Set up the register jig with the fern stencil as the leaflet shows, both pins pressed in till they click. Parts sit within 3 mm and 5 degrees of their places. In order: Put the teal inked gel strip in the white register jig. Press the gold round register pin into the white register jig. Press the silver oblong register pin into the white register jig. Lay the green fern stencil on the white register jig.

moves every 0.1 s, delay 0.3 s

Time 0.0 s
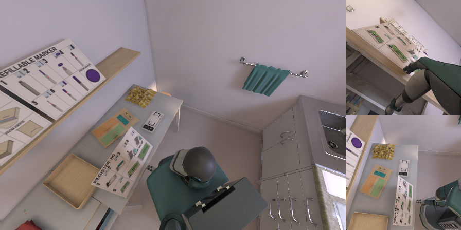C554 R452781307421554530454416530096t515488623i521606624m504606625e486691296

hold
Rm500498500
Ri498500500m500481499
Ri496500500m500456485
Ri495500500m501444462
Rm502457456
Ri498500500m502481467
Rm501495486
Rm501499493
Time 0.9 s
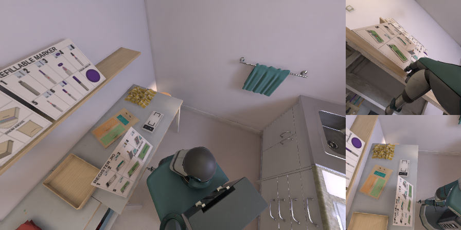C554 R452781307421554530454416530077t515488623i517605624m505554601e486691296

Rt500501500i499499500m500500495
R504504500499501497500t500511501i499489501
R510510499497501492500t500514501
R515512495496501486500t500515501i500485501
R519508490496499481500t500513500i500487500
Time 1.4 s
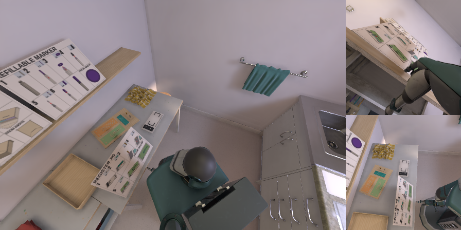C554 R452781307422554530454417530070t515489623i515604624m506544575e486691296

R516495486498495478500t500505500i500495500
R509480484501492478500t500515500i501486500m500500498
R500466486506489480500t500505500i500495500m500499500
R493457490509487482500t500515499i501485499m500500498
R487453495512487484500t500497500i500504500m500500501
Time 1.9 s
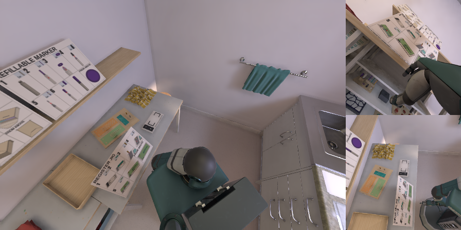C554 R460784302441577525430436532043t515507624i515586625m506544574e476685300

R482453500514487486500
R478456506516488488500
R476461511516490490500m500500501
R479469512515492492500
R483477511512494494500
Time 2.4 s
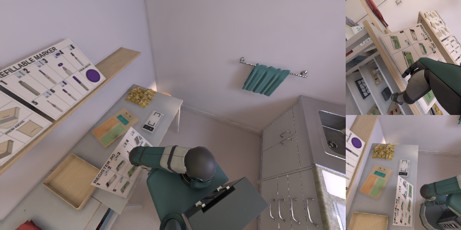C554 R456761299461587531409458504035t515513625i515581626m506544574e451661302

R489486508507496496500
hold
R499499501501500500500
hold
hold
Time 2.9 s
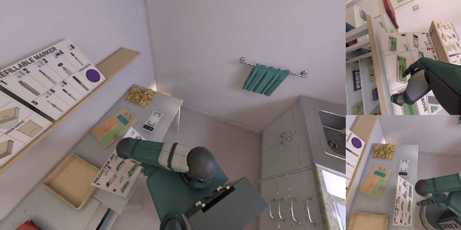C554 R448749305467583544406471485037t515511625i515583626m506544574e442640305

B501500497
B505500489
B510500476
R500501502 B516500464
B521499454
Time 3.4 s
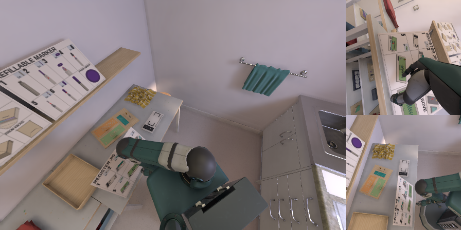C554 R447749305467583545406470485037t515511625i515583626m506544574e442640305

R500500501 B525499444
B528498436
B531498429
B533498425
B535497422
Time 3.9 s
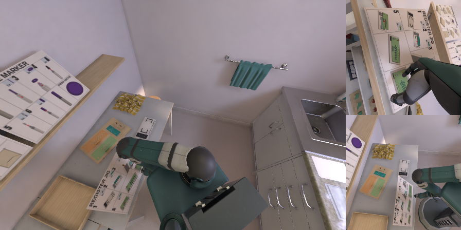C554 R448749305467583545406470485037t515511625i515583626m506544574e442640303

R501500501 B536497419
B536497420
B535497423
B533498427
B530498434
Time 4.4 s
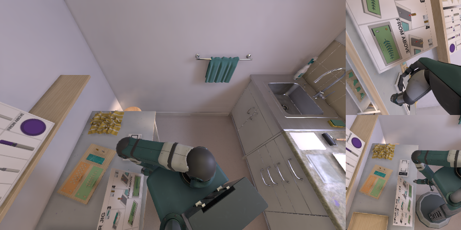C554 R448749306467583545406471486037t515511625i515583626m506544574e442640302

B527498439
B523498447
B519499458
R500499499 B514499470
B509499480
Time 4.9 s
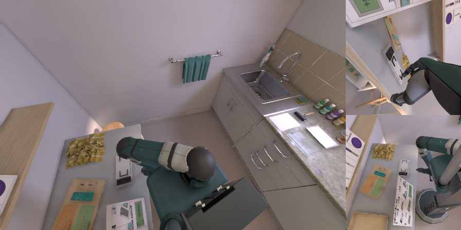C554 R448749305467583545406471486037t515511625i515583626m506544574e442640303

hold
R500500499 B505499503
B511500516
B519500528
R499501501 B526500540
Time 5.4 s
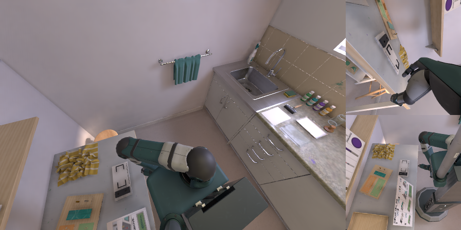C554 R448749305467583545406470485037t515511625i515583626m506544574e442640305

B534501551
R500500499500500500500 B541502562
B546503569
B550503575
B554504579
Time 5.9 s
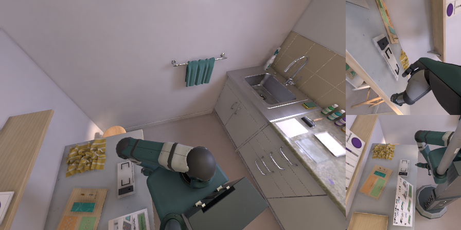C554 R447749305467583545406470485037t515511625i515583626m506544574e443640306

B557504583
B558505585
B557505583
B556505581
B553504575
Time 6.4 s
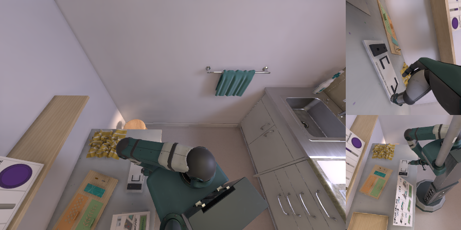C554 R447749305467583544406470485037t515511625i515583626m506544574e444640305

B549504569
B545504562
B539503555
B532502543
B525502532
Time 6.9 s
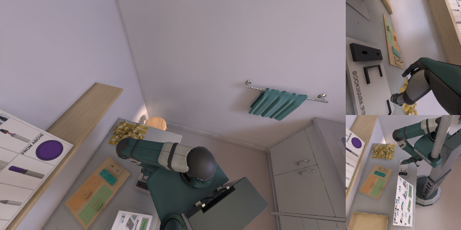C554 R447749305467583544406470485037t515511625i515583626m506544574e444640305

B518502523
B509501511
R501500500
R501499500
hold
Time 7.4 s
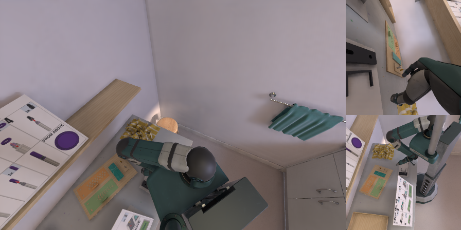C554 R448749305467583544406470485037t515511625i515583626m506544574e442640305

hold
R498500501 B500500500
R489500501501498499500
R477500502502496497500
R464501502502495495500
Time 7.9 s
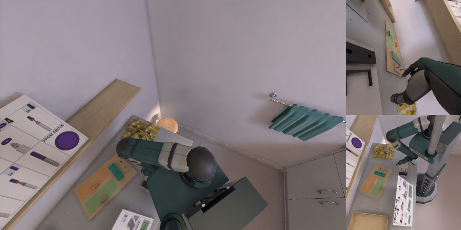C554 R448749305467583545406470485037t515511625i515583626m506544574e442640305

R456501502502494494500
R452500500503493493500
R450500499503492493500
R449500497503493494500
R450500496503493494500
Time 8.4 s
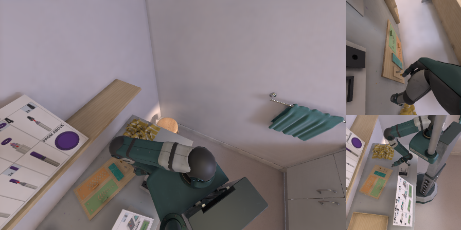C554 R431749306469584545405478477037t515511625i515583626m506544574e439631303

R451500494503493493500
R450500493503492493500
R452501491503493494500
R456501491502493495500
R464500491502495496500
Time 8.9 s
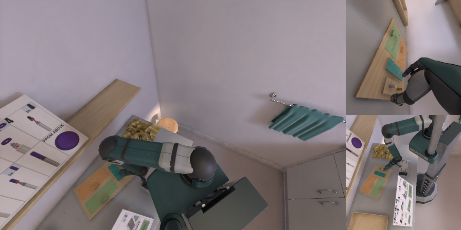C554 R405750305473585546408491463037t515511625i515583626m506544574e436618297

R474499493501496497500
R486499495
R496500497500499500500
hold
hold
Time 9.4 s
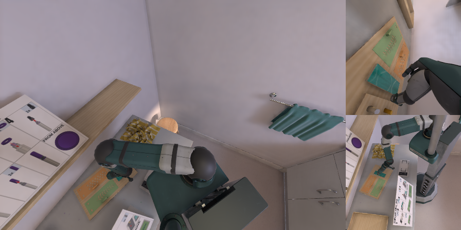C554 R386750302475585547411500454037t515511625i515583626m506544574e435616292

R495509503
R491518506501500500500
R493525506
R496526503
R499522500
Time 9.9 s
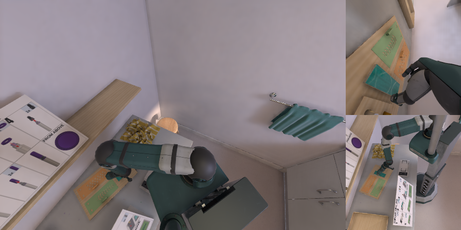C554 R384753302475585547412500453037t515511625i515583626m506544574e435617292

R500515499
R501508499
hold
R500500500
hold
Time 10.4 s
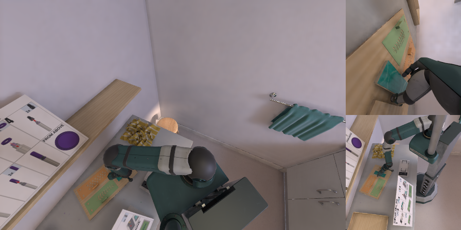C554 R383763303475584548412501453037t515511625i515583626m506544574e436630292

Rt500506500i500495500
hold
R500501500
Ri500495500
Rt501514498i501486498m500500497
Rt502524495i502476495
Rt502527494i503474494m500500497
Rt502528494i503473494m500500497
R500499500i504473494m500500497
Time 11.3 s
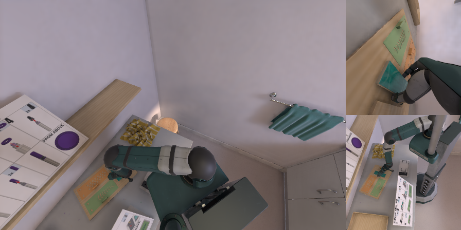C554 R382764303475584548412500453033t515514625i515580626m506544574e436631292

R500493500m500500497
R500484501499501500500m500500497
R501472505499502500500
R502465511498505500500t503527494m500500497
R507472528494512501500
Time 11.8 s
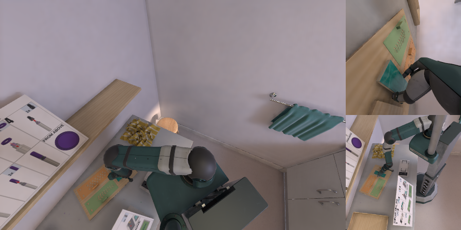C554 R383763303475584548412500453030t515516624i516579625m506544569e436630292

R513483545490519501500m500500497
R517491553489523501500
R520493554489523502500
R522493553489524502500m500501499
R525493552489524503500
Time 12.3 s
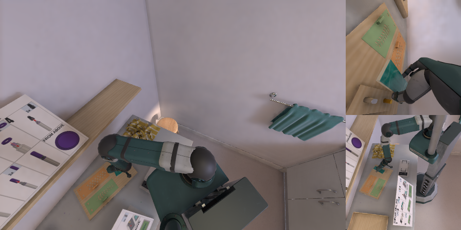C554 R386750314482588544405496469030t516516624i516579625m506544565e436616300

R527493552489524503500
R529493551489524504500
R532493549489525504500
R534493547490524505500
R535493545491524505500
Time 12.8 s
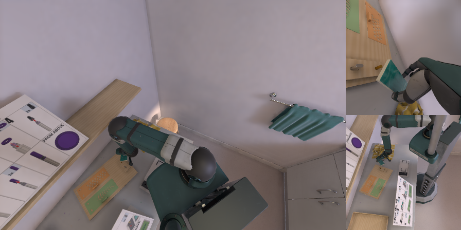C554 R398746340494595529401489513030t516516624i516579625m506545563e443611318

R535495541491523505500
R530495533493519504500
R523496524495514503500
R514498513498508502500
hold
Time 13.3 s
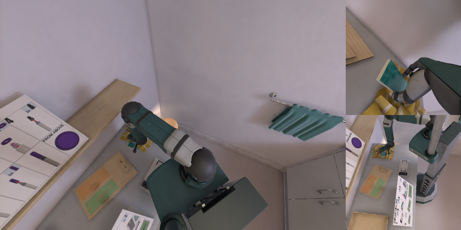C554 R415743362494599513418488556030t516516624i516579625m506545563e453607334

hold
hold
hold
hold
B497500500
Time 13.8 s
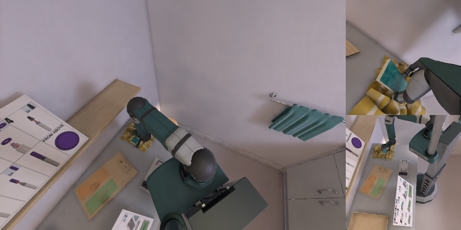C554 R421742368492599509427488567030t516516624i516579625m506545563e457606339

B489500499
B478500497
B466500496
B456500495
R501498499500500500500 B447500494
B440500493
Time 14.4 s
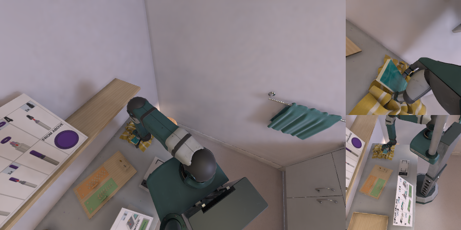C554 R422743368492599509427488567030t516516624i516579625m506545563e458606338

B435500492
B433501491
B432501490
B434501492
B439500493
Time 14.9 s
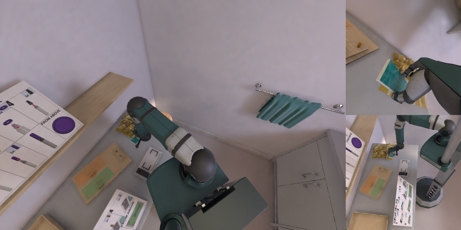C554 R421742368492599509427488567030t516516624i516579625m506545563e458606339

B445500494
Rt503527494i501473494 B453500494
B463500494
B474500496
B485500498
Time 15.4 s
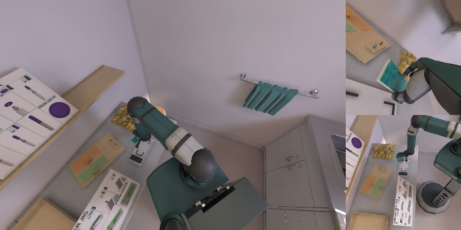C554 R421742369492599509427488567030t516516624i516579625m506545563e457606339

R499501501
hold
hold
hold
Rt500527493
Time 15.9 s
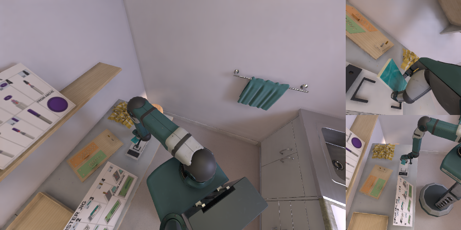C554 R421742369492599509427488567030t518516625i513578625m506545563e457606340

hold
hold
R501509501502497498500t499526494i505472494
R502517501503494496500
R503522500504493495500
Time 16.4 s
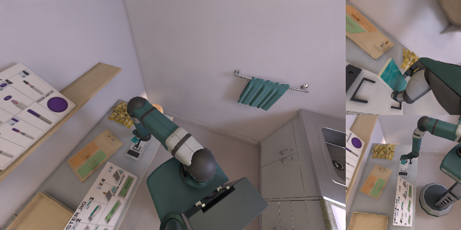C554 R421742369492599509427488567030t518517624i513579625m506545563e457606339

R502522501504493495500
R501518501503495497500
R501513500
R500510499
R499510498500499500500
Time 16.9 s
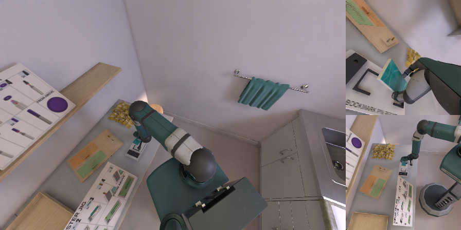C554 R422751369498599514420490559030t516517624i516579625m506545563e457614339

R498510498
R499509498
R499509498
R499508499
R499508500
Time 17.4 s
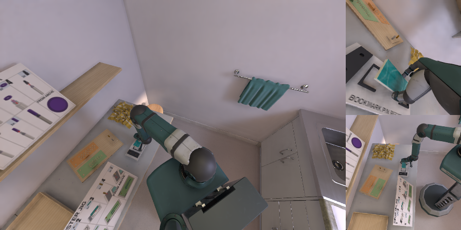C554 R422757369499599516418490557030t516517624i516579626m506545563e457620339

R499507501
R500506501
R501504501500500500500
R502502500500500499500
R503500500499500499500
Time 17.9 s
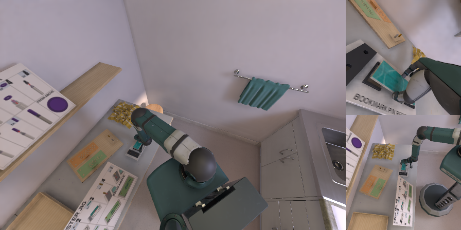C554 R421761368499599515418490557029t515517624i516577626m506545563e457624338

R502501500497500497500
R500502501495500495500
R499503501494500494500
R498503501494500494500
R499502501
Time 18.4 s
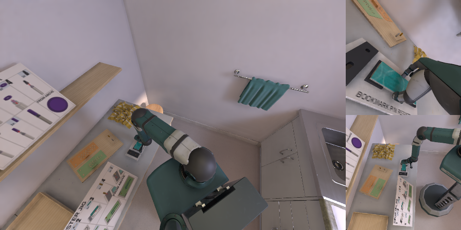C554 R422762368501599514418493557029t514517624i517577626m506545563e457625338

hold
Rt504527494i502475494
hold
R500500500500500500500
hold
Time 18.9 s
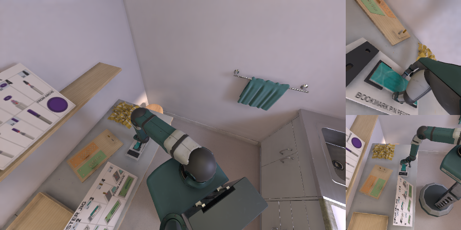C554 R421763368508599507418502557029t514517624i516577625m506545563e457624338

hold
hold
Rt504523495i502478495
Rt501510499i500491499
Rt500499500i500501500
Rt500497500i500503500
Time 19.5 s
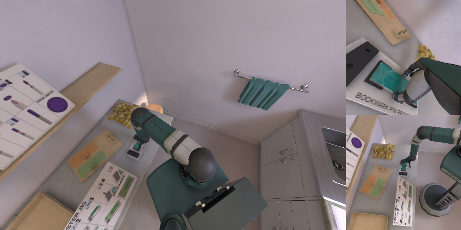C554 R421763368507599508417502556030t514516624i516578625m506545563e457624338

Rt500496500i500504500
hold
Ri500502500
R500491501499500499500
R501479501
R506472510500503500500i500499500m500499504
R513472521500506501500t501500500m500498507
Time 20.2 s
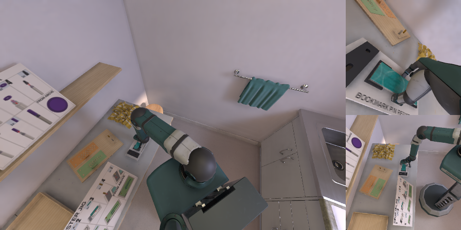C554 R421763368508599507418502557036t514512624i516581625m506545563e457624338

R521480534500510501500t501501500m500498508
R527492542500512501500m500500506
R532499545500513501500i499500500m500501504
R535501544500513501500m500501503
R538500543501513501500
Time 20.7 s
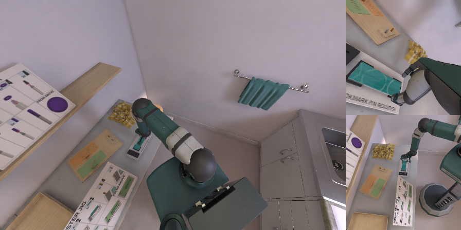C554 R427751378507600506424502565035t515512624i516581625m506542570e460612343

R540500541501513501500
R542500539501513501500
R543500538501512501500
R545500536501512501500
R546500535501512501500
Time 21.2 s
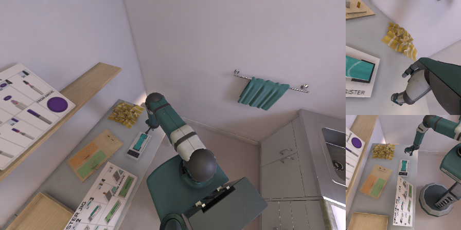C554 R446751400506600504441500581035t515512624i515581625m506544574e474614353

R548500532501512501500
R549500530501512501500
R549501528501512501500
R551501527501512501500
R552500524501512501500
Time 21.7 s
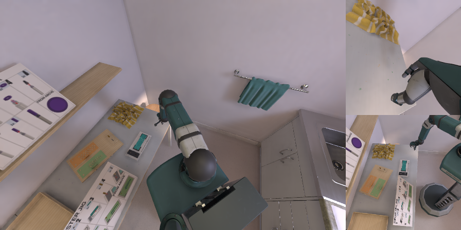C554 R469751417505600504460498592035t515512624i515581625m506544574e490616361

R553499522501512501500
R553500520501512501500
R554501517501512501500
R555500515502511501500
R556500514502511501500
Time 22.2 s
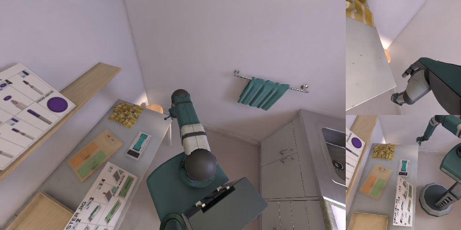C554 R495751430503600505482496598035t515512624i515581625m506544574e506619365

R556500512501511501500
R556500509501511501500
R556500506501511500500
R554500505501510500500
R545500503501509500500
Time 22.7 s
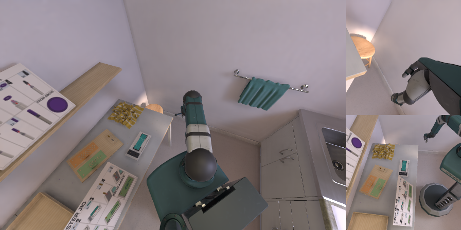C554 R524751438502600506503494600035t515512624i515581625m506544574e522622366

R535500501501507500500
R521500500501504500500
R509500500
hold
hold
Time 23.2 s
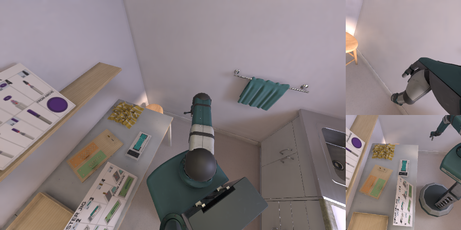C554 R546752440502600507518492598035t515512624i515581625m506544574e535625364

hold
B501500503
B503500510
R500500500 B505500520
R499500500 B507500530
B510500539
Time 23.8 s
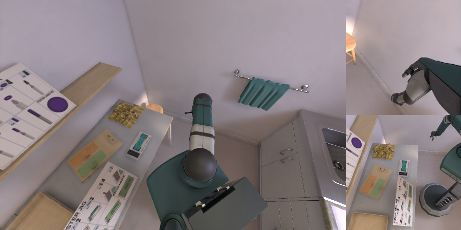C554 R547752440502600508519492598035t515512624i515581625m506544574e536625364

R499500500 B512501547
B514501555
R499500500 B516501561
B517501566
R499500500 B518501572
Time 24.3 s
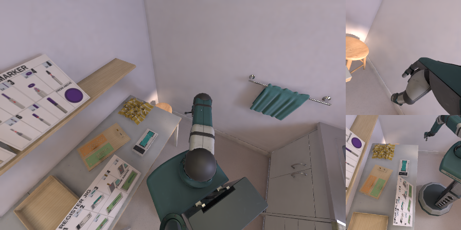C554 R547752440502600508519492598035t515512624i515581625m506544574e538625363

B520501577
B521502580
B521502583
R499500500 B521502584
B522502583
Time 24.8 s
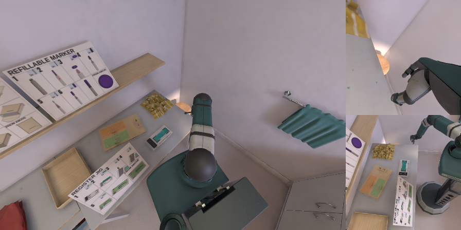C554 R547752440502600508519492598035t515512624i515581625m506544574e539625363

B522502583
B521502582
B520502579
B519502574
B518501569
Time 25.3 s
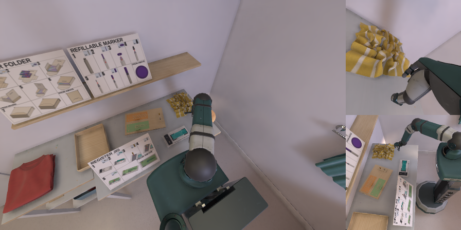C554 R547752439502600508519492598035t515512624i515581625m506544574e539625362

R500500500 B517501564
B515501559
R500499500 B513501552
B511501544
R501499500 B509501535
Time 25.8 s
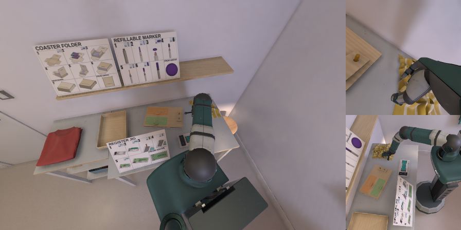C554 R547752439502600508519492598035t515512624i515581625m506544574e538625362

R501500500 B507501527
B505501517
R501500499 B502500508
hold
hold
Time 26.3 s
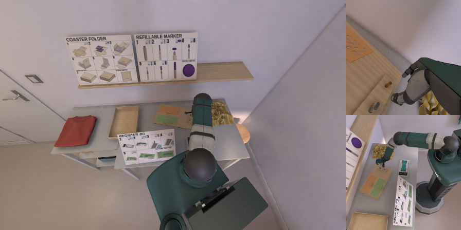C554 R547751440502600508519492598035t515512624i515581625m506544574e537625363

hold
hold
R496510502t500509500i500490500
R492519503500499501500t500512500i500488500
R494521502t500511500i500488500
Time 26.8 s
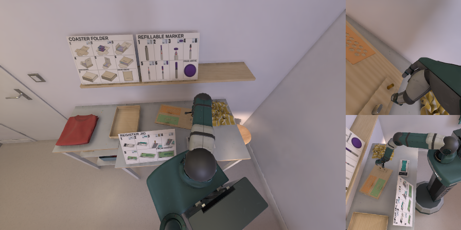C554 R548751439502600508519492598035t515512624i515581625m506544574e536625364

R498516501t500510500i500494500
R500509500t500503500i500495500
Rt500504500
Rt500503499i500495499
Rt501510497i502489497m500500498
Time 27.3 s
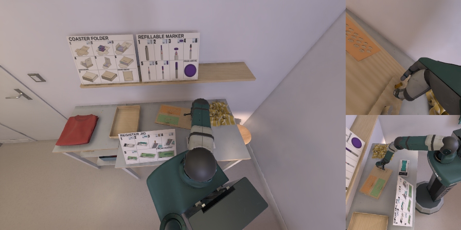C554 R545760440502600507518493598015t515526625i515568626m506544574e535634362

R500500500t500505500i501495500m500500501
Rt500502501i500498501m500500501
Rt499499501i499500501
Rt500503500i500496500
Rt500505500
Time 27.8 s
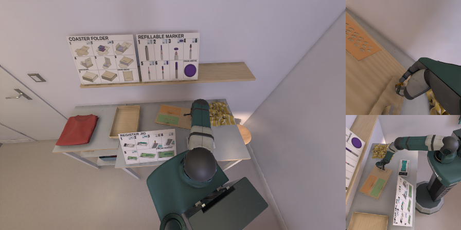C554 R545760440502600508518492598004t516533623i516560625m506543574e534635362

Ri501496500
Rt499500500i500497500
Rt500503499i500497499m500500499
Rt501507497i501493497m500500497
Rt501509497i501492497
Rt501509497m500500497
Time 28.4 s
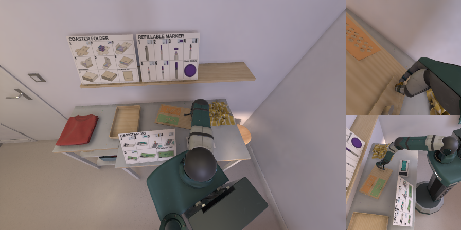C554 R545760440502600508518492598001t515535625i516557626m506544574e534635362

Rm500500497
Rm500500497
Ri501492497m500500497
R500499500
R500492500m500500497
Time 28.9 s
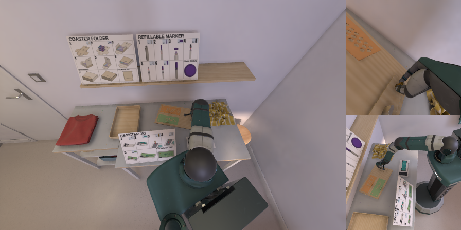C554 R545760440502600508518492598000t515536624i516556625m506544571e534635362

R500483499
R500472495
R499467487m500500497
R498476470500501500500
R497491453
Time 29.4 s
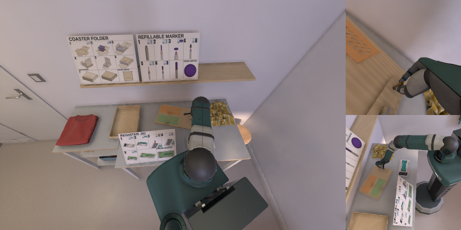C554 R545755440502600508518492598000t515536624i516556625m506544566e535631363

R496500444499501500500m500501498
R495501442499502500500
R495502442
R495502442
R494502443499501500500
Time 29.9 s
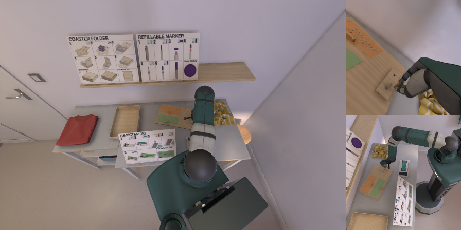C554 R544747420502600508520492598000t515536624i516556625m506545563e536613364

R494502444499502500500
R494502445
R494502448500502500500
R494502457
R495502467
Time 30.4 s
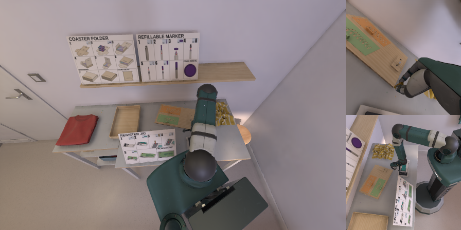C554 R541748390502600508522492597000t515536624i516556625m506545563e538609364

R498501482
hold
hold
R500500500
R499501500
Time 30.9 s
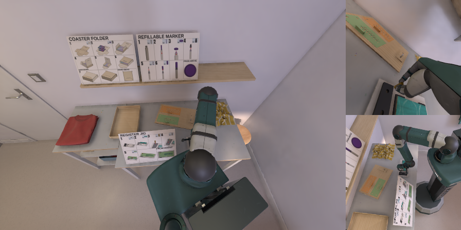C554 R539748373502600508524492597000t515536624i516556625m506545563e540613364

R497510499
R496518498500499500500
R497519498
R498516499
R499512500
R499508500
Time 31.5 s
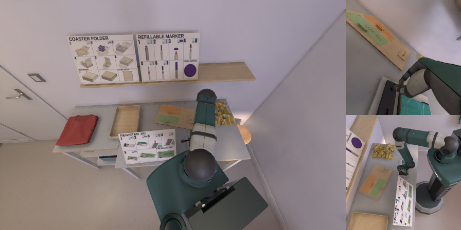C554 R537753372502600508523492597000t515536624i516556625m506545563e539617364

R500505500
R500504500
R500503500
hold
hold
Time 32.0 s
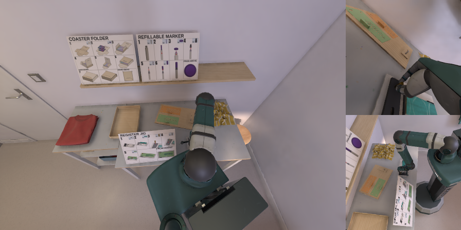C554 R537758372502600508523492597000t515536624i516556625m506545563e539623363

R500504500t502513496i502488496
R500507499t502514495i503486495
R500509499
R500510499
Ri501485494
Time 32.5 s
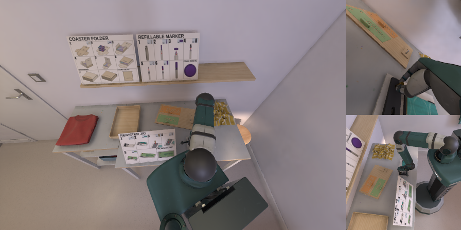C554 R537759372502600508523492597000t516536624i516556625m506545563e539624363

hold
R500504500
hold
Rt501512497i502487495
R500502500t501510497i502489496
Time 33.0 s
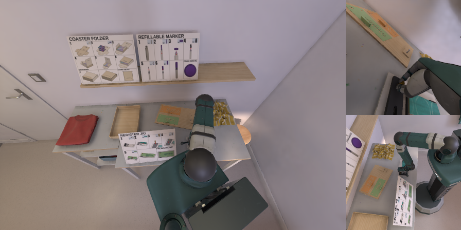C554 R537761372502600508523492597000t515538623i516556625m507545562e539626363

R500499500t501508498i502490497
R501498500t501507498i501491497
R501498500i501492497
R500498500t501504499i501495498m500500501
hold
Rt501506498i501494498m500500502
Rm500500501
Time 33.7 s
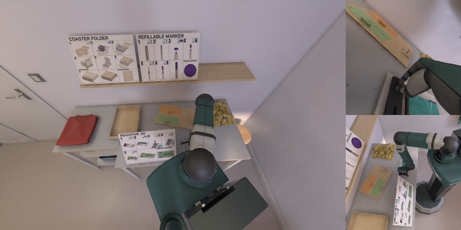C554 R537760372502600508523492597000t515536624i516556625m507545562e539625363

Rt500505499i500495499
R500497500t500502500i500498500m500500499
R500493500t500499500i500501500
R500484501t500497500i500503500
R501476506t500495500i500505500
R504479524t500491500i499510500m500498503
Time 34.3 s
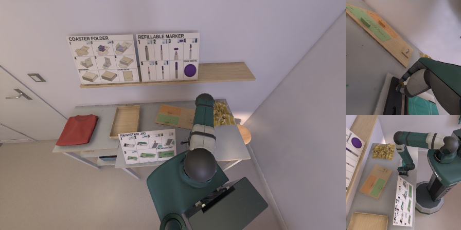C554 R537759372502600508523492597001t515535624i516557626m507545564e539625363

R506489542500499500500t500493500m500499503
R507496553499499500500m500499508
R508499556499499500500
R508500556m500500504
R507500556500499500500m500500502
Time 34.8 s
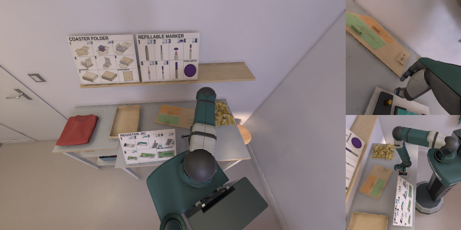C554 R539751384502600508522492597013t515527624i516566626m507544566e538614364

R506500555m500500502
R506500552499499500500
R504500542m500500502
R503500531
R502500516
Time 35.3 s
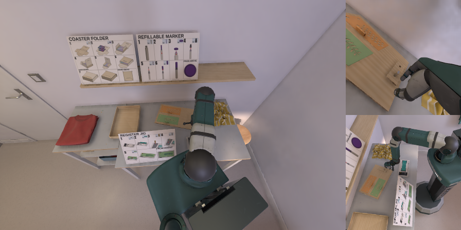C554 R543751414501600507520493598014t515526624i515568626m507543572e537614364

hold
hold
hold
R497510502501501501500
R494519504501502502500
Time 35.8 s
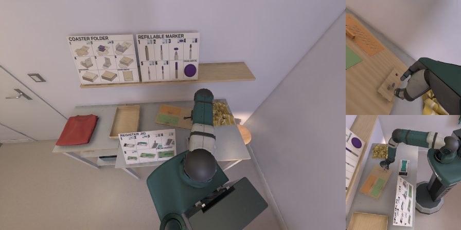C554 R544752425501600506520494598014t515526624i515568626m507543574e536617364

R495521503
R498517502
R500509500
hold
R500500500
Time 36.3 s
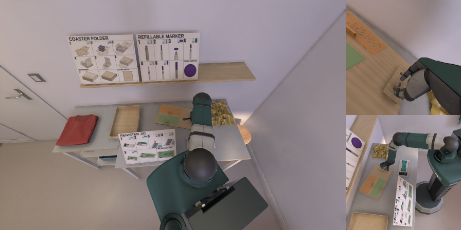C554 R542758426499600507521494598014t515526624i515568626m507543574e535624364

hold
Rt501505500i500494500
hold
Ri500494500
Rt500504500i500494500
Ri501494500
Rt500504500i501494500
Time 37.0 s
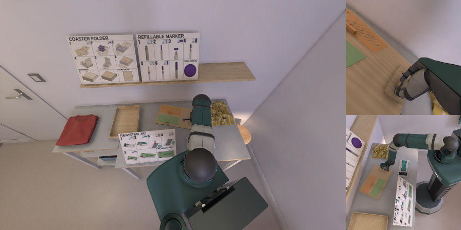C554 R542760426499600507521493597009t515529624i515564626m507543574e535627364

Rt500502499i501496498
Rt501507498i501493497m500500498
Rt501510497i501491496m500500497
Ri501492497
Rm500500497
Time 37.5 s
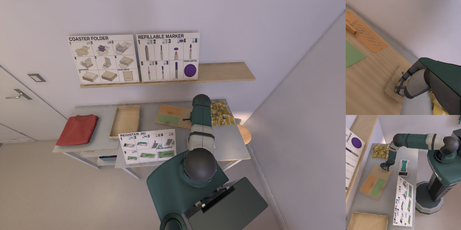C554 R542760426499600507521493597005t515531625i516559626m507543574e535627364

Rt501507498i501495499m500500497
R500499500t500504499i500497500m500500497
R500492500t501504499m500500497
R501483499
R504472497500501500500i501495498
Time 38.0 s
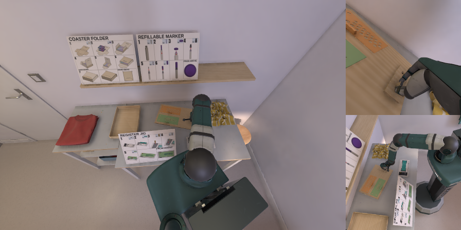C554 R542760426499600507521493597004t515532624i516558625m507543570e535627364

R510468492500503500500
R523477481500506500500m500500501
R535491469499508500500t500506499i501495499
R540500462499510500500t500507498i501494498m500501499
R541501460500511500500t500508498i501493498
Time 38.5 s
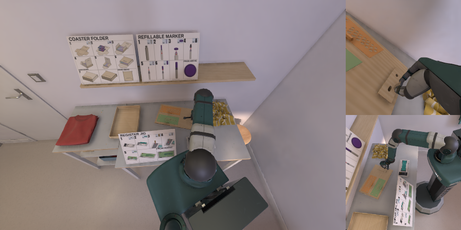C554 R544750424499600507523493597004t516532624i516559626m507544567e536616364

R538502458500511500500i501491497m500500497
R534502459500510500500t501509497i501491497m500500497
R528502465499508500500
R521501474499506500500m500501498
R512501485t501507498i501492498
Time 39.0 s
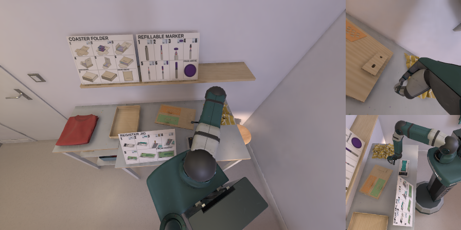C554 R563748405500600507540493592004t515532624i516559626m507544566e550610360

R504500494500501499500t501504499i501495499
R501500499i501496499m500499502
Rm499499503
Rt500504499m499499504
hold
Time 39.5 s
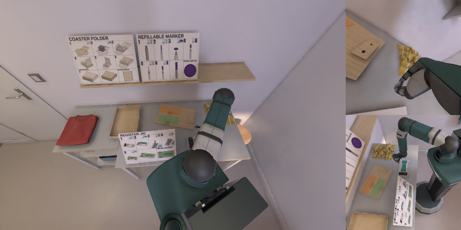C554 R572748394501600507548494588005t516532624i516559626m507545563e557610357

B498500503
B492500513
B483500527
B474499541
R500499498 B466498554
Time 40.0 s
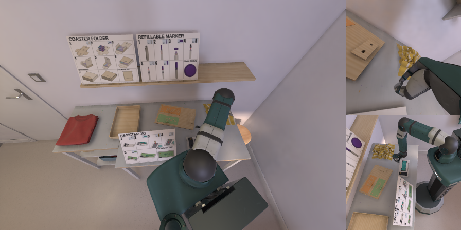C554 R572749394501600507548493588005t516532624i516559626m506544567e558610357

R499499499 B460498563
R499500500500500500500 B455497569
B452497574
B451497576
B453497573
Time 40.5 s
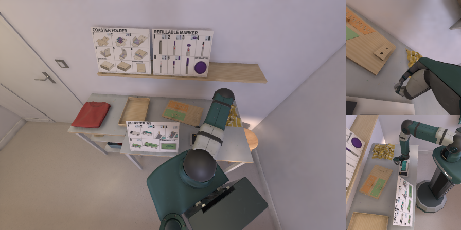C554 R572748394501600507548493588005t516532624i516559626m506544567e558610357

B455497571
B460497563
B466498552
B474499539
R500500501 B482499526
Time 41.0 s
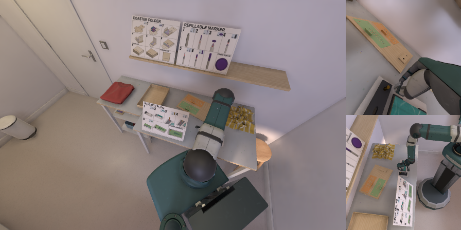C554 R572748394501600507548493588005t516532624i516559626m506544567e558610357

B492499513
R501500501
hold
hold
hold
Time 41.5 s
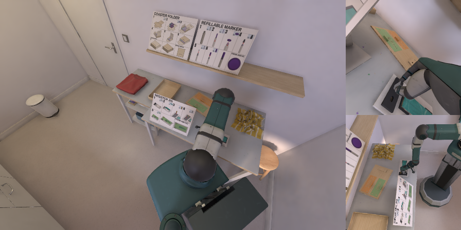C554 R572748394501600507548493588005t516532624i516559626m506544567e557610357

R503504494499502501500 B500500500
R505510490499503502500
R506514487499504502500
R506515487499504502500
R504513491t501504499m500500501
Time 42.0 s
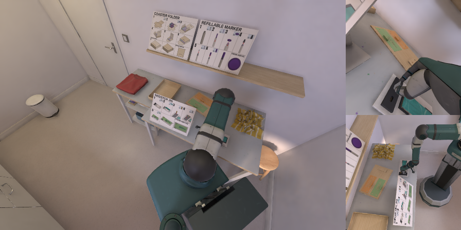C554 R573749393501600506549494587005t516532624i516559626m506544567e558610357

R502511496499501500500
R501508499
R500506500
R500505500
R500505500500500500500
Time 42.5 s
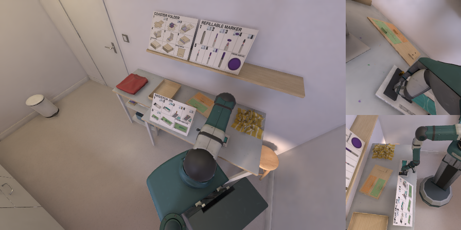C554 R575756388498600505553497585005t516532624i516559626m506544568e561616355

hold
Rt501504499i500494498
R499501500i500495498
Rt501505499i501494498m500500499
R499500499t501506499i501493498m500500498
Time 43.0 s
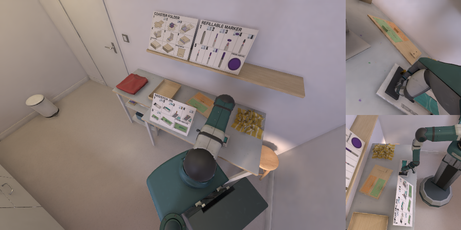C554 R575758388498600505553497585004t516532624i516559626m506544568e561619355

R500493499t500503499i500496499
R500485499
R500481500m500500501
R500482500t500504499
R500489500
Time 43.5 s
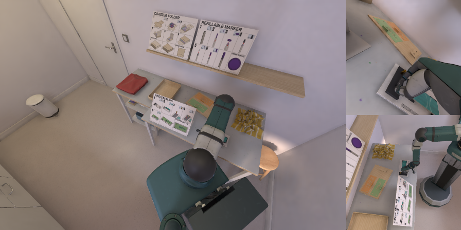C554 R575758388498600504553497585004t516532624i516558625m506544566e561618355

hold
hold
R500500500
R500501500
R500507500501502501500
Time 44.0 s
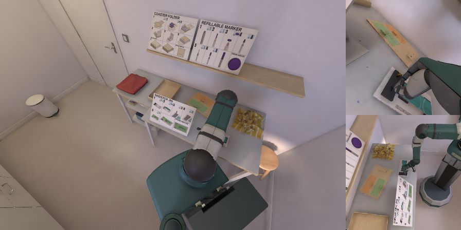C554 R575751388498600504553497585004t516532624i516558625m506544567e561611355

R501514501502503501500
R501515501
R500512500
R500508500
R500507500
R501505500
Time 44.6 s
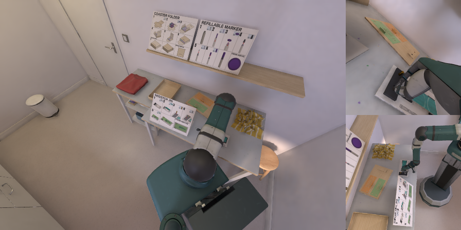C554 R575756388497600506555496583004t516532624i516558625m506544567e561616355

R500505500
hold
hold
R500501500t500505499i501495499
Rt500506499m500500499
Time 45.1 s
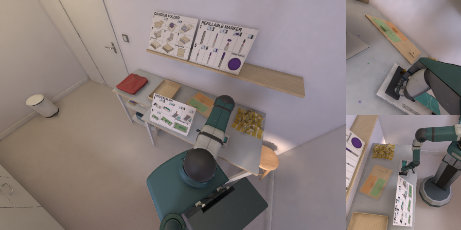C554 R575759388497600506555496583004t516532624i516558625m506544567e561620355

Rt500505499
Rt500501500i500498500
R500500500t500498500i500501500m500500501
Rt500496500i499503499m500500501
Rt500494500i499505499
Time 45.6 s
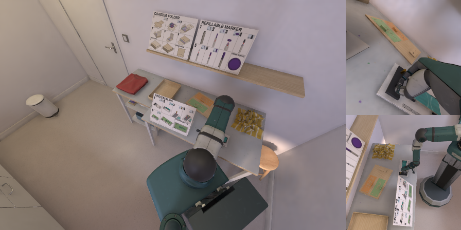C554 R575759388498600506555496583004t516533624i516559626m506544566e561620355

Rt500493500i499509499m500500502
Rt500497500i500507500m500499504
Rt499500500i500504500
Rm500499504
R500499500m500500502
R500498500m500500502
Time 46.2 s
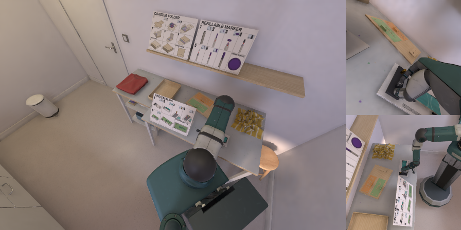C554 R575759388497600506555496583015t516525624i515567625m506544569e561620355

Rm500501502
hold
hold
R498499500t500499500
R497498501
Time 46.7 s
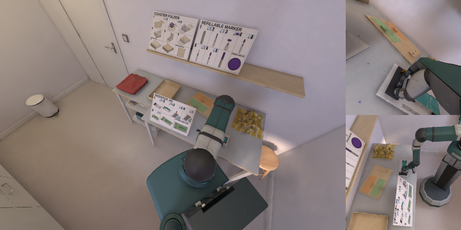C554 R575759388498600506555496583014t515527624i515568625m506543574e561619355

R498499501500500500500
hold
R500500500
hold
Rt500504500i500496500
hold
Rt500504500
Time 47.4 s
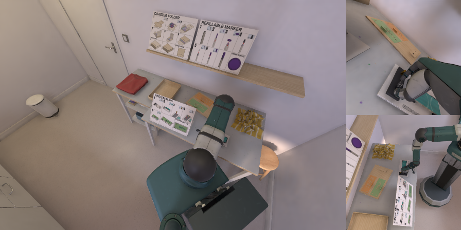C554 R574758389497600506555496583015t515526624i515568625m506544574e561619355

Rt500504500i500496500
Ri500496500
Rt500503500i500496500
Rt500504500i500496500
Rt500499500i500496500
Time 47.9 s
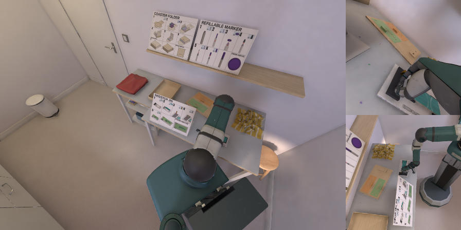C554 R574758389497600506555496583007t515531624i515563625m506544574e561619355

Rt500502499i500498499
Rt501506498i501494498m500500497
Rt501508498
Rt501508498i501494498m500500497
Ri501494498m500500497
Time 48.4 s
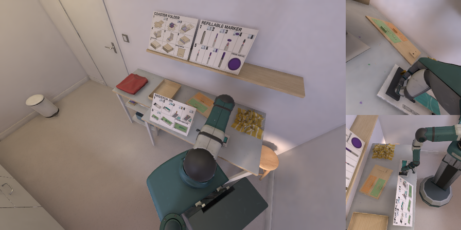C554 R574758389497600506555496583005t515532624i516560625m506544574e561619355

Rm500500497
Rm500500497
Rm500500497
hold
Rm500500497
hold
Rt501509498i501492498m500500497
R501499500t501513496i502488496
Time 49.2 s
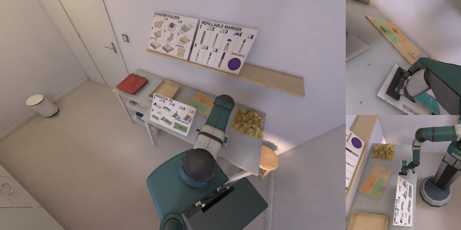C554 R574758389497600506555496583004t515533624i516559625m507544567e561619355

R502499499m500501498
R501502499t501514496i502487496
R500504500t501509497i502491497m500501499
R500506500t500505499i501495499
R500507500t500507499i501493498
R500508500t501508498i501492497
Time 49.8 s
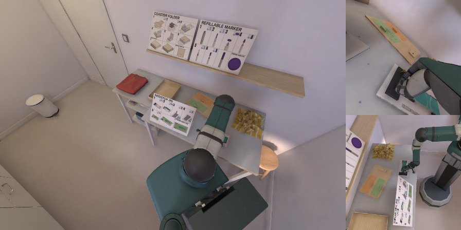C554 R575758388497600506555496583003t515534624i516559625m507545563e561619355

R500507500t501510497i501490496
R500506500t502512496i501489496
Rt503513496i502489496
Ri502488496
Rt503513496
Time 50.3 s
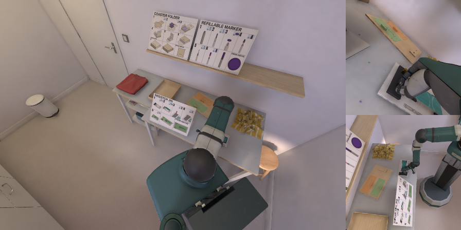C554 R575761389497600507555496583003t514534624i516558625m507545563e561622355

R499504500t502510497i501491497
R499503500t501503499i501497499
R500501500t500499500i500501500
R500498500t500497500i500503500
R500496500t500495500i499505500
R499496500t501494500i499507500m500498503
Rm500499503
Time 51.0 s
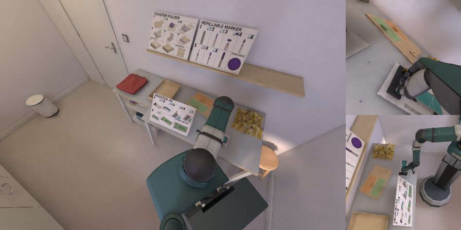C554 R575761389497600506555496583004t514533624i516559625m507545563e561621355

Rm500499507
Rm500500504
hold
R500498501m500500502
R500497502
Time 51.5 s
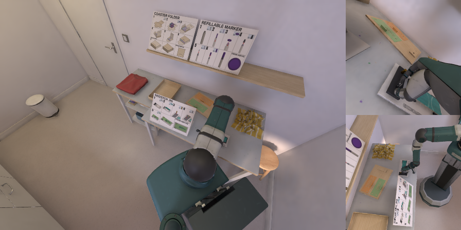C554 R575759388497600506555496583014t515527624i515567625m507544566e561620355

R500497502m499500502
Rm499500502
Rm500500502
Rm500500502
Rt500504501i500497501m500500503
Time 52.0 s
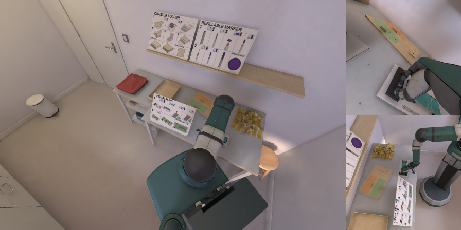C554 R575759389497600506555496583014t515526624i515567625m507544570e561619355

hold
Rt500504500i500496500
Rt500505500i500493500
Rt500506500
Rt501500500i501494500
Rt500499500i501493500
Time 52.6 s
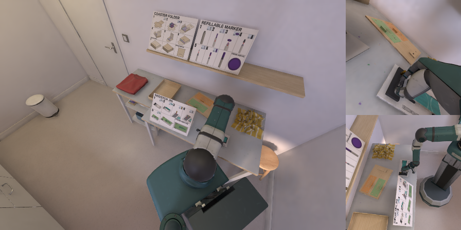C554 R575759389497600506555496583010t515529625i515565626m506543574e561619355

Rt500504499i500497499
Rt501510498i501494498m500500498
Rt501513497i501493497m500500497
Ri501492497
Rt501510497m500500497
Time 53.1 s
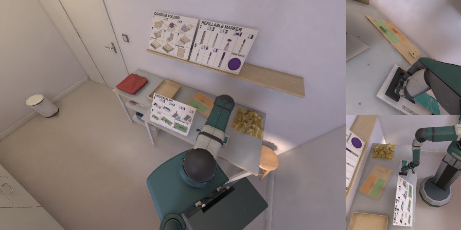C554 R575758389497600506555496583006t515530625i516558627m506543574e561619355

Rm500500497
Rm500500497
hold
Rm500500497
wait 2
Rt502514496i502488496m500500497
R500499500t502516495i502486495
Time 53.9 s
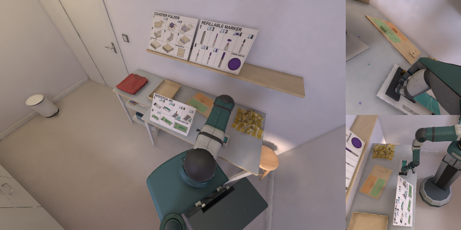C554 R575759389497600506555496583003t515532625i516558626m506544568e561619355

R500501500m500500497
R500504500m500501498
R500506500
R500508500
R500509500
R500510500
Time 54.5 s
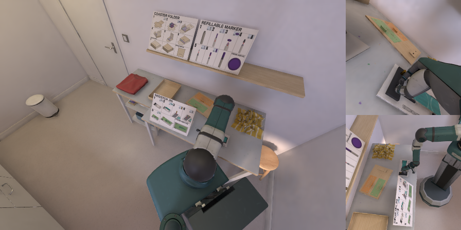C554 R575759389497600506555496583003t515533624i516558626m506544564e561620355

hold
hold
R499504500t503511497i502490496
R499503500t501504499i501496499
R499500500t500499500i500501500
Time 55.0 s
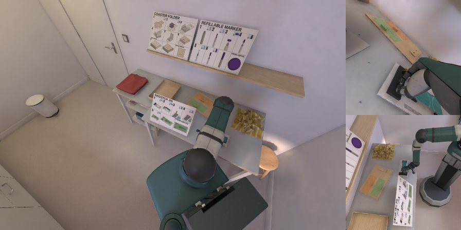C554 R575761389497600507555496583002t513534624i516557625m506545563e561622355

R499498500t500497500i499503500
R499498500t500495500i499505500
Rt502492500i499509500m500498503
Rt502495500m500498505
Rt502498500i500505500m500499508
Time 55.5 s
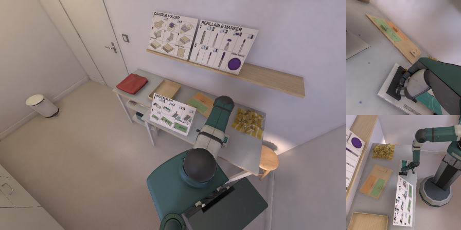C554 R575760389497600506555496583006t512531624i516560625m506545563e561621355

R500499500i500501500
R499497500m500500504
R499495501m500500502
R499496501m500500502
R499498500500500500500m500500502
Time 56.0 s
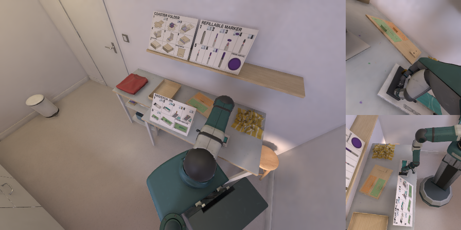C554 R575760389497600506555496583015t514526624i515568626m507543571e561621355

hold
Rm500501501
Rt500505500i500494500
hold
Ri500494500
Rt501504500i501494500
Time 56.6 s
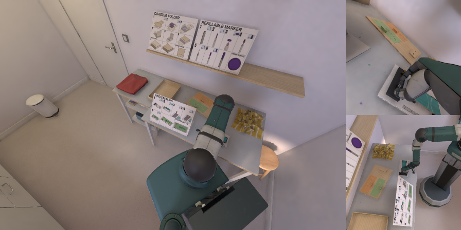C554 R574758389497600507555496583014t515526624i515568626m507543574e561619355

Rt501504500i501494500
Rt500504500
Rt500501500i500496499
Rt500505498i501492497m500500498
Rt501507497i502491496m500500497
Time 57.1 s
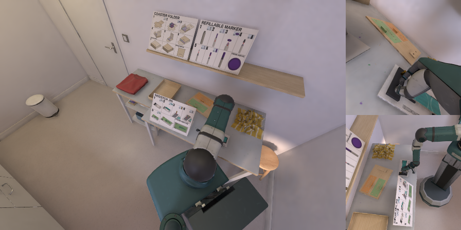C554 R574758389497600507555496583005t515532624i516560626m507544574e561619355

Rm500500497
Rt501509498i501491498m500500497
R500500500m500500497
Rm500500497
hold
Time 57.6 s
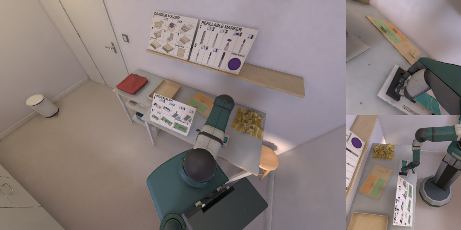C554 R574758389497600506555496583004t515532624i516558625m507544571e561619355

Rm500500497
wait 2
R500500500t501513496i502487495m500500497
R501500499t502516495i503485494
R501502499m500501498
R500504499m500501499
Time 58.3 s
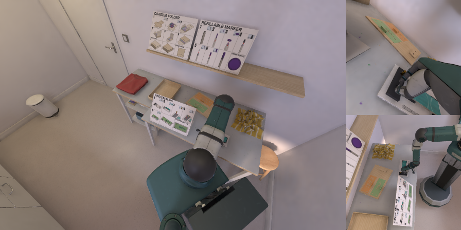C554 R574758389497600507555496583004t515532624i516558626m507544566e561619355

R500506500t501514496i502487495
R500508500t501515496i502486495
R500509500
R500510500
hold
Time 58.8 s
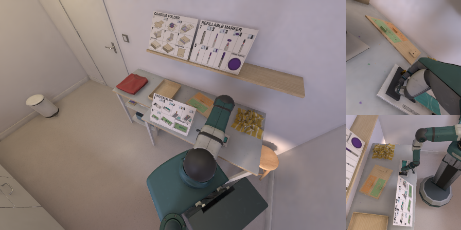C554 R575759389497600507555496583004t516532624i517557626m507545563e561620355

hold
R499503500t502511497i501489496
R499501500t501504499i500496499
R499497500t500499500i500501500
R499493500t500497500i500503500
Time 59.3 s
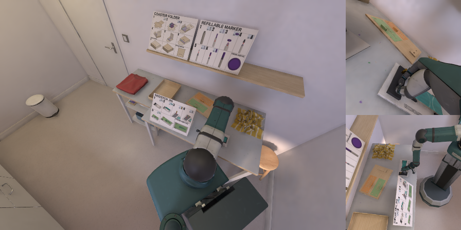C554 R575761389497600507555496583003t514533624i517557626m507545563e561622355

R500488501t500495500i500504500
R500483501t501491500i499510499m500498503
R500484500t501494500i499509500m500499504
R500488500t501498500i499506500m499499508
R500494500m499499507
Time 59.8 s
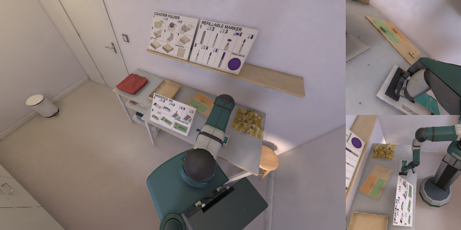C554 R575757389497600506555496583009t513529624i516561626m507545563e561619355

Rt501501500m500500503
Ri500499500m500500502
Rm500500502
Rt501505500i500494500m500500503
R497501496t500505500
R495501493i500494500
R496502495t500504500i500494500
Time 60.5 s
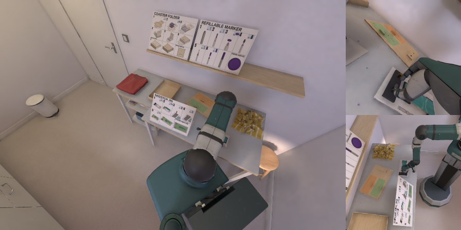C554 R575753389497600506555496583016t515525624i515569626m506543572e561613355

R499503499t500504500i500494500
R500503500t500504500i501493500
Rt500504500i501493500
Rt500504500i501493500
Rt500504500i501494499
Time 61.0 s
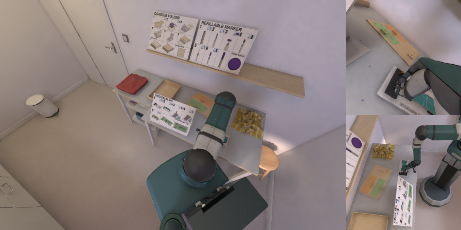C554 R573754387497600507555496583005t515532624i516560626m506543574e561614355

Rt500504500
R500501500t500505500
Rt500505500
R500502500t500506499
R500503500t500504498i500498499
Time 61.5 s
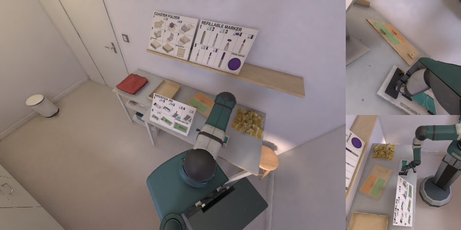C554 R573754387497600507555496583000t515537625i517550625m506543574e561615355

R501504500t500506498i500495499m500500499
R501505499t501508497i501494498m500500498
R500506498t501514495i502490496m500500497
R500508498t503523491i504481491m500500497
R501508499t502522491m500500497
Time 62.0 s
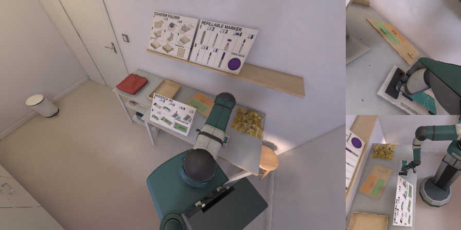C554 R574755387497600507555496583000t515538625i517549625m506543574e561616355

R500507499m500500497
Rm500500497
R500507498m500500497
Rm500500497
Rm500500497
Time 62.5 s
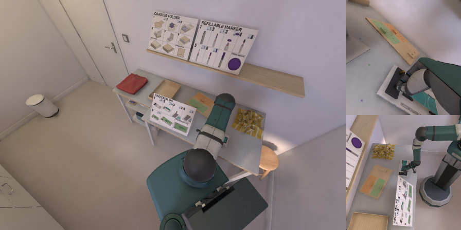C554 R574756388498600507555495583000t514540624i517548625m506543569e561617355

R499506498m500500497
R499502498m500501498
R500497498m500501498
R500496498m500501499
Rm500501499
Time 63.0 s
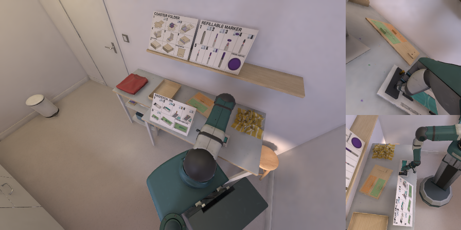C554 R574756388498600507555495583000t513540624i517548625m506543564e561617355

hold
hold
R501500502
R502500504t503512495i502490496m500499503
R502500504t502497499i499508501m500498507
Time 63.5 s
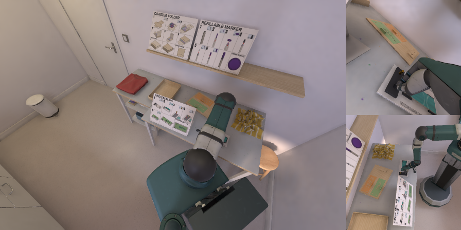C554 R574755387497600506555496583000t513540624i517548625m506545563e561615355

R502501503t501486501i498518501m500499507
R502503502t501485501i498518501m500500506
R501505501i498514500m500500506
R500508500m500499504
R499509500m500500502
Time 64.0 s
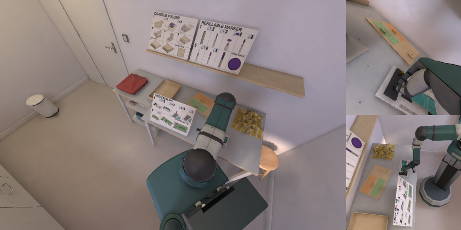C554 R575755388497600506555496583002t515534624i516558626m506543569e561616355

R500507500i500501500m500500501
R500505500
hold
hold
hold
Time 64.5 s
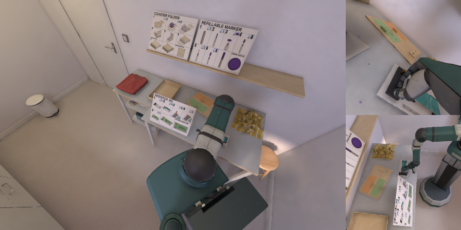C554 R575759388497600506555496583016t515525625i515568625m507543574e561619355

Rt500506500i500495500
hold
Rt500506500i500494500
Rt500505500i500494500
Rt500505500i501494500
Rt500500499i501494500
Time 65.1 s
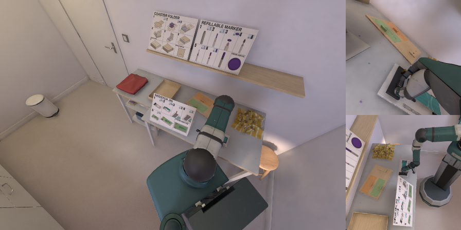C554 R575759388497600506555496583009t515529625i515564626m507543574e561620355

Rt500502499i500497499
Rt501506498i501495498m500500499
Rt501510498i501493498m500500497
Ri501494498
Rt501508498m500500497
R500500500i501493498m500500497
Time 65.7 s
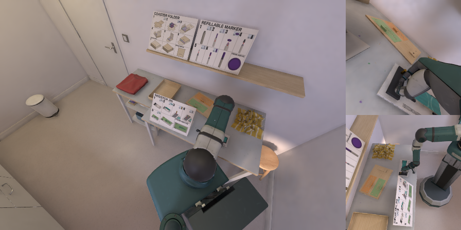C554 R575759388497600506555496583004t515532624i516559625m507543574e561620355

Rm500500497
Rm500500497
hold
Rm500500497
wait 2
R500499500m500501498
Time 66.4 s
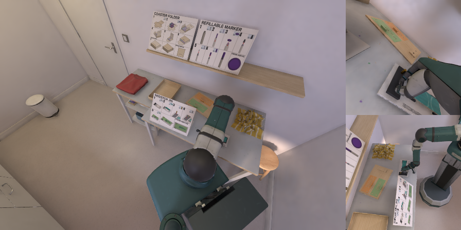C554 R575759388497600506555496583004t515533624i516559626m507544567e561620355

R500497500
R500497500
R500497500
hold
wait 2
R500496500t500504499i500497499
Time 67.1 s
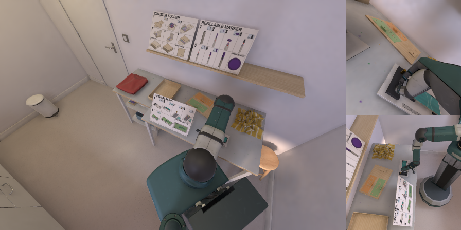C554 R575759388497600506555496583004t515533624i516559626m507545565e561619355

R500493501t501500500i500501500
R502485503500501501500t500498500i500502500
R506479507500503502500t500495500i499504500
R517483517500507505500t500493500i499509500m500500502
R526491526500510507500t500495500
R526496527500510507500i500505500m500498505
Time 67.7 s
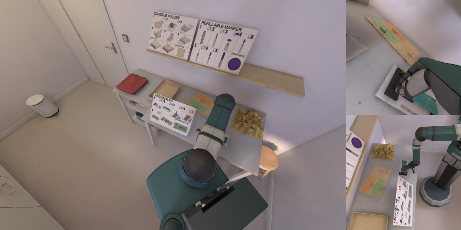C554 R575755389497600507556496583005t515532624i516559626m507545565e561616355

R521498520500508505500m500498505
R512498510500504503500m500500503
Rm499500502
Rm499500502
R500500500i500499500m500500502
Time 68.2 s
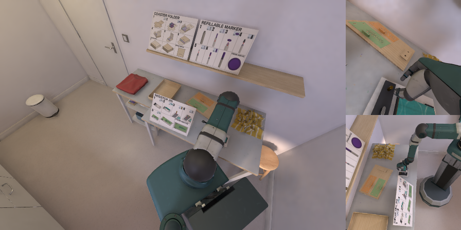C554 R585750400488599508567502574014t515526624i515568626m507543569e563613353

Rm500500502
Rm500500502 B505500498
Rm500500502 B515500495
R500501501500500500500 B526500492
Rm500501501 B536500489
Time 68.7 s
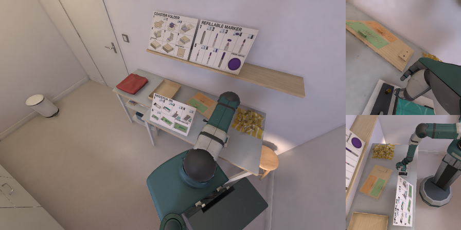C554 R586750401487599508568503573014t515526624i515567626m506543572e564612353

B545499485
R500500500 B553499482
B559499481
B564499480
B568499478
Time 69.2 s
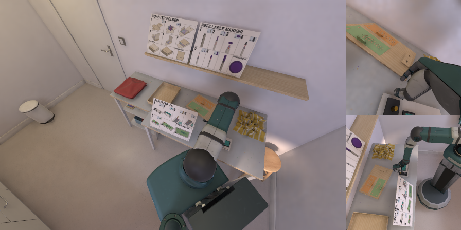C554 R586750401487599508568503573014t515526624i515567626m506543574e564613352

B570498477
B569498477
B568499479
B565499482
B560499481
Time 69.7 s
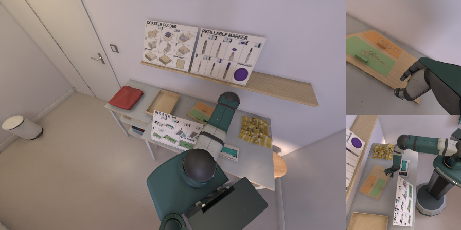C554 R587750401487599508568503573014t515526624i515567626m506544574e565613350

B552499482
B544499486
B535499489
B525500493
B515500496
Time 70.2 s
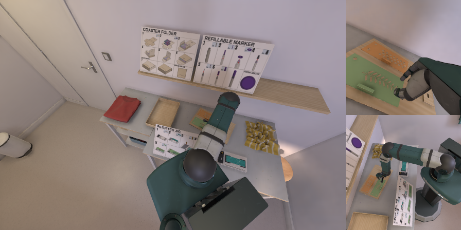C554 R587750400487599508568503573014t515526624i515567626m506544574e565613351

hold
hold
hold
hold
hold
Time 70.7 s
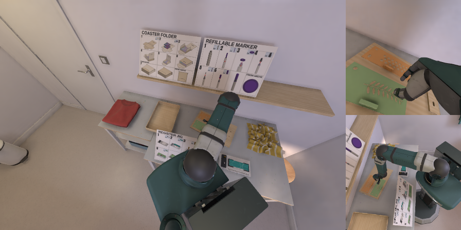C554 R587750400487599508568503573014t515526624i515567626m506544574e564613353

R490500497501497498500
R480501492503494496500
R471501488504492494500
R468502486504491494500
R471502488504492494500
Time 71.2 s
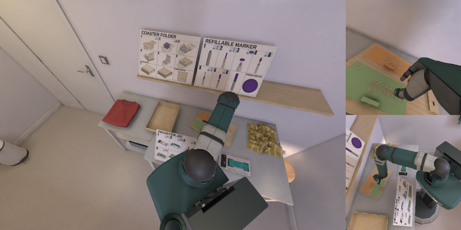C554 R584750400489599509566501575014t515526624i515567626m506544574e563612354

R477502490503494496500
R487501495502496498500
R495501499
hold
hold
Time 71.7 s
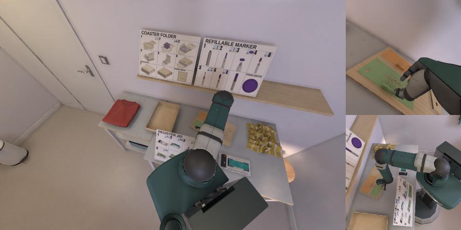C554 R571751394497599514555490583014t515526624i515567626m506544574e558614357

hold
R500500500500500500500
R499504502t500502499i500497499
R497512505500500501500t501506499i501493498m500500498
R496519506t500501500i500497500m499500500
R497522504501500501500t500504499i500496499m500500499
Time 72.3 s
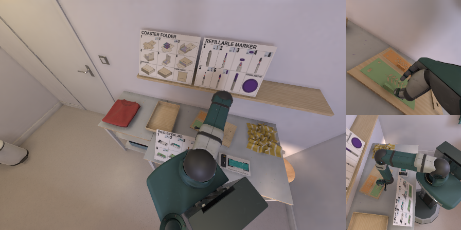C554 R570751394497599514555489583014t515526624i515567626m506544574e557614357

R499521502t500504499i500496499m500500497
R500516501t500501500i499500500m500500501
R500510500i500499500m500500501
Rt500502500i500497500m500500499
Rt500498501i500502501m500500501
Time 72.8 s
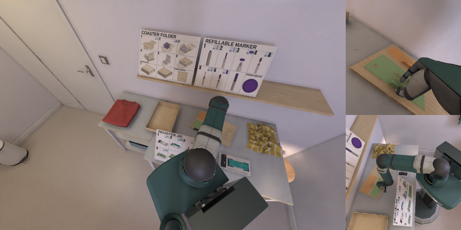C554 R569761396496599515555490583005t515532623i516560624m506544572e556624357

Rt500502500i500499500m500500501
Rt500498501i500504501
Rt500504500i500496500
hold
Rt500505500
Rt500504500i501495500
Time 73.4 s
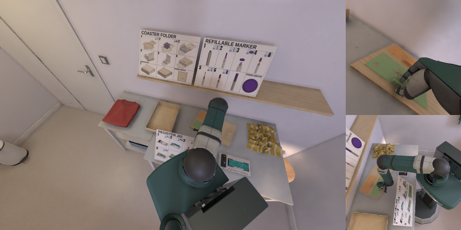C554 R569763396496599515555489583007t515531624i516562625m506543574e556626357

Rt500503500
Rt500504500i501496500
Rt500503499i500497499
Rt501508497i501492497m500500498
R500497500t501512495i502487494m500500497
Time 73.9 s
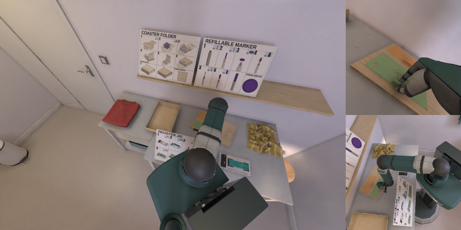C554 R569763396496599515555489583000t515536624i516556626m506543574e556626357

R500489500t501513496m500500497
R503478500500501500500t501513496i502487495m500500497
R509469499500502501500m500500497
R522472497499505501500m500500497
R539485493499509502500m500500497
R550496489499512502500
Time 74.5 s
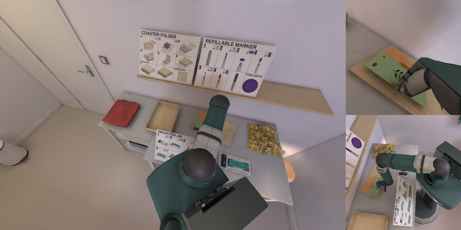C554 R570756396496599515556489582000t515537624i516555625m506544570e556622357

R553499486499513502500m500500497
R547500485499511502500
R537500487499508501500
R524500490499505500500m500501497
R512500495
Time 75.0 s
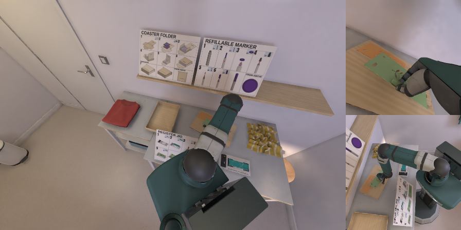C554 R591751391495599514570493571000t515537624i516555625m506544566e567614351

R504500498500501500500
hold
hold
B498500501
B492500504
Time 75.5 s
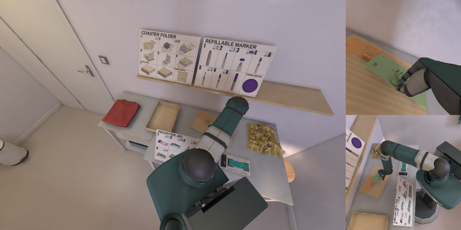C554 R600751388495599514575494566000t515537624i516555625m506545563e573614347

B484500509
R500499499 B475500513
B466499517
B458499521
B451499524
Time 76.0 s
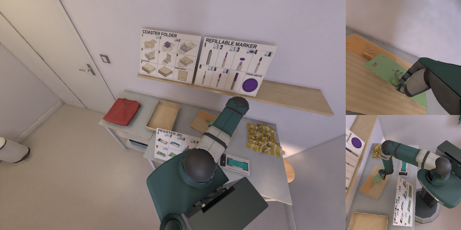C554 R600751388496599514575494566000t515537624i516555625m506545563e573614347

B445499527
B439498531
B434498533
B431498533
R500500500 B429498534
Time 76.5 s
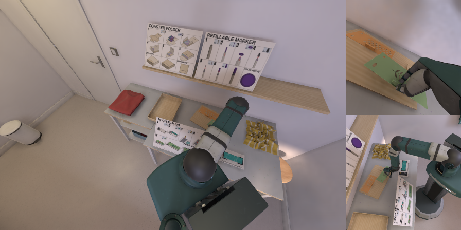C554 R600751388495599514575494566000t515537624i516555625m506545563e573614349

B428497536
B427497536
B428498534
B431498532
B435498533
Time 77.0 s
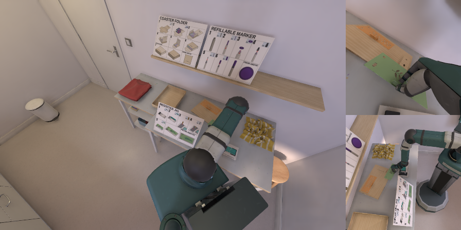C554 R600751388495599514575494566000t515537624i516555625m506545563e572614350

R499500501 B438498531
B443498527
B450499524
B457499520
B464499517
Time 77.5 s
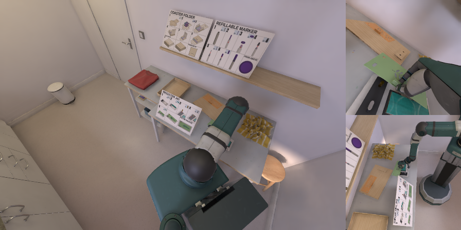C554 R600751388495599514575494566000t515537624i516555625m506545563e572614349

R500500501 B473499514
B482499508
B491500504
hold
hold
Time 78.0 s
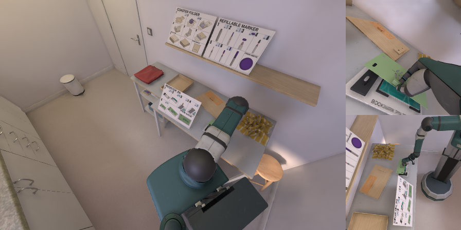C554 R599751389495599514575494566000t515537624i516555625m506545563e572614348

hold
hold
R501499497 B500500500
R502499487500501499500
R504499476499501497500
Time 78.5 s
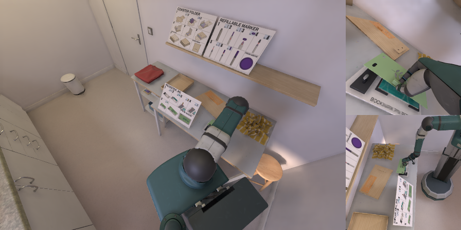C554 R600751388495599514575494566000t515537624i516555625m506545563e573614347

R506498471499501497500
R505498473499501497500
R503499483
hold
hold
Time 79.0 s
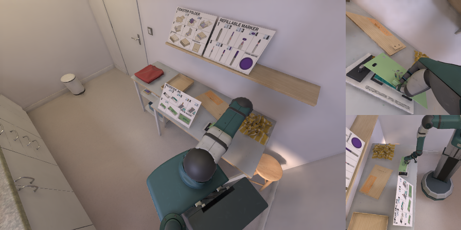C554 R601750379499599513576492565000t515537624i516555625m506545563e576613345

R501500499500500500500
R500500500
R495501505500498500500
R490501512500496500500
R487502515500495500500
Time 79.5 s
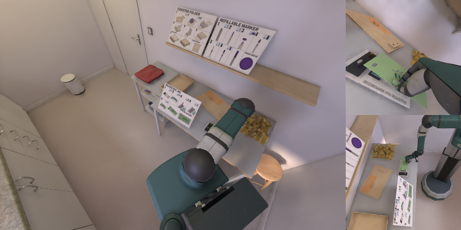C554 R602750376500599512576492565000t515537624i516555625m506545563e578613343

R486503515500495500500
R490505510500496500500
R494507506
R498506502
R499503501t502513495
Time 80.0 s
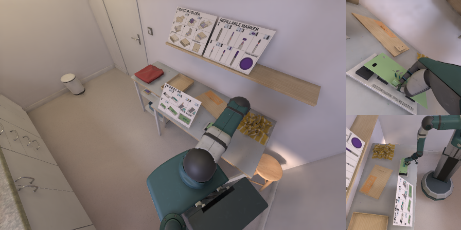C554 R597751382500599512571492570000t515537624i516555625m506545563e574614346

R500502500
R500502500
hold
R499501501
R499501500
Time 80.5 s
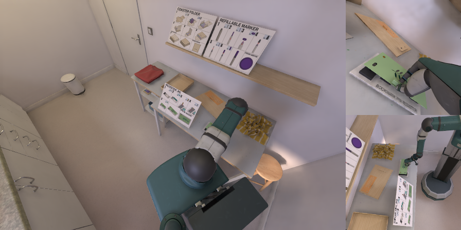C554 R596754383500599512570492570000t515538624i516555625m506545563e573616347

R499501499
R500501499
R500501499
R501501499
R502501499
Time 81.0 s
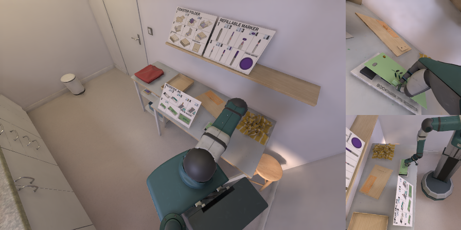C554 R596754382500599512570492571000t516538624i516555625m506545563e573617347

R502501500
R500501501
R499502501
R499503500
hold
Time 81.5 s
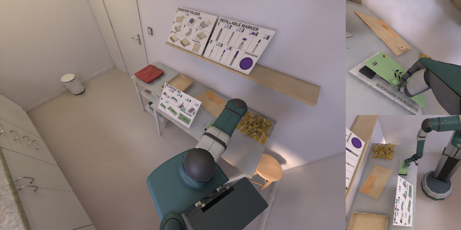C554 R596755383500599512570492570000t516538624i516555625m506545563e573618347

hold
hold
R500504499501499498500
R500509499502498496500
R500511499503498496500
R501510500503499496500
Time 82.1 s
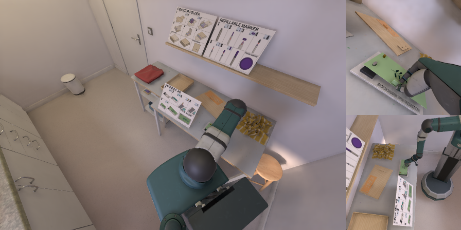C554 R596756383500599512570492571000t516538624i516555625m506545563e573619347

hold
R500502500
Rt502512496
hold
R500500500
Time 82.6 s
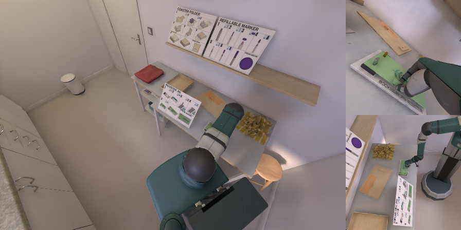C554 R596760383505599516568485572000t516538624i516555625m506545563e573625346

hold
hold
hold
R500500500
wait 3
Rt502511496i502487495
Rt501505499i501494498
Rt500499500i500501500
Rt500498500i500502500
Rt500496500i499504500
Rt500488500i499513500m500499503
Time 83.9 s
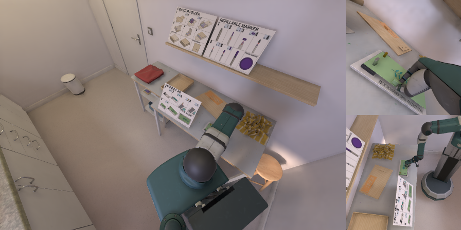C554 R596760383505599516568485572000t516537624i516555625m506545563e572625346

Rt500482500i499519499m500498504
Rt500487500i500514500m500499507
Ri500507500m500500504
Rm500500506
Rm500500505
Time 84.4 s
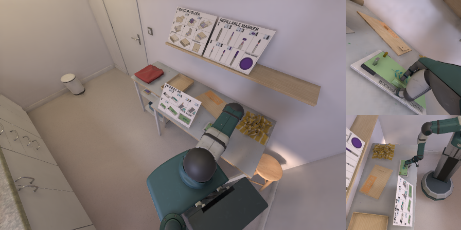C554 R596760383505599516568485572019t515523624i515571625m506543566e572625346

R500493500
R500482500
R497469495
R492460489
R486459482
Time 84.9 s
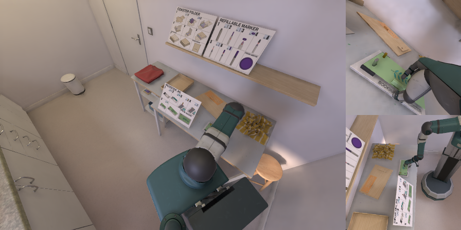C554 R596758383505599516568485572025t515519624i515575625m506543574e572624346

R482461477
R483468478
R487476482
R491485489
R496494495
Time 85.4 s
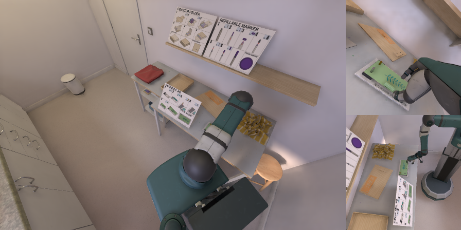C554 R590738375506599516568484572025t515519624i515575625m506543574e573605346

hold
hold
hold
hold
hold
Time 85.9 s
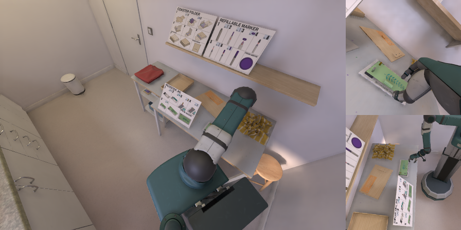C554 R587733371506599516568485572025t515519624i515575625m506543574e572598346

hold
hold
hold
hold
hold
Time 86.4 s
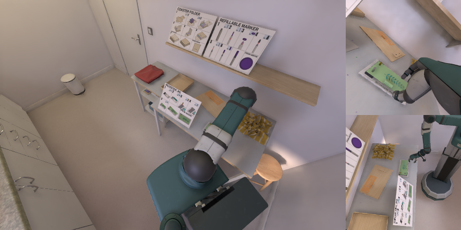C554 R587733371506599516568485572025t515519624i515575625m506543574e572598346

done
